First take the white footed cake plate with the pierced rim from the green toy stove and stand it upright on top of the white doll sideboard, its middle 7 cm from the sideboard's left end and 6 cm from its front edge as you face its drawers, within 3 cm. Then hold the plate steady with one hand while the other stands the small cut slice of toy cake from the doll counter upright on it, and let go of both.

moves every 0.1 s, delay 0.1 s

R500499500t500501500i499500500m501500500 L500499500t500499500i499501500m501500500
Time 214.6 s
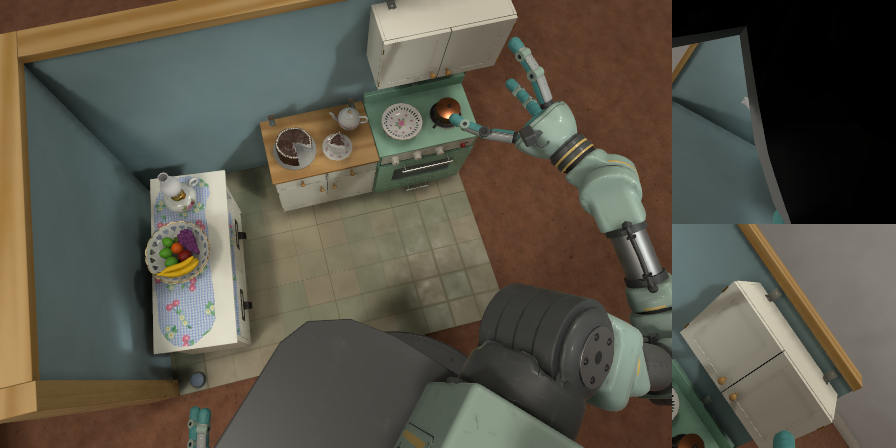C572 R564673363438507578572467560142t500418647i571541647m429541647e622683251 L454720231509507599593536489142t500582647i571459647m429459647e470694110

R500501500499500501500t500509500i492496500m508496500 L499499500t500491500i492505500m508505500
R499505501497501503500t500512500i490494500m510494500 L498499501499500500500t500488500i490506500m510506500
R498513502493502507500t500511500i491494500m509494500 L495500502498500501500t500489500i490505500m510506500
R497522504488504511500t500508499i491495499m509495499 L492501504497499501500t500492500i490505500m509505500
R495532506482505516500t500506500i491495500m509495500 L487502507496499502500t500494500i490505500m510506500
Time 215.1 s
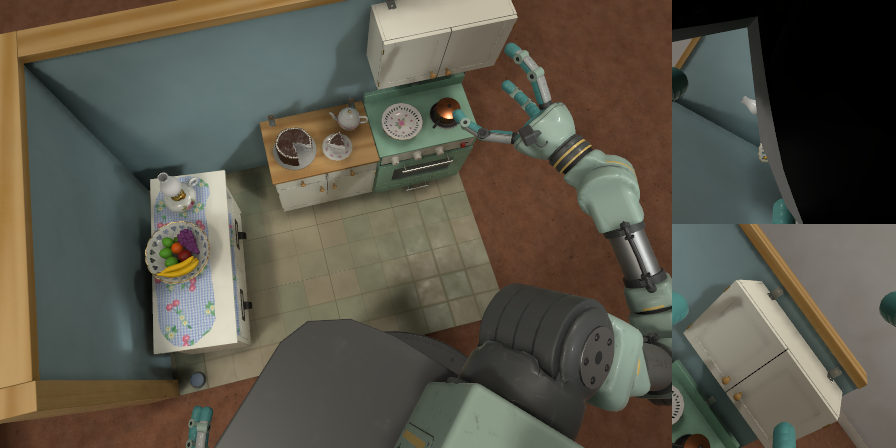C572 R564676363439508579574472561122t500431647i560534647m440534647e621684251 L453720232509508599593536489122t500569647i560465647m440466647e468694110

R494540508478506520500t500505500i491495500m509495500 L484503509495499502500t500495500i491506500m510505500
R493546509476508523500t500506500i490494500m510494500e485517503 L479505512493499503500t500495500i491506500m510505500
R493548509475509525500t500507500i490494500m510494500e479522503 L477508515491498503500t500493500i490506500m510506500
R493550509474510525500t500508500i490494500m510494500e475525502 L475510517489498503500t500492500i490506500m510506500
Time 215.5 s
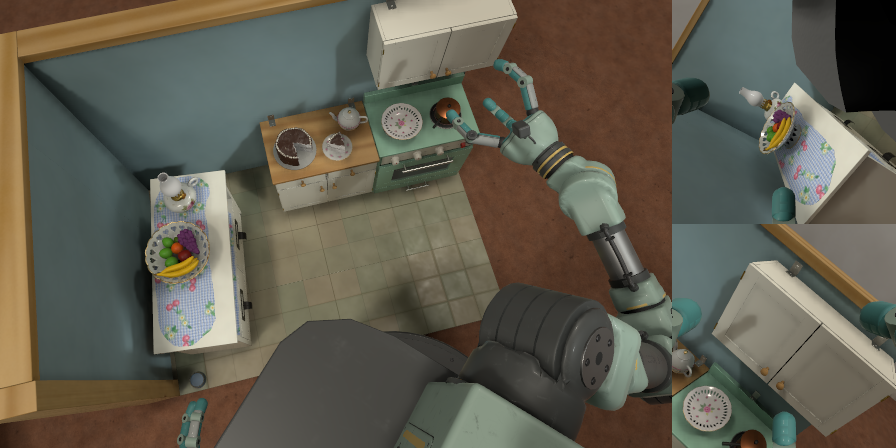C572 R562687365441513580581499559102t500438647i550529647m450529647e619686252 L448722234507513599592537488102t500563647i550471647m451471647e462692112

R493550509474510525500t500508500i490494500m510494500e473525503 L475513518488498503500t500491500i490506500m510506500
R493550509475511525500t500508500i490494500m510494500 L476515519488498504500t500492500i490506500m510506500
R493550509476511525500t500508500i490494500m510494500 L478518519488498504500t500492500i489506500m510506500
R493549509476512526500t500509500i489494500m511494500 L481520520487498504500t500492500i489506500m511506500
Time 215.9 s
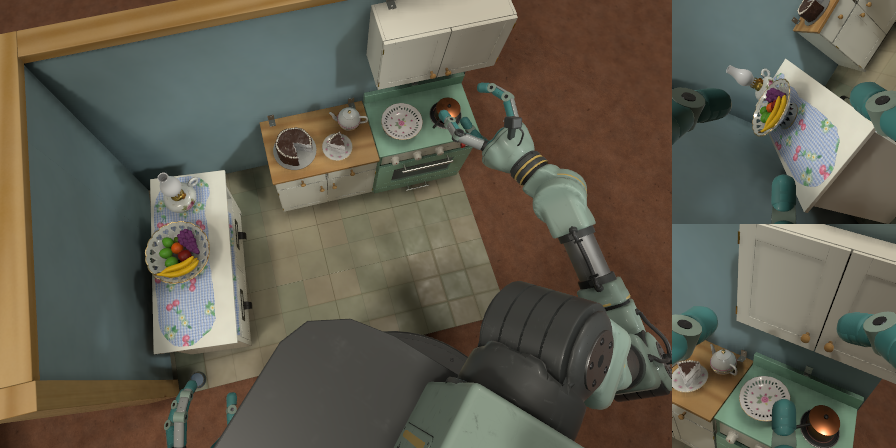C572 R560706369446521582580542542074t500449647i536521647m464521647e609696253 L439727241504527596591539485074t500551647i536479647m464479647e443685121

R493549509476513526500t500512500i489494500m511494500 L483523519487498504500t500489500i489506500m511506500e451475539
R493549509477514526500t500512500i494496500m506496500 L486525519487498504500t500488500i495503500m505503500e459479541
R492549509477514526500t500512500i495497500m505497500 L490527518487499504500t500487500i495503500m505503500e469486541
R492549509478515525500t500512500i497498500m503498500 L493527518487499504500t500487500e475490541
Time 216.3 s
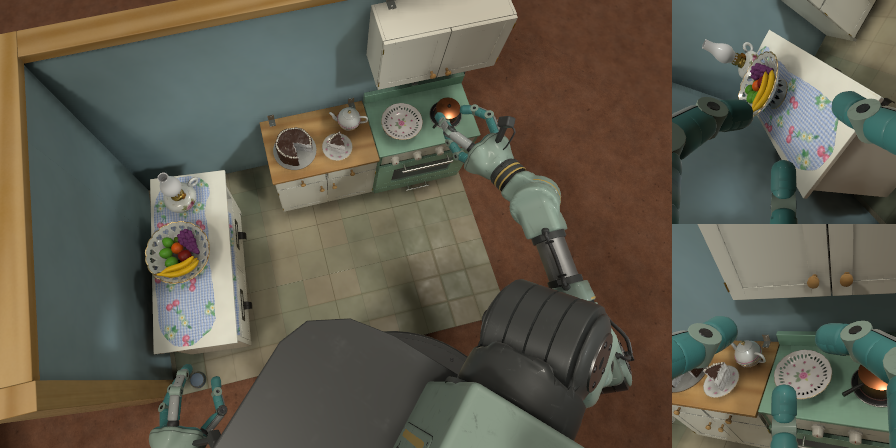C572 R558720372450527583570569519050t500461647i526515647m474515647e601702254 L434734247501538592590540482051t500540647i526485647m474485647e431680130

R492549509478515525500t500503499i494497498m506497498 L496528518488499504500t500496499i494504498m506504498
R493550510479516525500t500511496i483491493m517491493 L498527517490499504500t500489496i484509493m516510493
R493550510479516526500t500503499i497498499m503498499 L500524515492499503500t500495498i495503498m504503498
R493549509481515524500t500510497i491495496m509495496 L501520512494499502500t500489497i491505496m509505496
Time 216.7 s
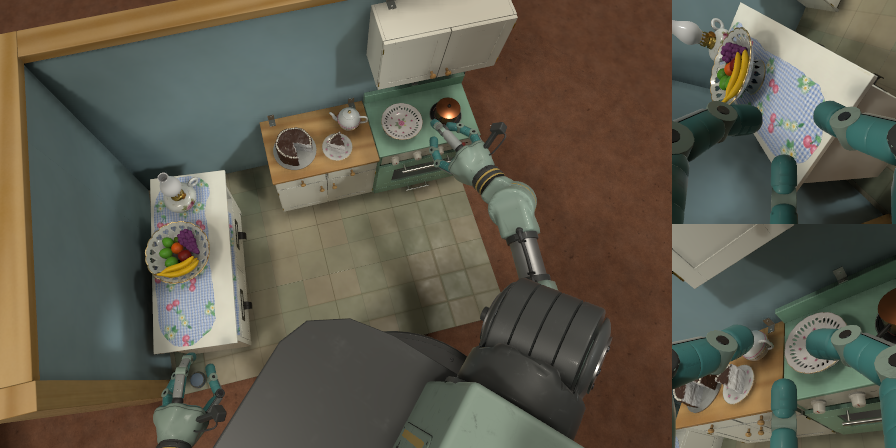C572 R555739375456535583545588486024t500474645i515509643m485509643e586709258 L432745253498551586588542478024t500526645i515491643m485492643e424678145

R493546509484513520500t500499502i509505503m491505503 L501516510495500501500t500502502i509495503m492495503
R495539507489510514500 L502512507i508495503m492495503
R496528505493507509500 L502508505
R498517503496505505500
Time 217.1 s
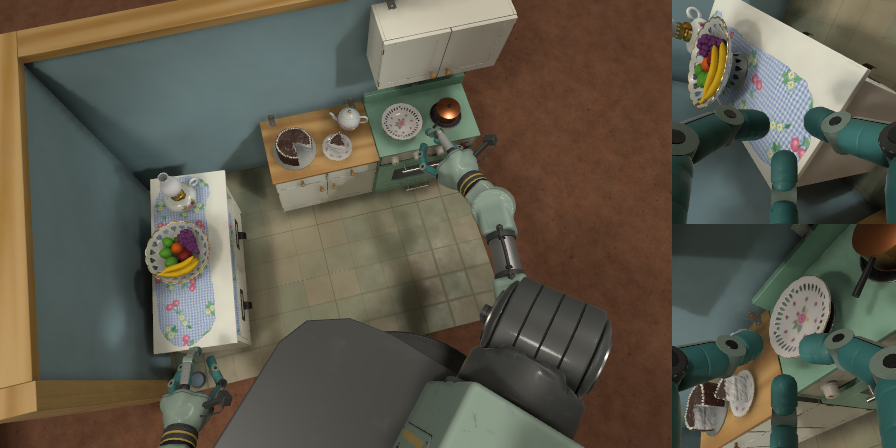C572 R553752378459539582523592468030t500476646i519511645m481511645e580711262 L432750256497555583588541476029t500524646i519489645m481489645e424679150

L501501501
R500503500499501501500
hold
L500499500
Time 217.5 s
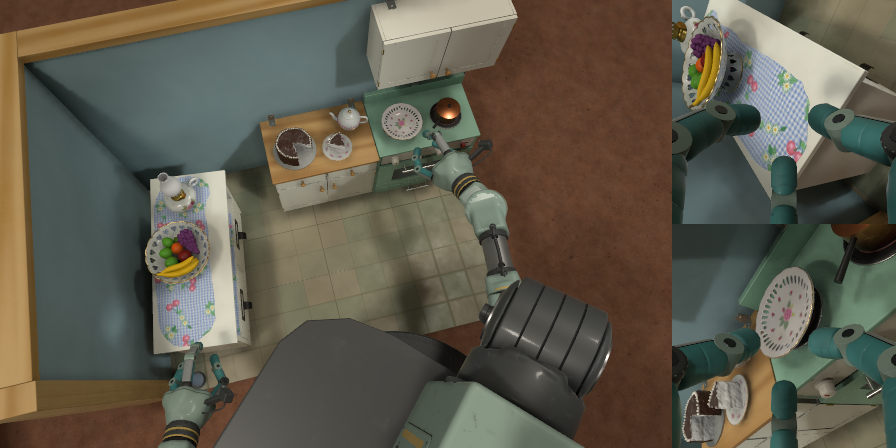C572 R553757379461540583517591463036t500474646i523513646m477513646e578712263 L433751257497556583588541475036t500526646i522487646m478487646e424680151

hold
R500499500
R498503502
R495508505e491502508
R491516509
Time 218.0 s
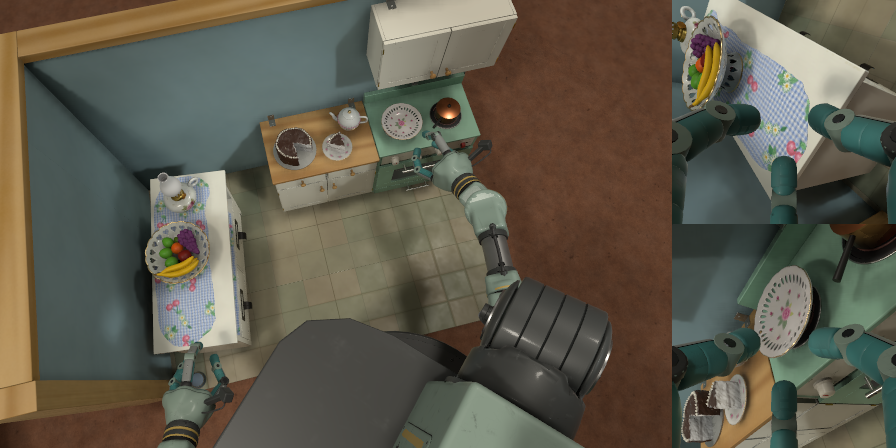C572 R552758379461541583517591463036t500474646i523513646m477513646e578712264 L433751257497556583588541475036t500526646i522487646m478487646e424680151

R488521512
R487523514
R486522516
R488517517
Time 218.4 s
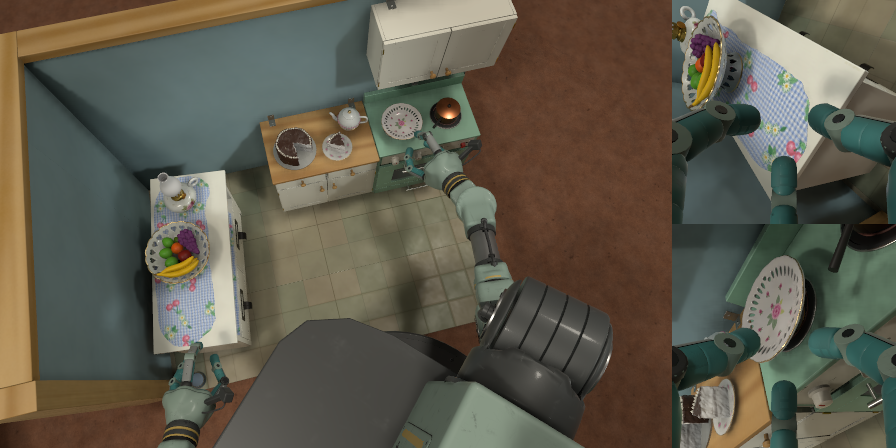C572 R548766384461540583517591463036t500474646i523513646m477513646e571713271 L433751257497556583588541475036t500526646i522487646m478487646e424680151

R490513517
R492509515
R494506513
R496503508
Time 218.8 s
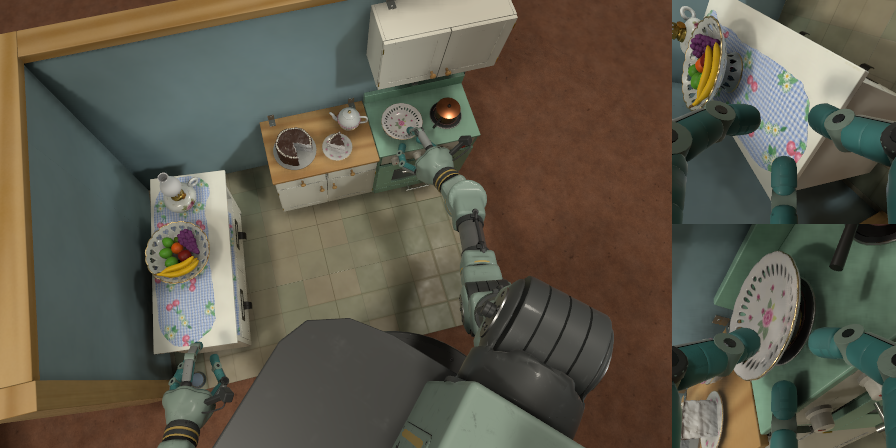C572 R545770389461540583517591464036t500474646i523513646m477513646e566712279 L433751257497556583588541475036t500526646i522487646m478487646e424680151

R498501504
hold
Rt500505500i497499500m503499500
hold
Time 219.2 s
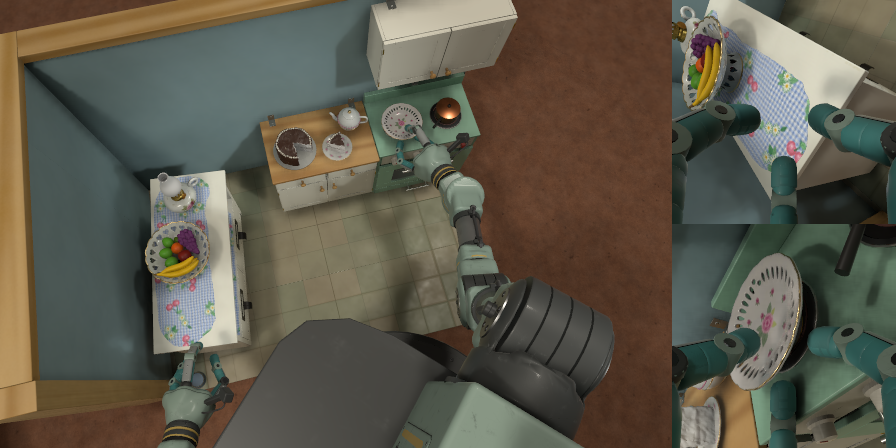C572 R545770390461541583517591463035t500475646i523512646m477512646e565712280 L433751257497556583588541476036t500526646i522487646m478487646e424680151

Rt500505500i496499500m504499500
Rt500505500i496499500m504499500
Rt500504500
Rt500505500i497498500m503498500
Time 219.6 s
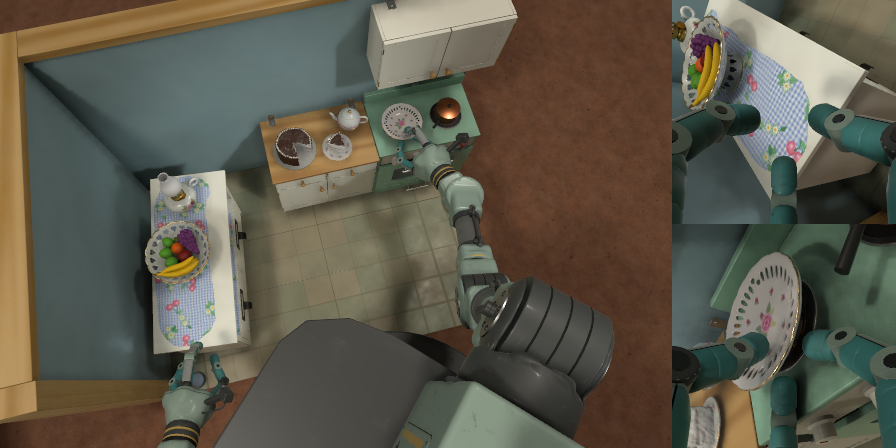C572 R544770390461541582517591463025t500482646i519511646m481511646e565712280 L433751257497556583588541475036t500526646i522487646m478487646e424680151

Rt500505500i497498500m503498500
Rt500505500i497498500m503498500
Rt500505500i497498500m503498500
Rt500499500i497498501m503498501
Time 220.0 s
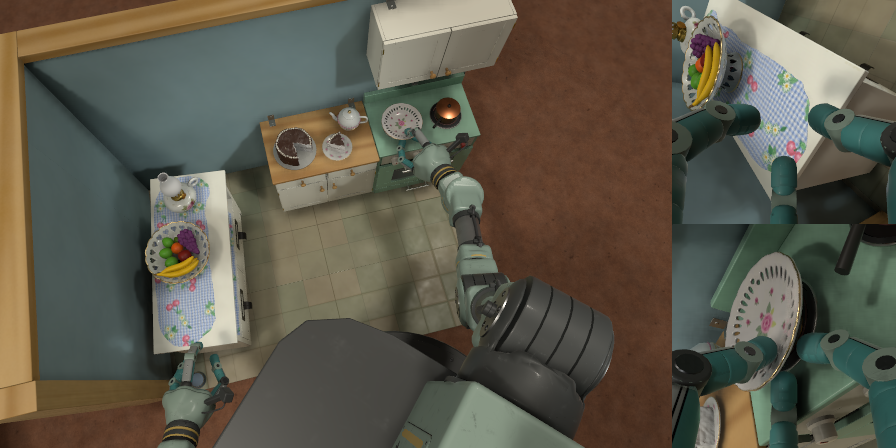C572 R544770390461541583517591463015t500487647i515508646m485508646e565712280 L433751257497556583588541475036t500526646i522487646m478487646e424680151

Ri497498501m503498501
Ri496498500m504498500
Ri495497500m505497500
Ri495497500m505497500
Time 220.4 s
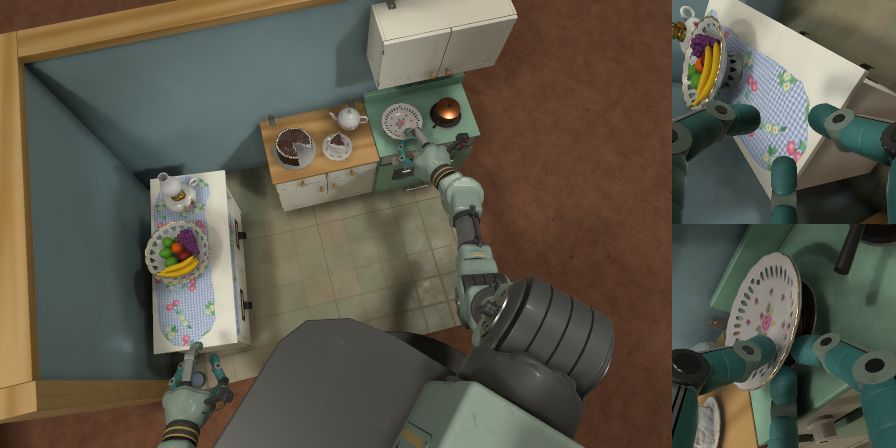C572 R544770390461541583517591463012t500485647i512506647m488507647e565712280 L433751257497556583588541475036t500526646i522487646m478487646e424680151

Ri495497500m505497500
Ri495497500m505497500
Rt500504498i495497497m505497497
Rt500513494i485492490m515492490
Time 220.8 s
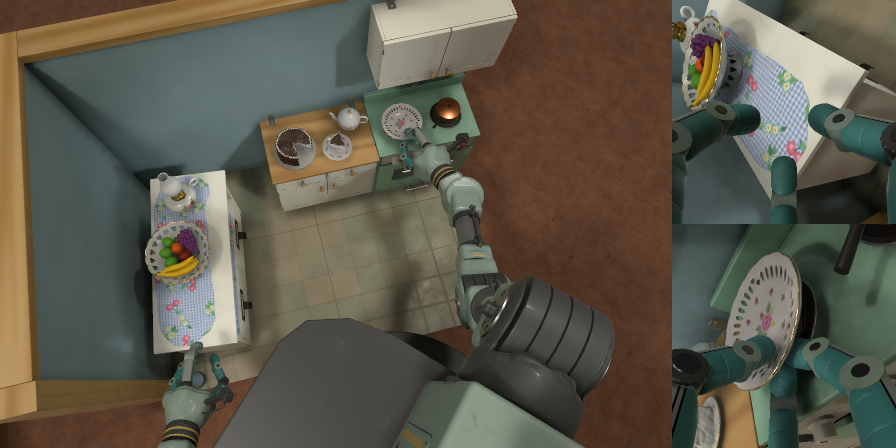C572 R544770390461541583517591463004t500485647i507503648m493503648e565712280 L433751257497556583588541475036t500526646i522487646m478487646e424680151

Rt500522489i475486480m525486480
Rt500525485i470484473m530484473
R501497500i471484474m529484474
R501493500
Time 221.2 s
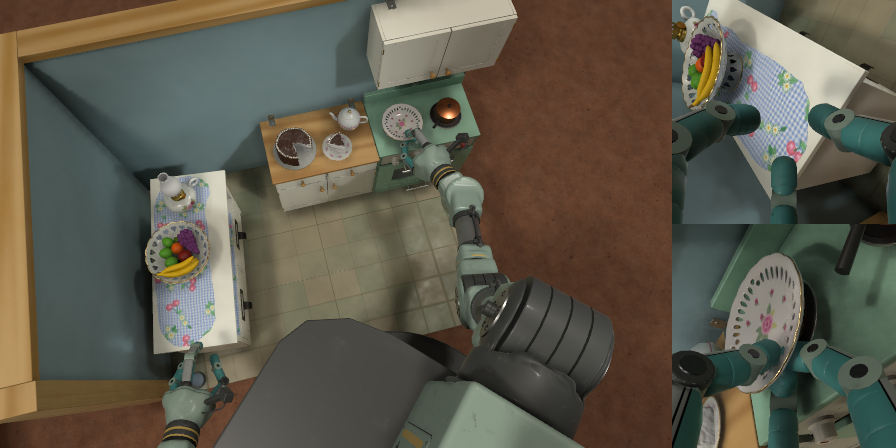C572 R544770390461541583517591463000t500490645i505503646m495503646e565712280 L433751257497556583588541475036t500526646i522487646m478487646e424680151

R501487498
R502477493500500500500t500522486
R503472488
R503472486
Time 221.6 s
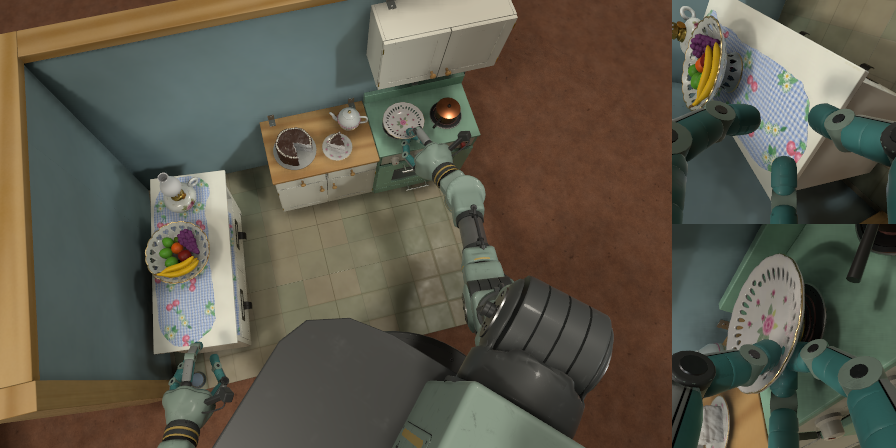C572 R545765389461541582518591463000t500490645i505503646m495503646e570712276 L433751257497556583588541475036t500526646i522487646m478487646e424680151

R503478487
R502486491
hold
hold
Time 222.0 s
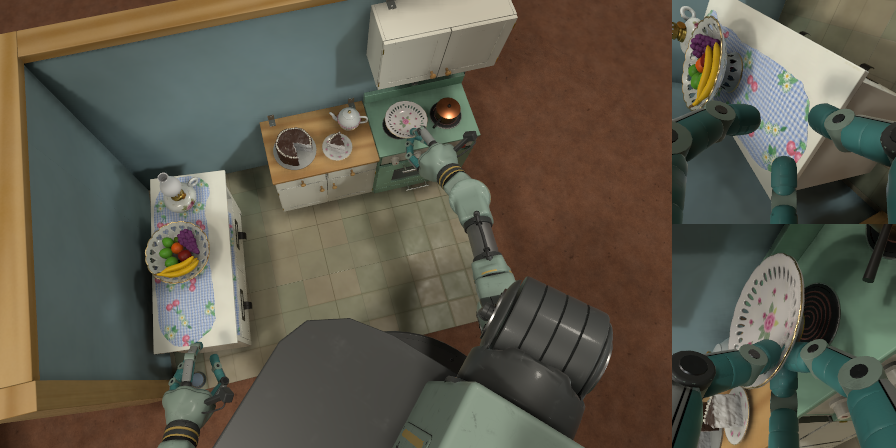C572 R546760385461541582518591463000t500490645i505503646m495503646e574712271 L433751257497556583588541476036t500526646i522487646m478487646e424680151

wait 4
R500498499
hold
R500497499
hold
R500498500
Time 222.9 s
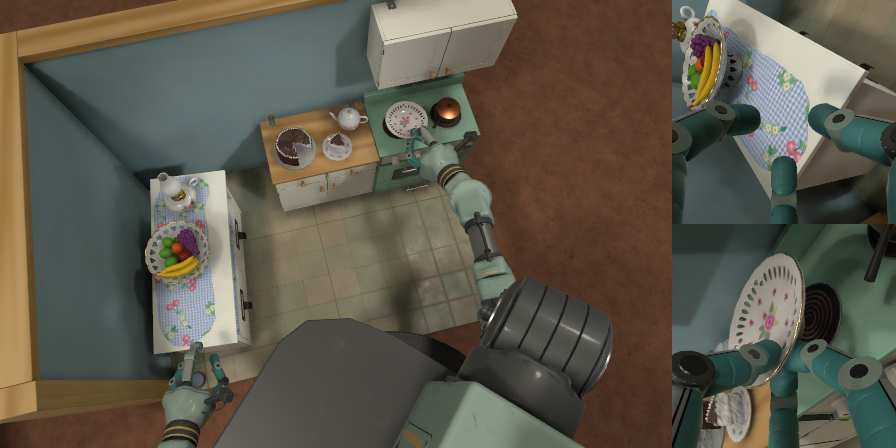C572 R546760385461541582518591463000t500490645i505503646m495503646e574712270 L433751257497556583588541475036t500526646i522487646m478487646e424680151

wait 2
R496497495500498500500
R492496489499495499500
R483493477498491498500
R475490467498486497500
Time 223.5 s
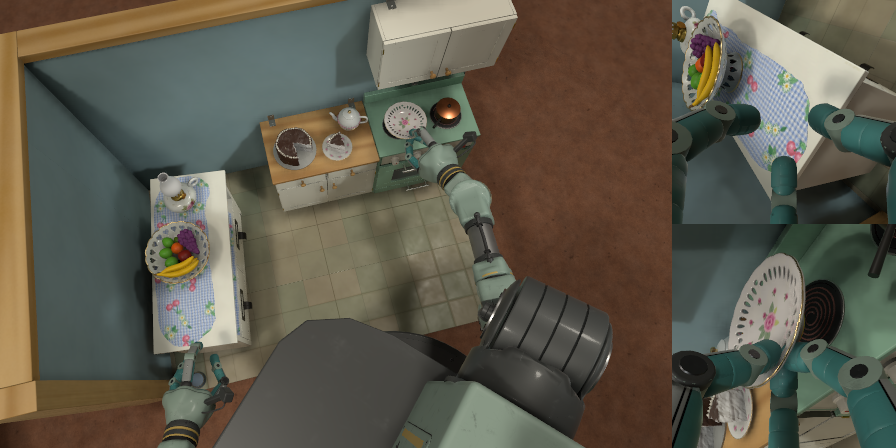C572 R544759383459542581519591463000t500490645i505503646m495503646e575712268 L433751257497556583588541475036t500526646i522487646m478487646e424680151

R467489457497482497500
R463487452497479497500
R459488448497478497500e514497478
R458488448497477497500e514496482
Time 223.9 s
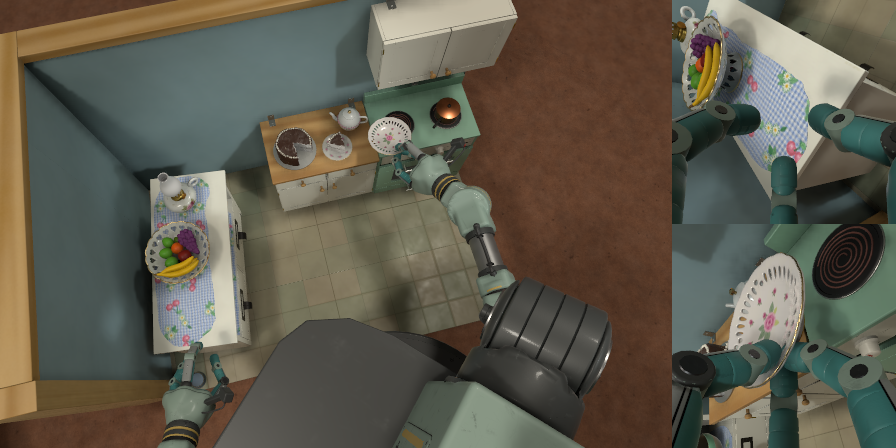C572 R534756370446546570530589465000t500490645i505503646m495503646e580712261 L433751257497556583588541475036t500526646i522487646m478487646e424680151

R457489448497476497500e513496487
R456490449497475498500
R456491450498475499500
R455492451499475499500
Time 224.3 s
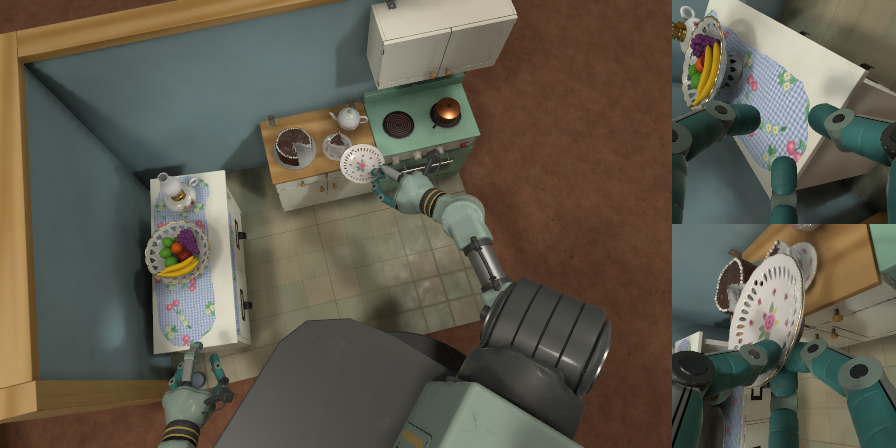C572 R521754354433550555540586470000t500490645i505503646m495503646e583711257 L433751257497556583588541476036t500526646i522487646m478487646e424680151

R456493452499476500500
R455494454499476500500e503499507
R455495455499476501500e499500511
R454496456499475502500e495502513
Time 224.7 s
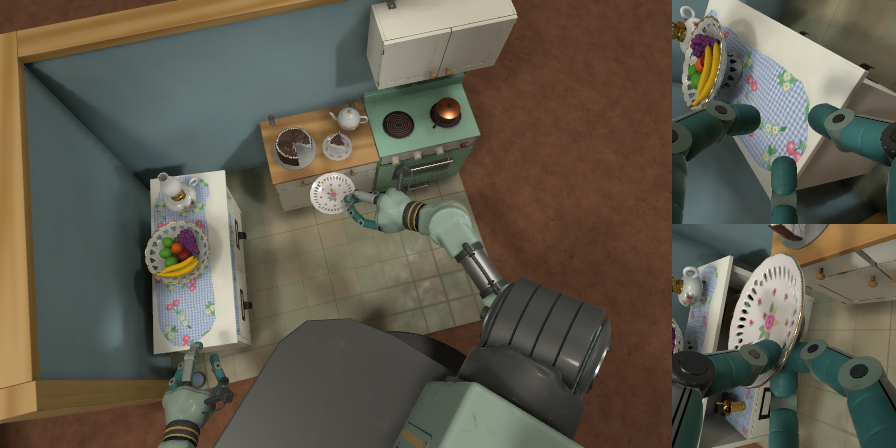C572 R506752338422552534548586481000t500490645i505503646m495503646e586710257 L433751257497556583588541475036t500526646i522487646m478487646e424680151

R454497457500475502500
R454498458500475503500
R454500458500476503500
R453500459500476504500e479505520
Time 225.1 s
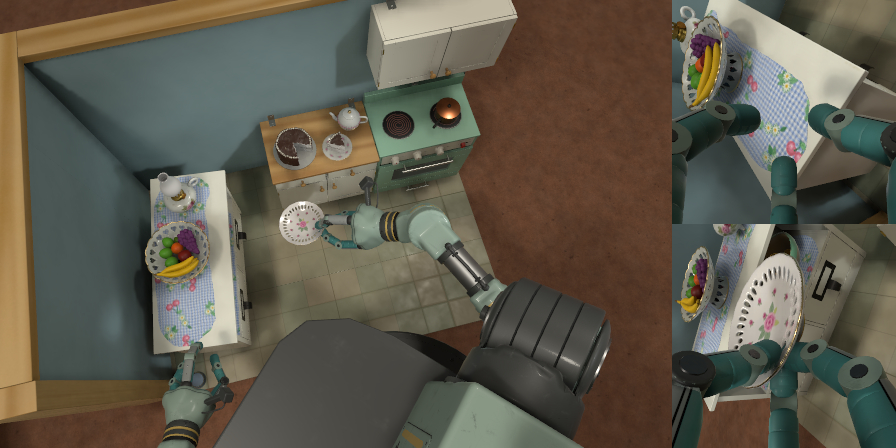C572 R489751322414550509550587495000t500490645i505503646m495503646e582711263 L433751257497556583588541475036t500526646i522487646m478487646e424680151

R453501461500476505500e474506520
R452502462500476506500e468506521
R450503462500477506500e464506520
R448504461500478506500e458506517
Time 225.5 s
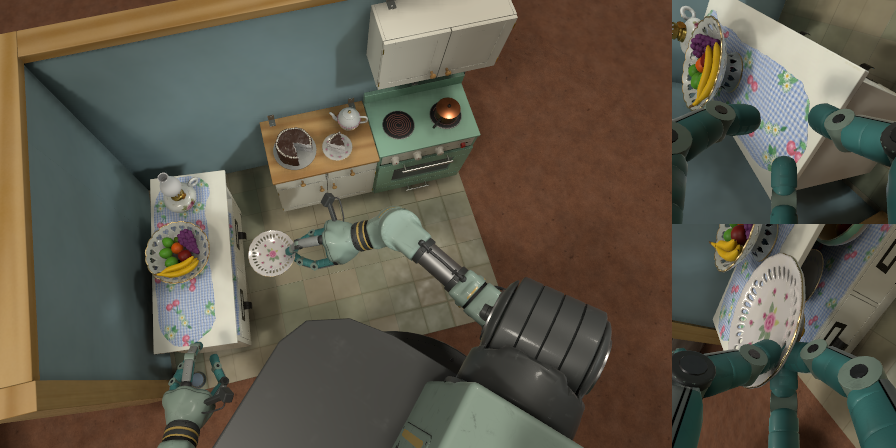C572 R475752310412546488546589507000t500490645i505503646m495503646e576712268 L433751257497556583588541476036t500526646i522487646m478487646e424680151

R446505460500482505500e454507510
R445507460500486504500e451507502
R445509461500491503500e450506494
R447512464500494502500e451504489
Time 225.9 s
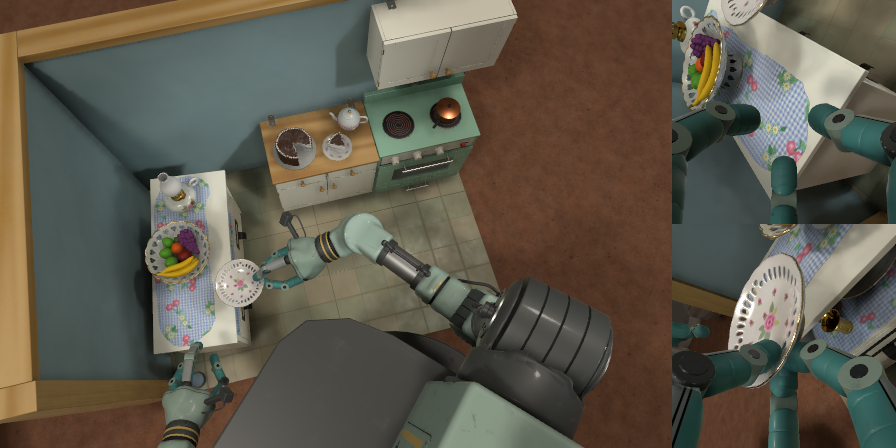C572 R456754295414540468537591516000t500490645i505503646m495503646e558715271 L433752257497556583588541476036t500526646i522487646m478487646e424680151

R457518471
R469523480
R482523489
R491520494
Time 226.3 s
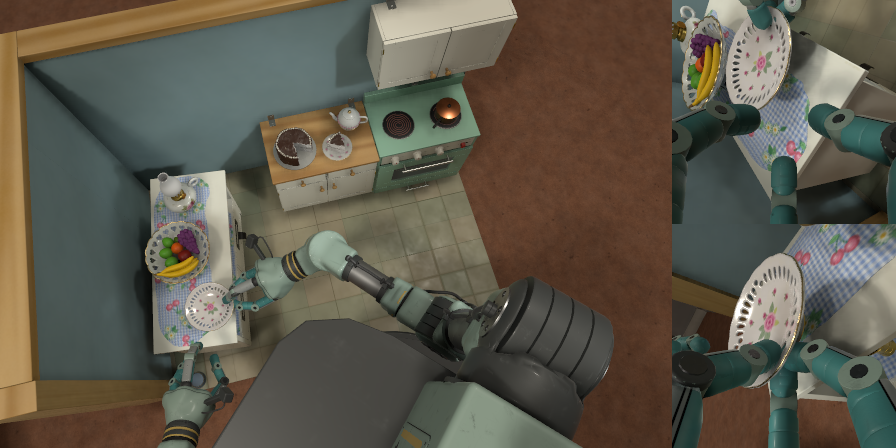C572 R442761286415539465535592517000t500490645i505503646m495503646e546715268 L433751257497556583588541476036t500526646i522487646m478487646e424680151

hold
hold
R500501500
hold
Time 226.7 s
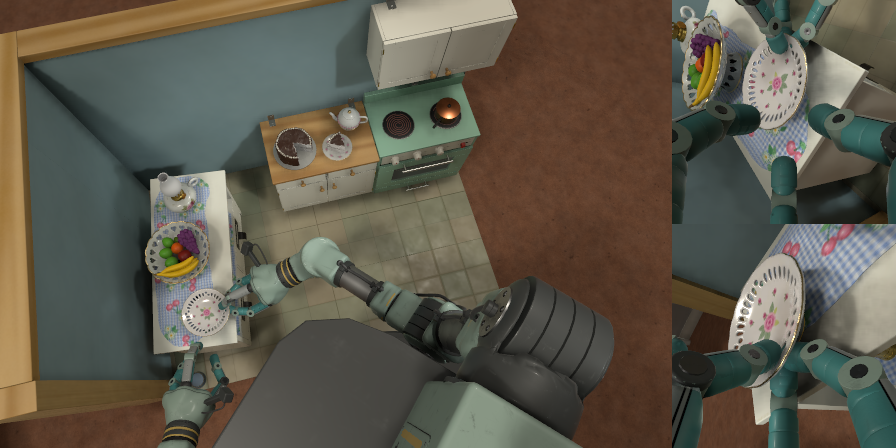C572 R441765285415539465535592517000t500490645i505503646m495503646e544715268 L433751257497556583588541476036t500526646i522487646m478487646e424680151

hold
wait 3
R501498501
hold
hold
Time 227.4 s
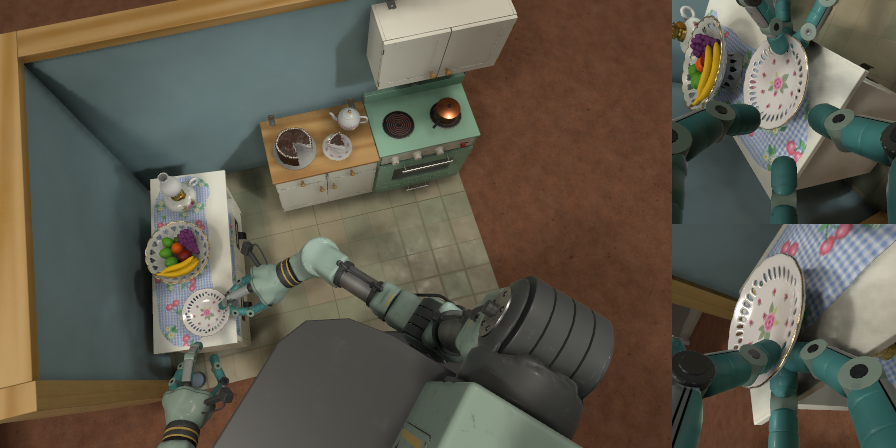C572 R441765285415539465535592517000t500490645i505503646m495503646e544715268 L433751257497556583588541476036t500526646i522487646m478487646e424680151

Rt500520487i475486478m525486478
Rt500508494i489494490m511494490
R500499500t500495500i506504499m494504499
Rt500490501i513507501m487507501
Rt500490502
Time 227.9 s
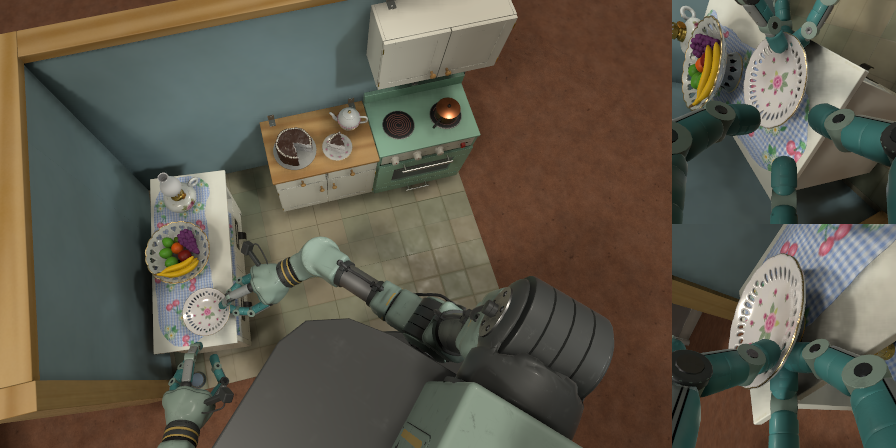C572 R441765285415539465535592517004t500487645i507505644m493504644e544715268 L433751257497556583588541476036t500526646i522487646m478487646e424680151

hold
Rt500498501
hold
R503497501t500492500i508505500m492505500
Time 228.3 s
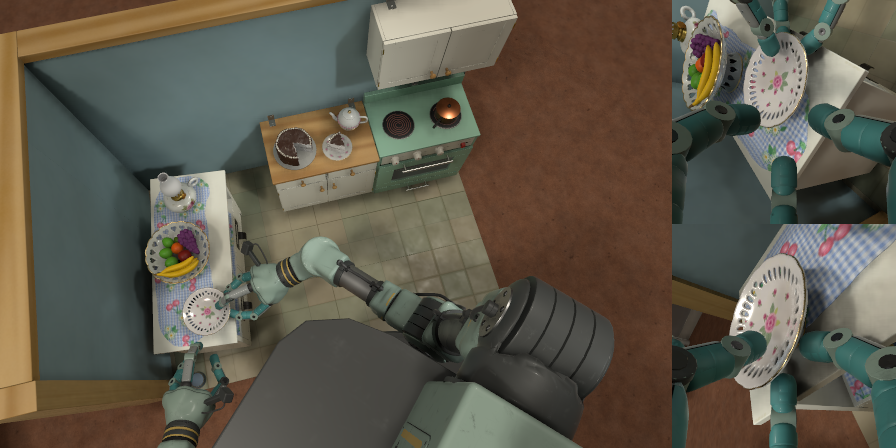C572 R441765285415539465535592517025t500479647i518510646m482510646e544715268 L433751257497556583588541476036t500526646i522487646m478487646e424680151

R508494503t500491499i509505500m491505500
R518490507500501500500
R529484513500502499500t500497500
R537480520500506497500i501501500m499501500
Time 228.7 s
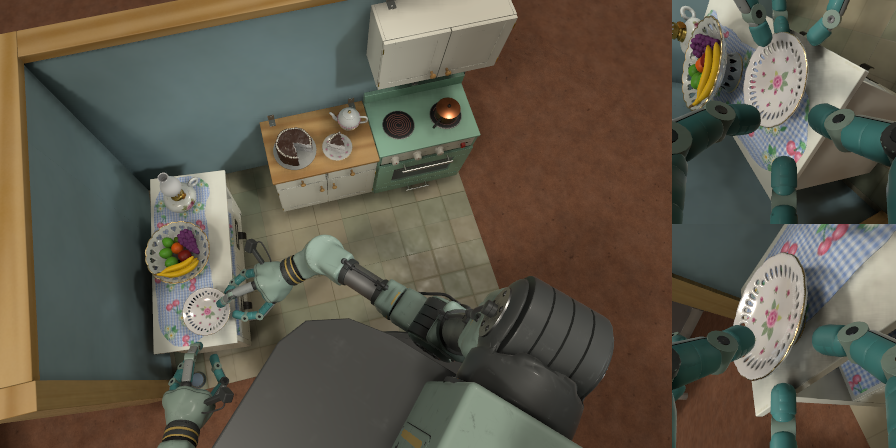C572 R445763287415540466536592517044t500470646i526515646m474515646e549715268 L433751257497555583588541476036t500526646i522487646m478487646e424680151

R540477527499512494500e543499497
R540477532498517492500e541498492
R539478536498520491500e537498490
R539480538498522491500e532497490
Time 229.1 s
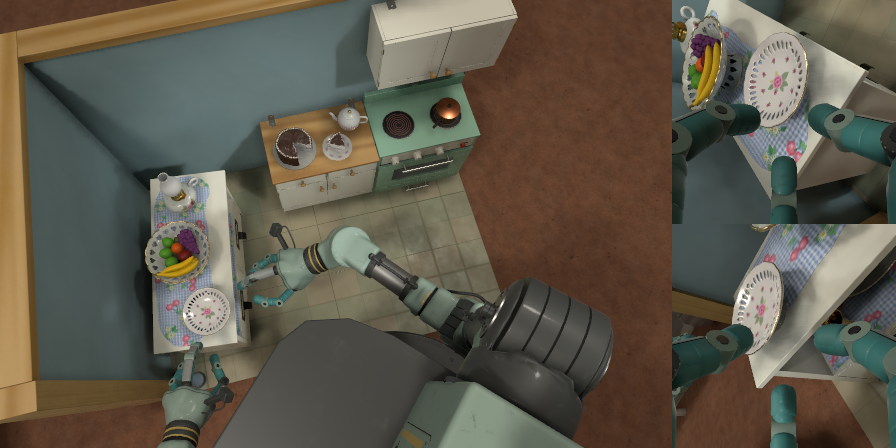C572 R457757296414545476544589511044t500470647i526515646m474515646e559715268 L433751257497555583588541476036t500526646i522487646m478487646e424680151

R538482540499523491500e527497489
R537484542499523492500e521497489
R537486544499523493500e515498489
R536489545499524493500
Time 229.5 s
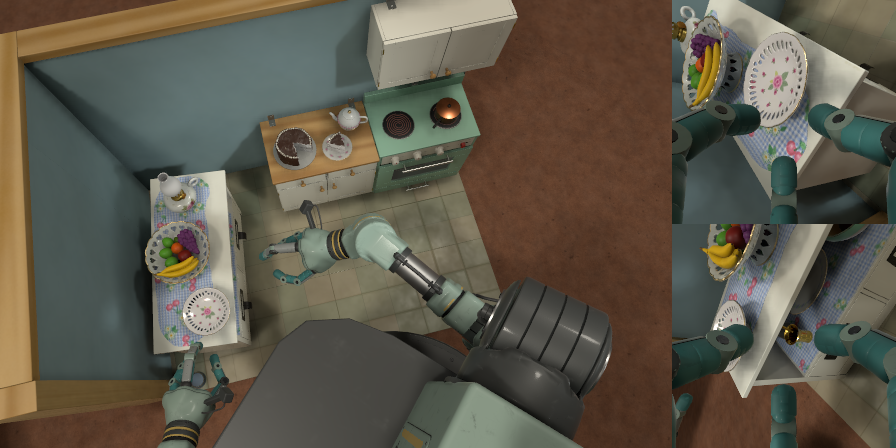C572 R469752310416554497554584497044t500470647i526515646m474515646e569714264 L433751257497556583588541476036t500526646i522487646m478487646e424680151

R536491546499524494500
R535493548499524494500
R535494551500524495500
R534497552500524496500
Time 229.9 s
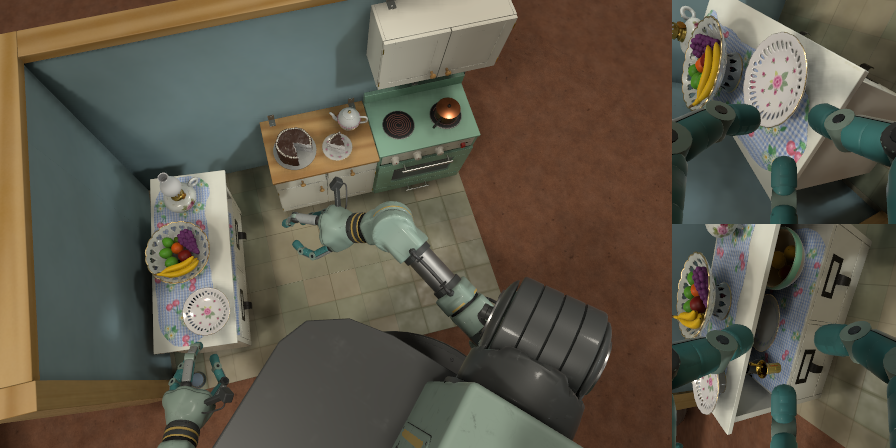C572 R480749325422560518557580481044t500470647i526515646m474515646e572714262 L433751257497556583588541476036t500526646i522487646m478487646e424680151

R533498554501525497500e478504494
R532501556501525498500e460507491
R532503557501525498500e452507493
R532506558501525498500e456505503
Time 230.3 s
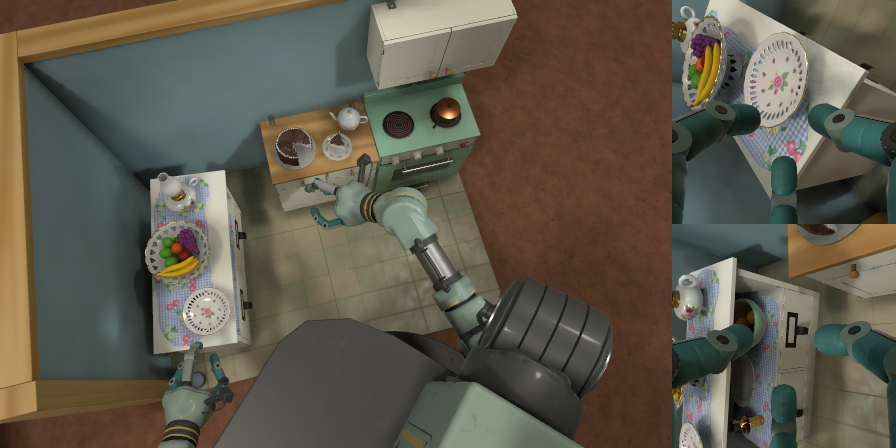C572 R493749347433562541551579465044t500470647i526515646m474515646e563716260 L433751257497556583588541476036t500526646i522487646m478487646e424680151

R531508559501525499500e459502511
R529509559502524500500e461500517
R527510557503522500500e459498519
R522509548503518500500e462497519
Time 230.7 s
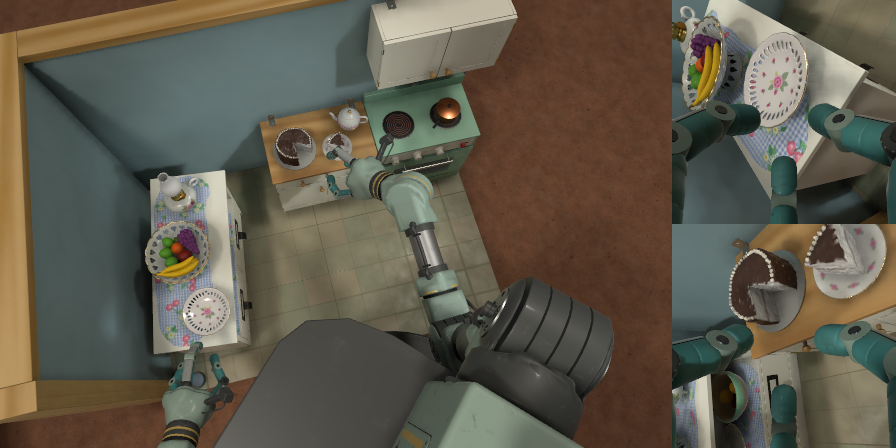C572 R503753366446561558540579454044t500470647i526515646m474515646e551716264 L433751257497556583588541475036t500526646i522487646m478487646e424680151

R516507536502514500500e467497515
R510504522501509500500e475497510
hold
hold
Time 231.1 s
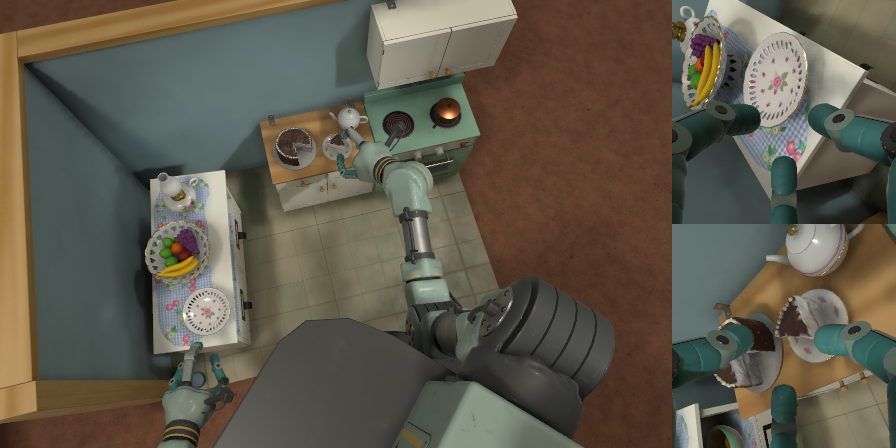C572 R507755376453560565534580451044t500470647i526515646m474515646e542715268 L433751257497556583588541475036t500526646i522487646m478487646e424680151

hold
hold
R497503503 L500503502
R494509506 L499509505499499501500
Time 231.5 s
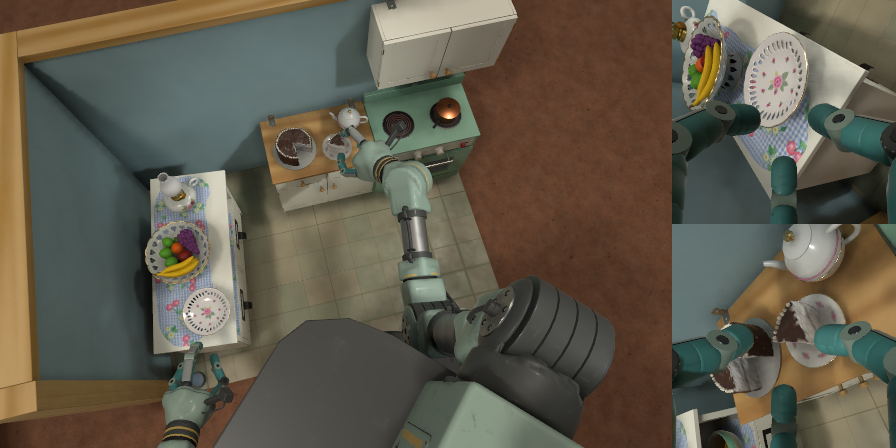C572 R507755376454560565534580450044t500470647i526515646m474515646e542715268 L433752257497556583588541476036t500526646i522487646m478487646e424680151

R490517510501500499500 L498517509
R487523513 L497524513
R487525514 L497526516
R488523514 L497524518
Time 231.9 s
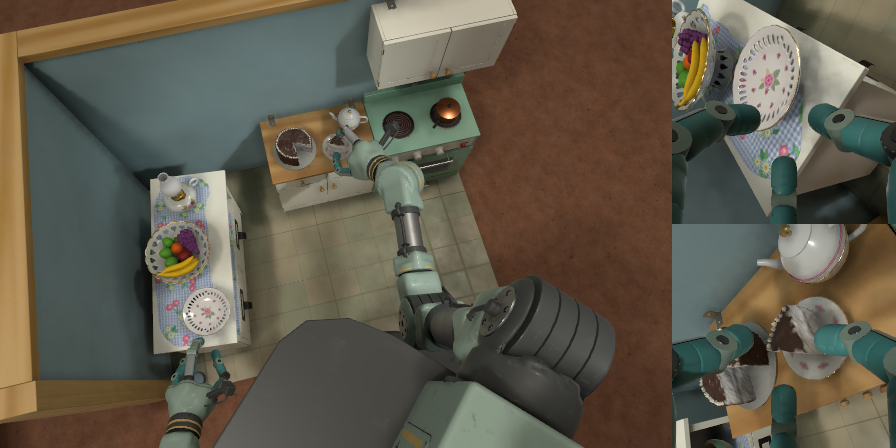C572 R503762380454560566535580451044t500470647i526515646m474515646e540714273 L432759261496556583588542476036t500526646i522487646m478487646e428685155

R490518513 L498519519
R492514510 L498515519
R495507507 L499510517
R498503503 L500507514
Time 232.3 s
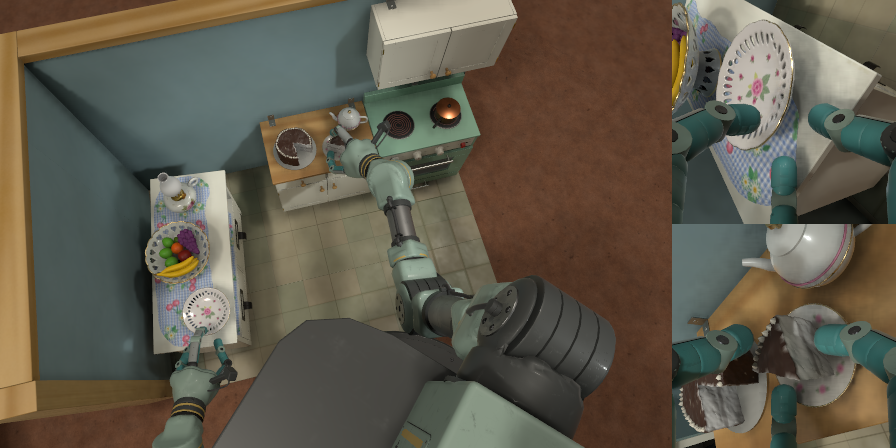C572 R500767384455560566535580451044t500470647i526515646m474515646e539713279 L431764267496556583588541476036t500526646i522487646m478487646e432690162

L500504509
hold
hold
Rt500504500i497498500m503498500 Lt500497501i498502501m503501501
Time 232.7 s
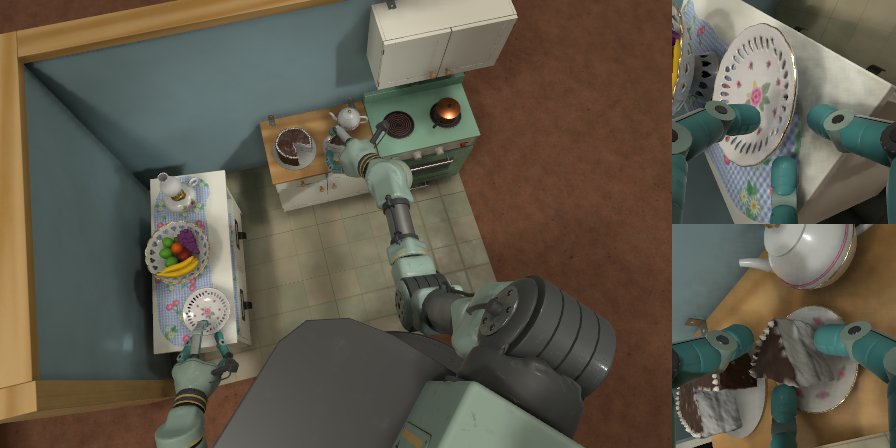C572 R500768384455560566535580451044t500470647i526515646m474515646e539712279 L431766269496556583588542476035t500525646i522487646m478487646e433691164

Rt500512500i490494500m510494500 Lt500489501i491505501m509505501
Rt500512500i490494500m510494500 Lt500489500i490506500m510506500
Rt500503499i497498499m503498499 Lt500489500i489506500m511507500
Rt500511495i485492493m514492493 L500498500t500493497i491505496m509506496
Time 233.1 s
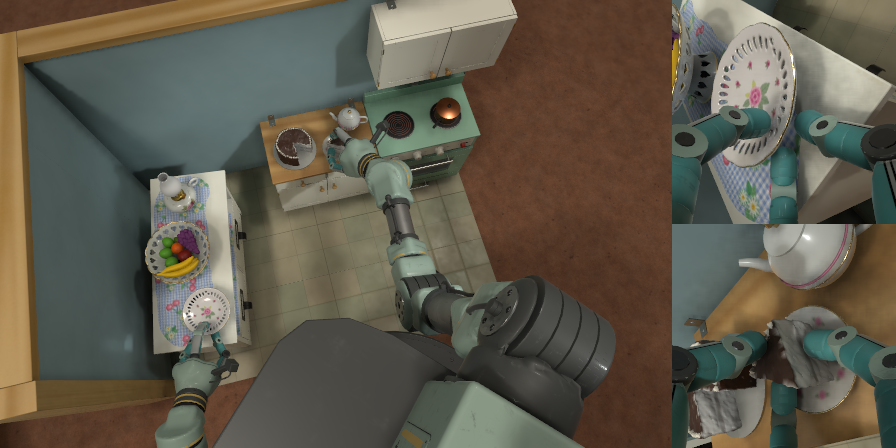C572 R500768384455560566535580451027t500479647i519511647m481511647e539712279 L431766270496556583588542476014t500514647i513492647m487492647e433691164

Rt500521490i474485485m525486485 Lt500486492i482510488m518510488
R500498500t500526486i469482479m531483479 Lt500481487i475514480m524514480
R500493500t500520489i475485482m525486482 Lt500489494i484509489m514507490
R500487499t500518490i478487484m522488485 Lm513505492
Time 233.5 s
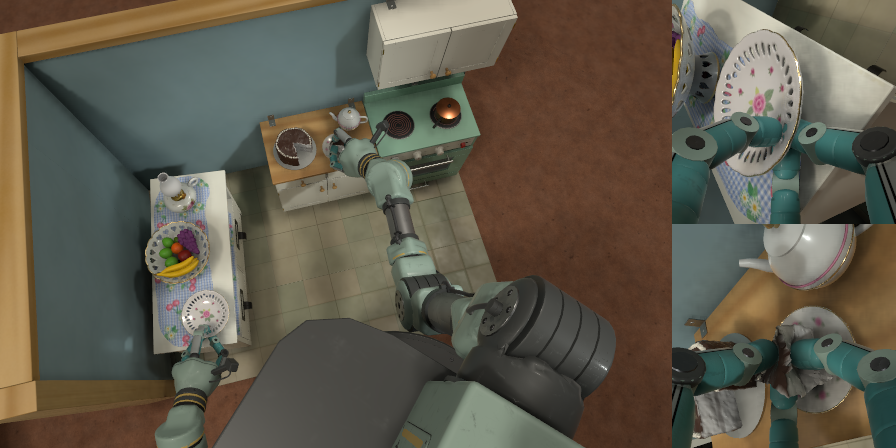C572 R500767384455560566535580451008t500488644i511506643m490506643e539712279 L431766270496556583588542476000t500508643i508495644m494498643e433691164

R501478495t500515492i481489487m518489488 Li484510489
R502472491t500513493i482490489m516490490 Lt500490494i483510488
R503473489t500512494i484491491m515491491 Lm514505491
R503478490t500511495i486492492m513492492
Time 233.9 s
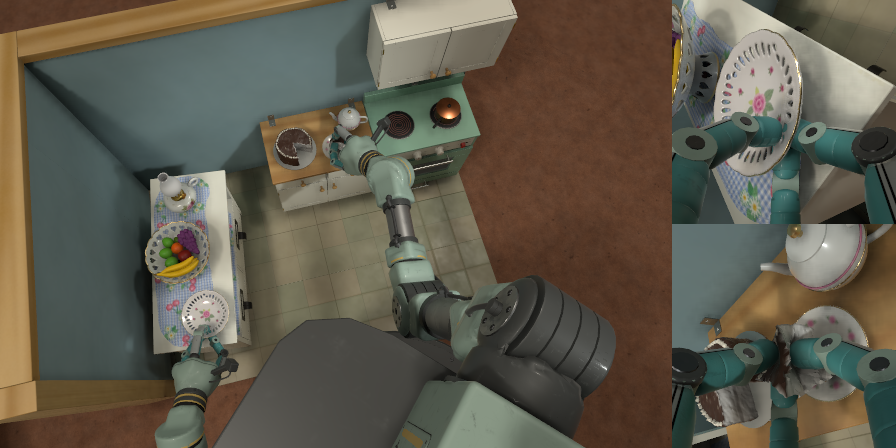C572 R501760382455560566535580451009t500487644i511506644m490506644e537713275 L431766270496556583588542476000t500508644i508495644m494498643e433691164

R503487493t500509496i488493493m512493493
Rt500508496i489494494m510494494
Rt500507497i492495496m508496496
Rt500505498i494497497m506497497
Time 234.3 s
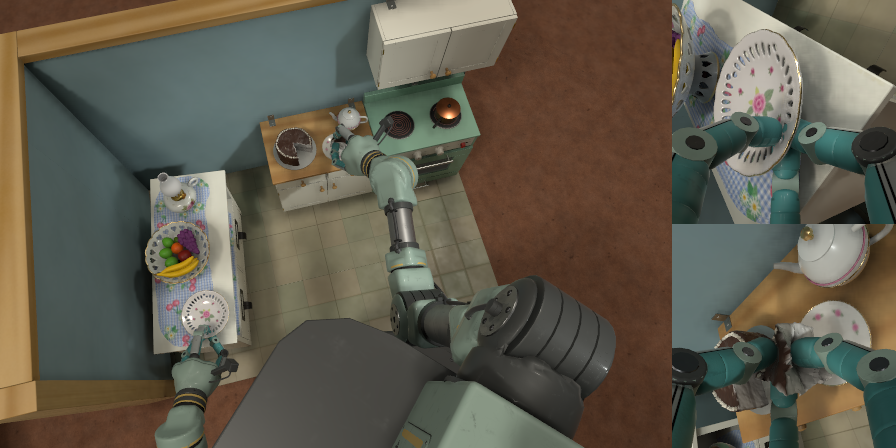C572 R501757381455560566535580451013t500486645i513507645m488507645e537714273 L431766270496556583588542476000t500508643i508495644m494498643e433691164

Rt500504499i495497498m505497498
Rt500503499i496498498m503498498
Rt500502499i497498499m502499499
Rt500502499i498499499m502499499
R499498499i498499499m502499499 Li484511488m514504492
Rt500502499i498499499m502499499
Rt500501500
Rt500502500
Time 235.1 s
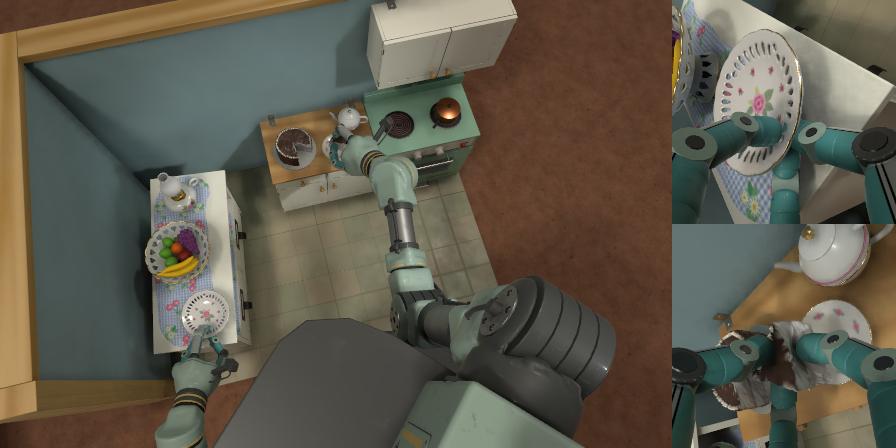C572 R501757380455560566535580451019t500484646i516509647m485509647e537714273 L431766270496556583588542476000t500508643i509495644m494497643e433691164

Rt500503499i496497498m504498498
Rm504498499
Rt500503499i497498499m503499499
Rt500502499e505501502
Rm502499499e512502503 Lt500489494i483512488m514503492
Rt500501499i497499499e518502504
R500498498
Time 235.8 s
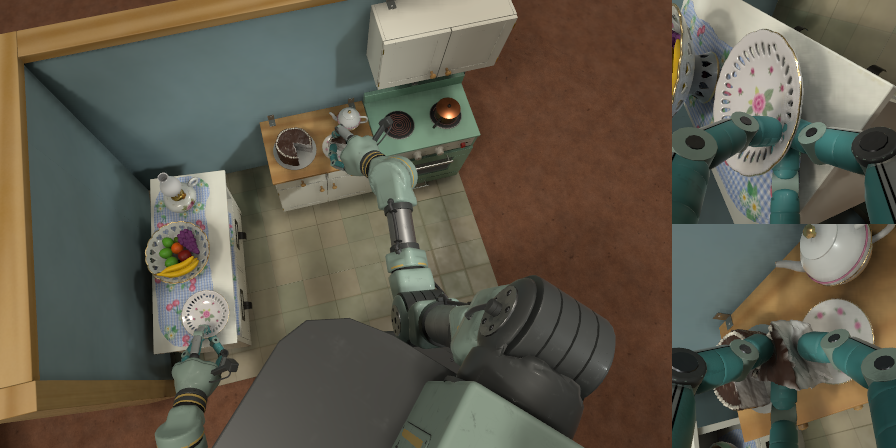C572 R501757380455560566535580451020t500483647i516509647m484509647e539714273 L431766270496556583588542476000t500507644i509495644m494497643e433691164

R497496493499498500500
R492493485499495499500t500503499i496498498m504498498e497501490
R486489471498491498500t500504499i495497498m506497498e505503484
R480486458498487497500t500505499i494496498e515504479
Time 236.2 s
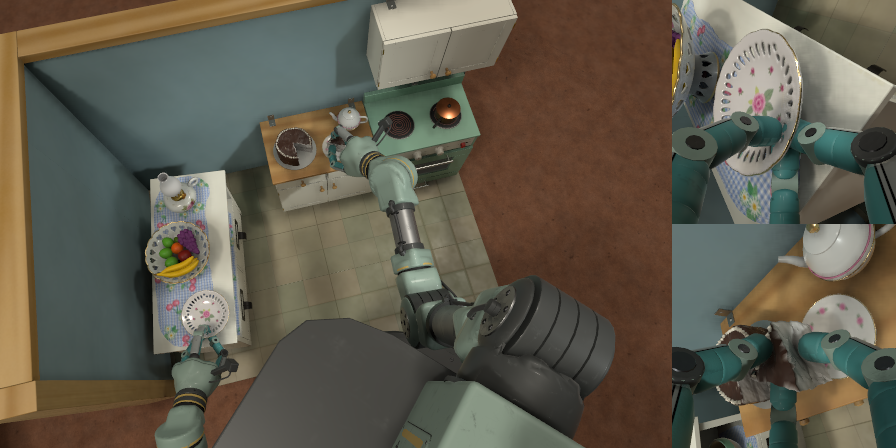C572 R499756378453561564537579451020t500483647i516510647m484509647e541714271 L431766270496556583588542476000t500507644i509495644m494497643e433691164

R474483448497483496500t500504499e527505479
R470482441497480496500t500503499i496497498m504498498e528504481
R467483438497479496500e526503483
R466484437497478497500t500502499i497498498e524501487 Li483512487m515502492
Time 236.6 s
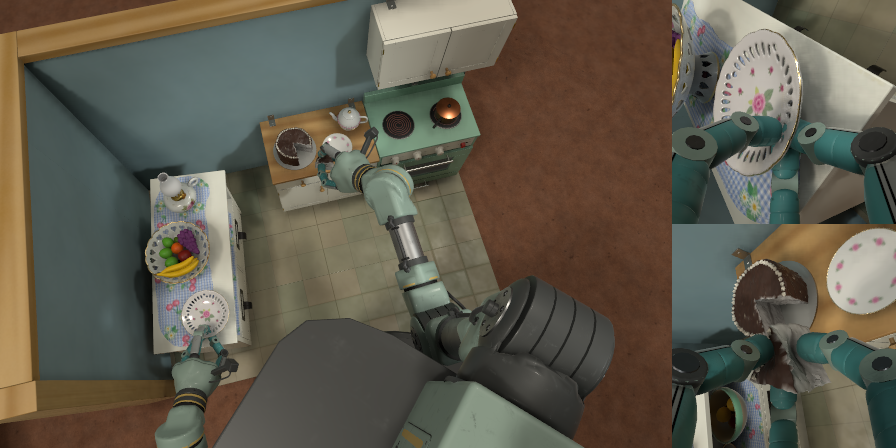C572 R491751361445565553549576457018t500484647i516509647m485508647e549716264 L431766270496556583588542476000t500507644i509495644m494497643e433691164

R464485437497477497500i497498499m503499499e518501490
R463487437497476498500e512500492
R462488438497476498500t500502499m502499499e505500493
R461490439497475499500
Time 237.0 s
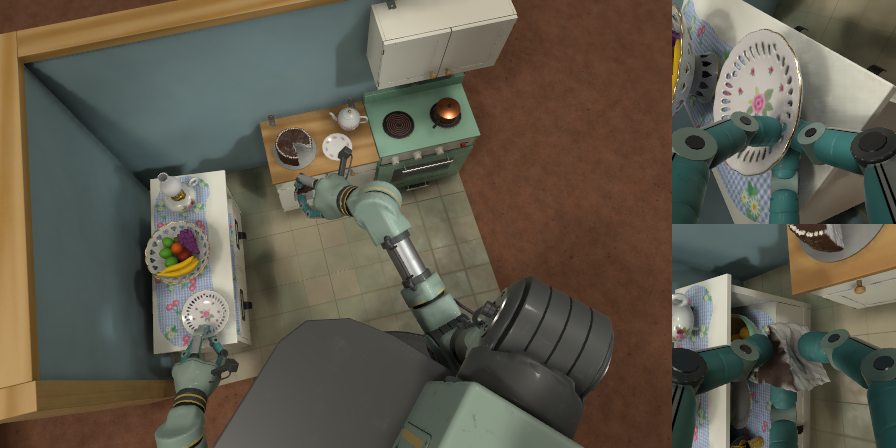C572 R479747340437568536561573468020t500484647i517509648m484509647e554716260 L431766270496556583588542476000t500507644i509495644m494497643e433691164

R460492440498475500500
R459495441498475501500i497498499
R458497442499475502500
R457499444499474502500
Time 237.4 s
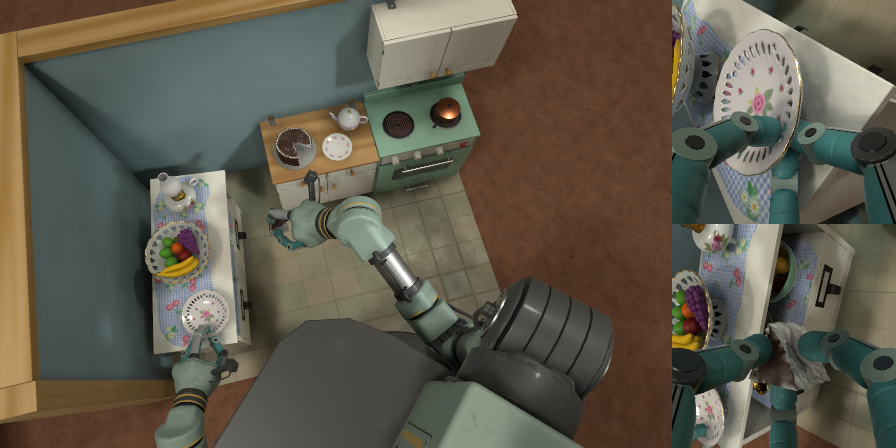C572 R466745320430569516568572485020t500483647i517509648m484509647e552716258 L431766270496556583588542476000t500507644i509495644m494497643e433691164

R457501446499474503500
R457503448499475504500m503499499
R456506450499475505500
R455508452499476506500
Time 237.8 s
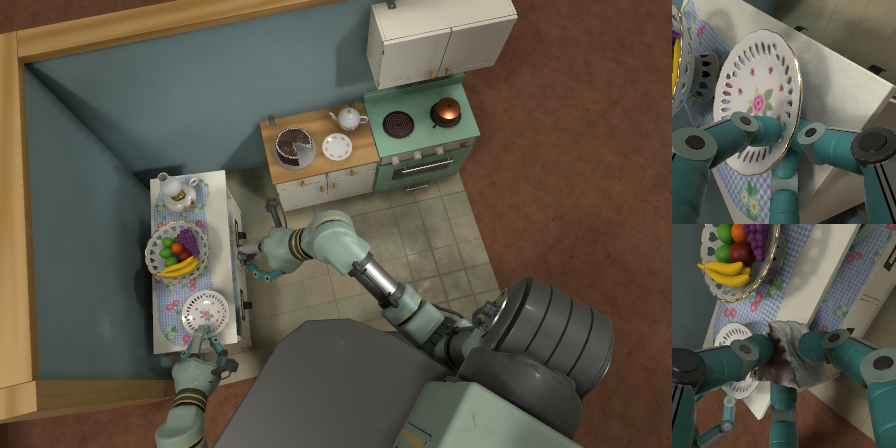C572 R452746302426567495567574503020t500483647i517510648m484509647e547716260 L431766270496556583588542476000t500507644i509495644m494497643e433691164

R455512454499476507500e477497518 Li482513486m514501492
R457515458499478507500e474497517
R465522468499483505500e475496513
R474526479500489503500e480497511
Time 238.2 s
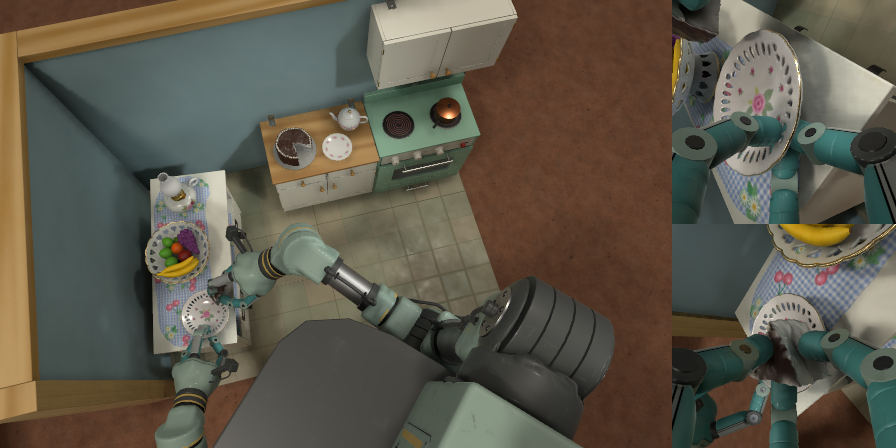C572 R439749289425562477560578518020t500483647i517510648m484509647e542715264 L431766270496556583588542476000t500507644i509495644m494497643e433691164

R485525488e487497508
R493520495
R498512498
hold
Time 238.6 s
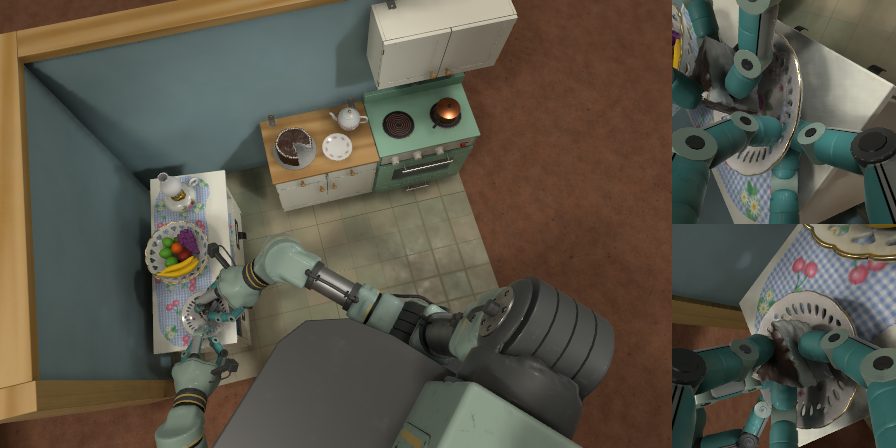C572 R432758283426560470556580523020t500483647i517510648m484509647e536714267 L431766270496556583588542476000t500507644i509495644m494497643e433691164

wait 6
Lt501490494i481513485m514500493
hold
hold
Rt500501500i497499499m502499499
Rt500497500i500501499m499501499
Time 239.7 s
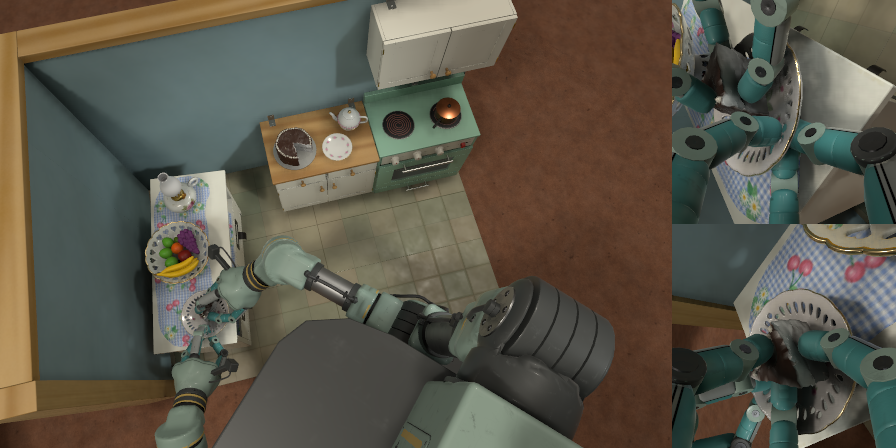C572 R432759283426560470556580523020t500483647i517509648m484509647e536714267 L431766270496556583588542476000t500507644i509495644m494497643e433691164

Rt500492500i505503499m495503500
Rt500490499i507504498m493504499
Rt500492499i506504499m494504499 Lt501489494i480514484
Ri506505500 Lt501487492i477516481m517502490
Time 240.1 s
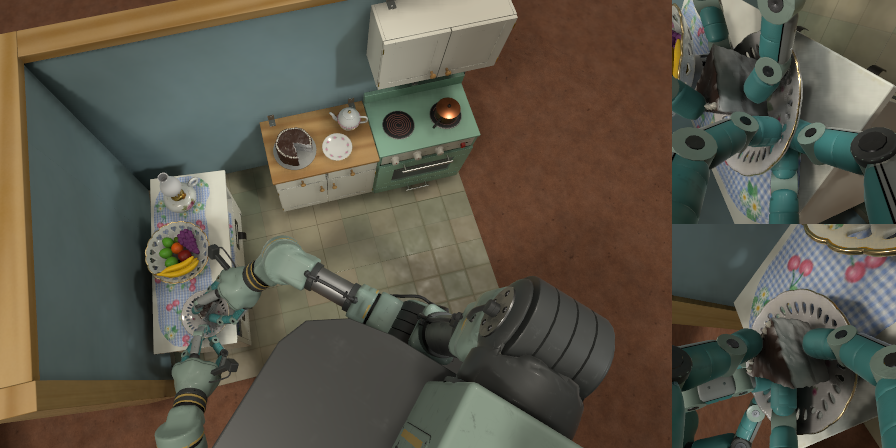C572 R432759283426560470556580523036t500473646i522512646m478513646e536714267 L431766270496556583588542476000t500507644i509495644m494497643e433691164

Rt500499500 Lt501489493i479514483m515501492
Ri504504501m498501501 Lt501487491i477516480m517502490
R502499501t500497500i506506501m496503501 Lt501491495i484511488m511503494
R505496502i506506501m495503501 Lt500498499i496503498m503500499
R510490504 Lt500501500i501500500m499499500
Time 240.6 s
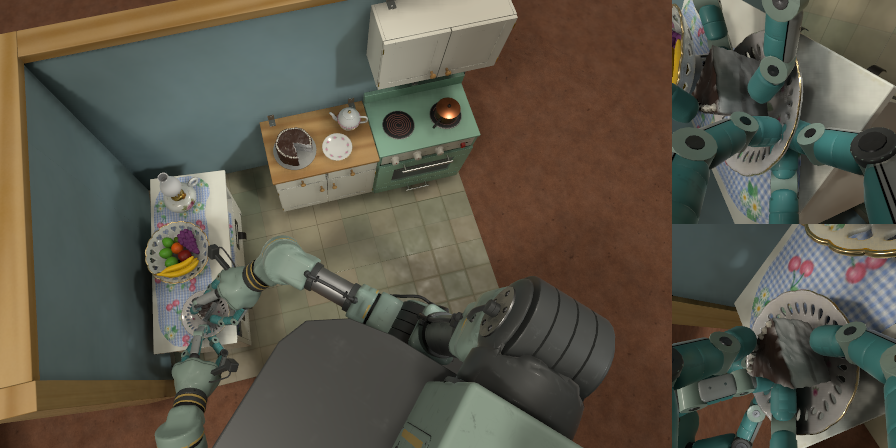C572 R432759283426560470556580523042t500470646i526514646m475514647e536714267 L431766270496556583588542476000t500507643i509495644m494497643e433691164

R517482507i504505500m496503500 Lt500502500i502499500m498499500
R524473510i503504500m499502500 Lt500503500i502499500m497498500
R531465512i500501500m501500500 Lt500506500i504498500m495497500
R536460514i497498500m502499500 Lt500509502i506496501m493495502
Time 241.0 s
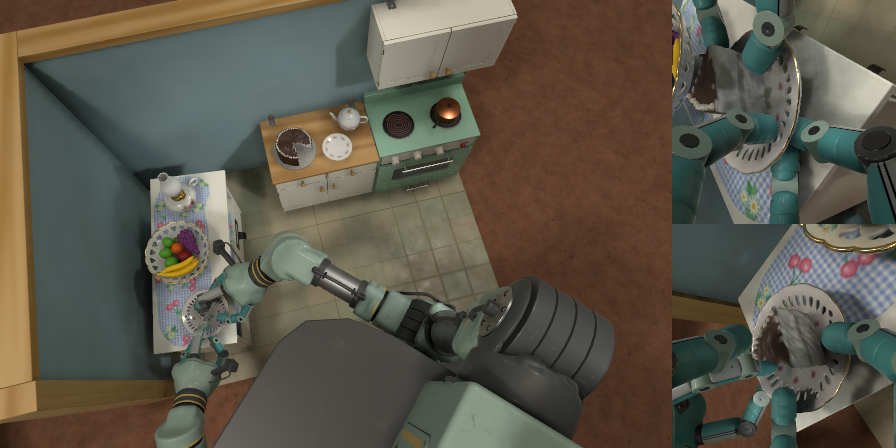C572 R436754285426561470556580523051t500469646i530519646m471517647e541715268 L431766269496556583588542476006t500510644i512493645m492496643e433691164

R537460514i497497500 Lt500508502i506496501m493496502
R533463513 Lt500506502i504498501m495496502
R526472510i499498500 Lm496498502
R517480506 L501498498t500507501i505497501m493496502
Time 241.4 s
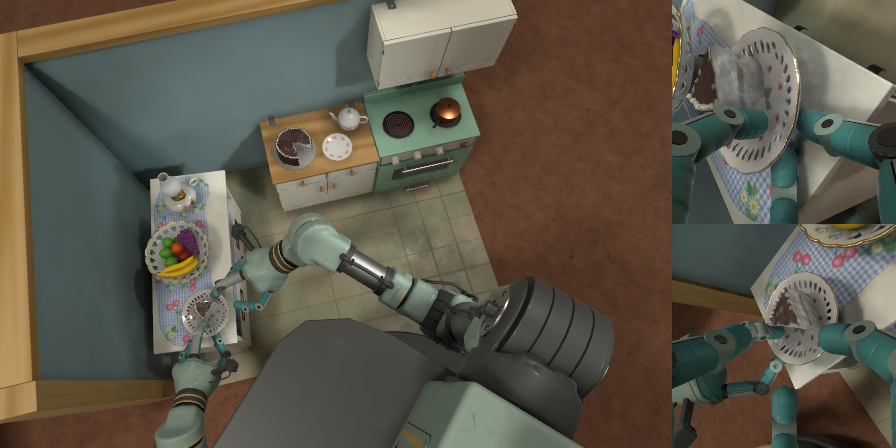C572 R449741290426561470556580523047t500469646i528516646m473516647e554715274 L431766270496556583588542476023t500519646i518490646m484491645e433691164

R510489503 L501495493t500511501i509495501m490494501
L501490484
L501479474t500506500e484483475
L501468466e478473466
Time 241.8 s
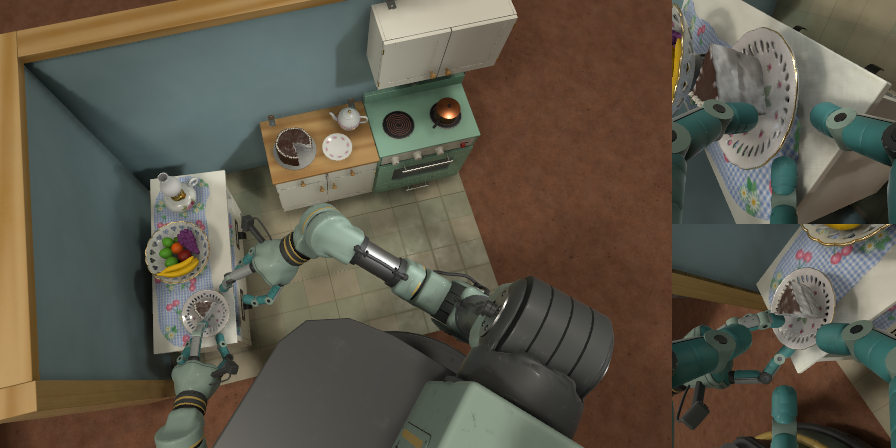C572 R452738291426560470556580523047t500469646i527515646m473516647e556714276 L431765268496556583588542476041t500529647i525486647m476486647e432690162

L502457463e474465463
L502454465e476463465
L502461473
L502472482
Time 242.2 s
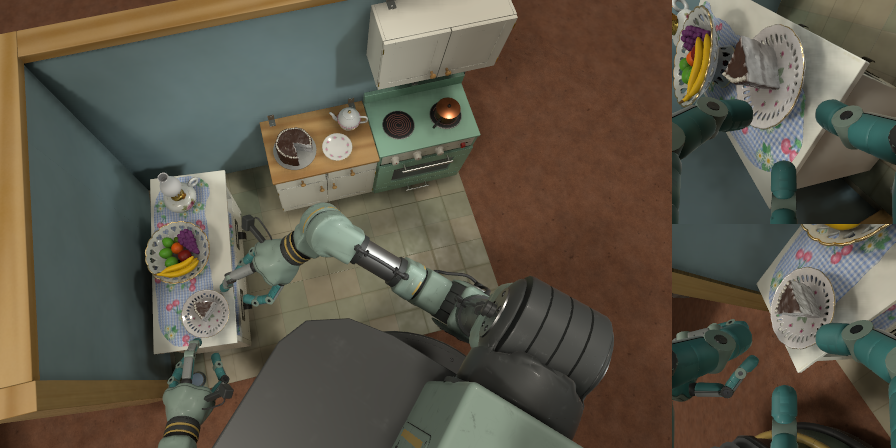C572 R452738291426560470556580523047t500469646i527515646m473516647e556714276 L431753257496556583588542476046t500531647i527485647m474485647e424680151

L501484490
hold
hold
hold
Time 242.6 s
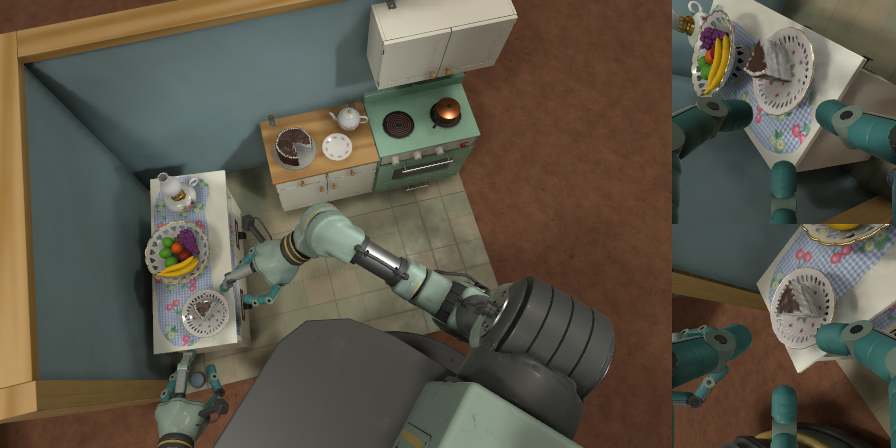C572 R452738291426560470556580523047t500469646i527515646m473516647e556714276 L431746252496556583588542476046t500531647i527485647m473484647e421675146

R500498500 L501498500
hold
hold
hold
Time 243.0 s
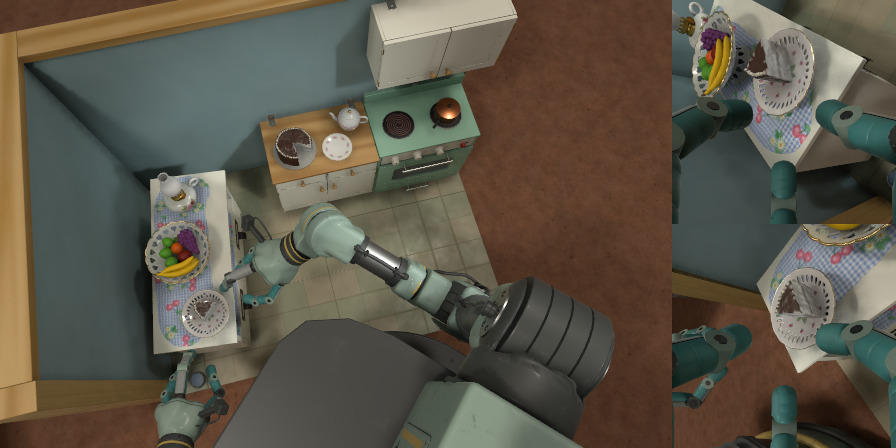C572 R452737291426560470556580523047t500469646i527515646m473516647e556714276 L432746252496556583588542476046t500531647i527485647m473484647e421674146

hold
hold
hold
hold
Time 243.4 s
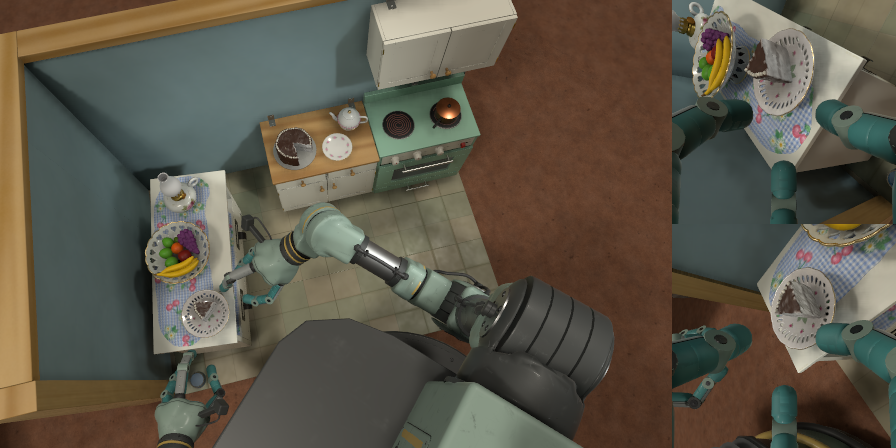C572 R452737291426560470556580523047t500469646i527515646m473516647e556714276 L432746252496556583588542476046t500531647i527485647m473484647e421674146

done
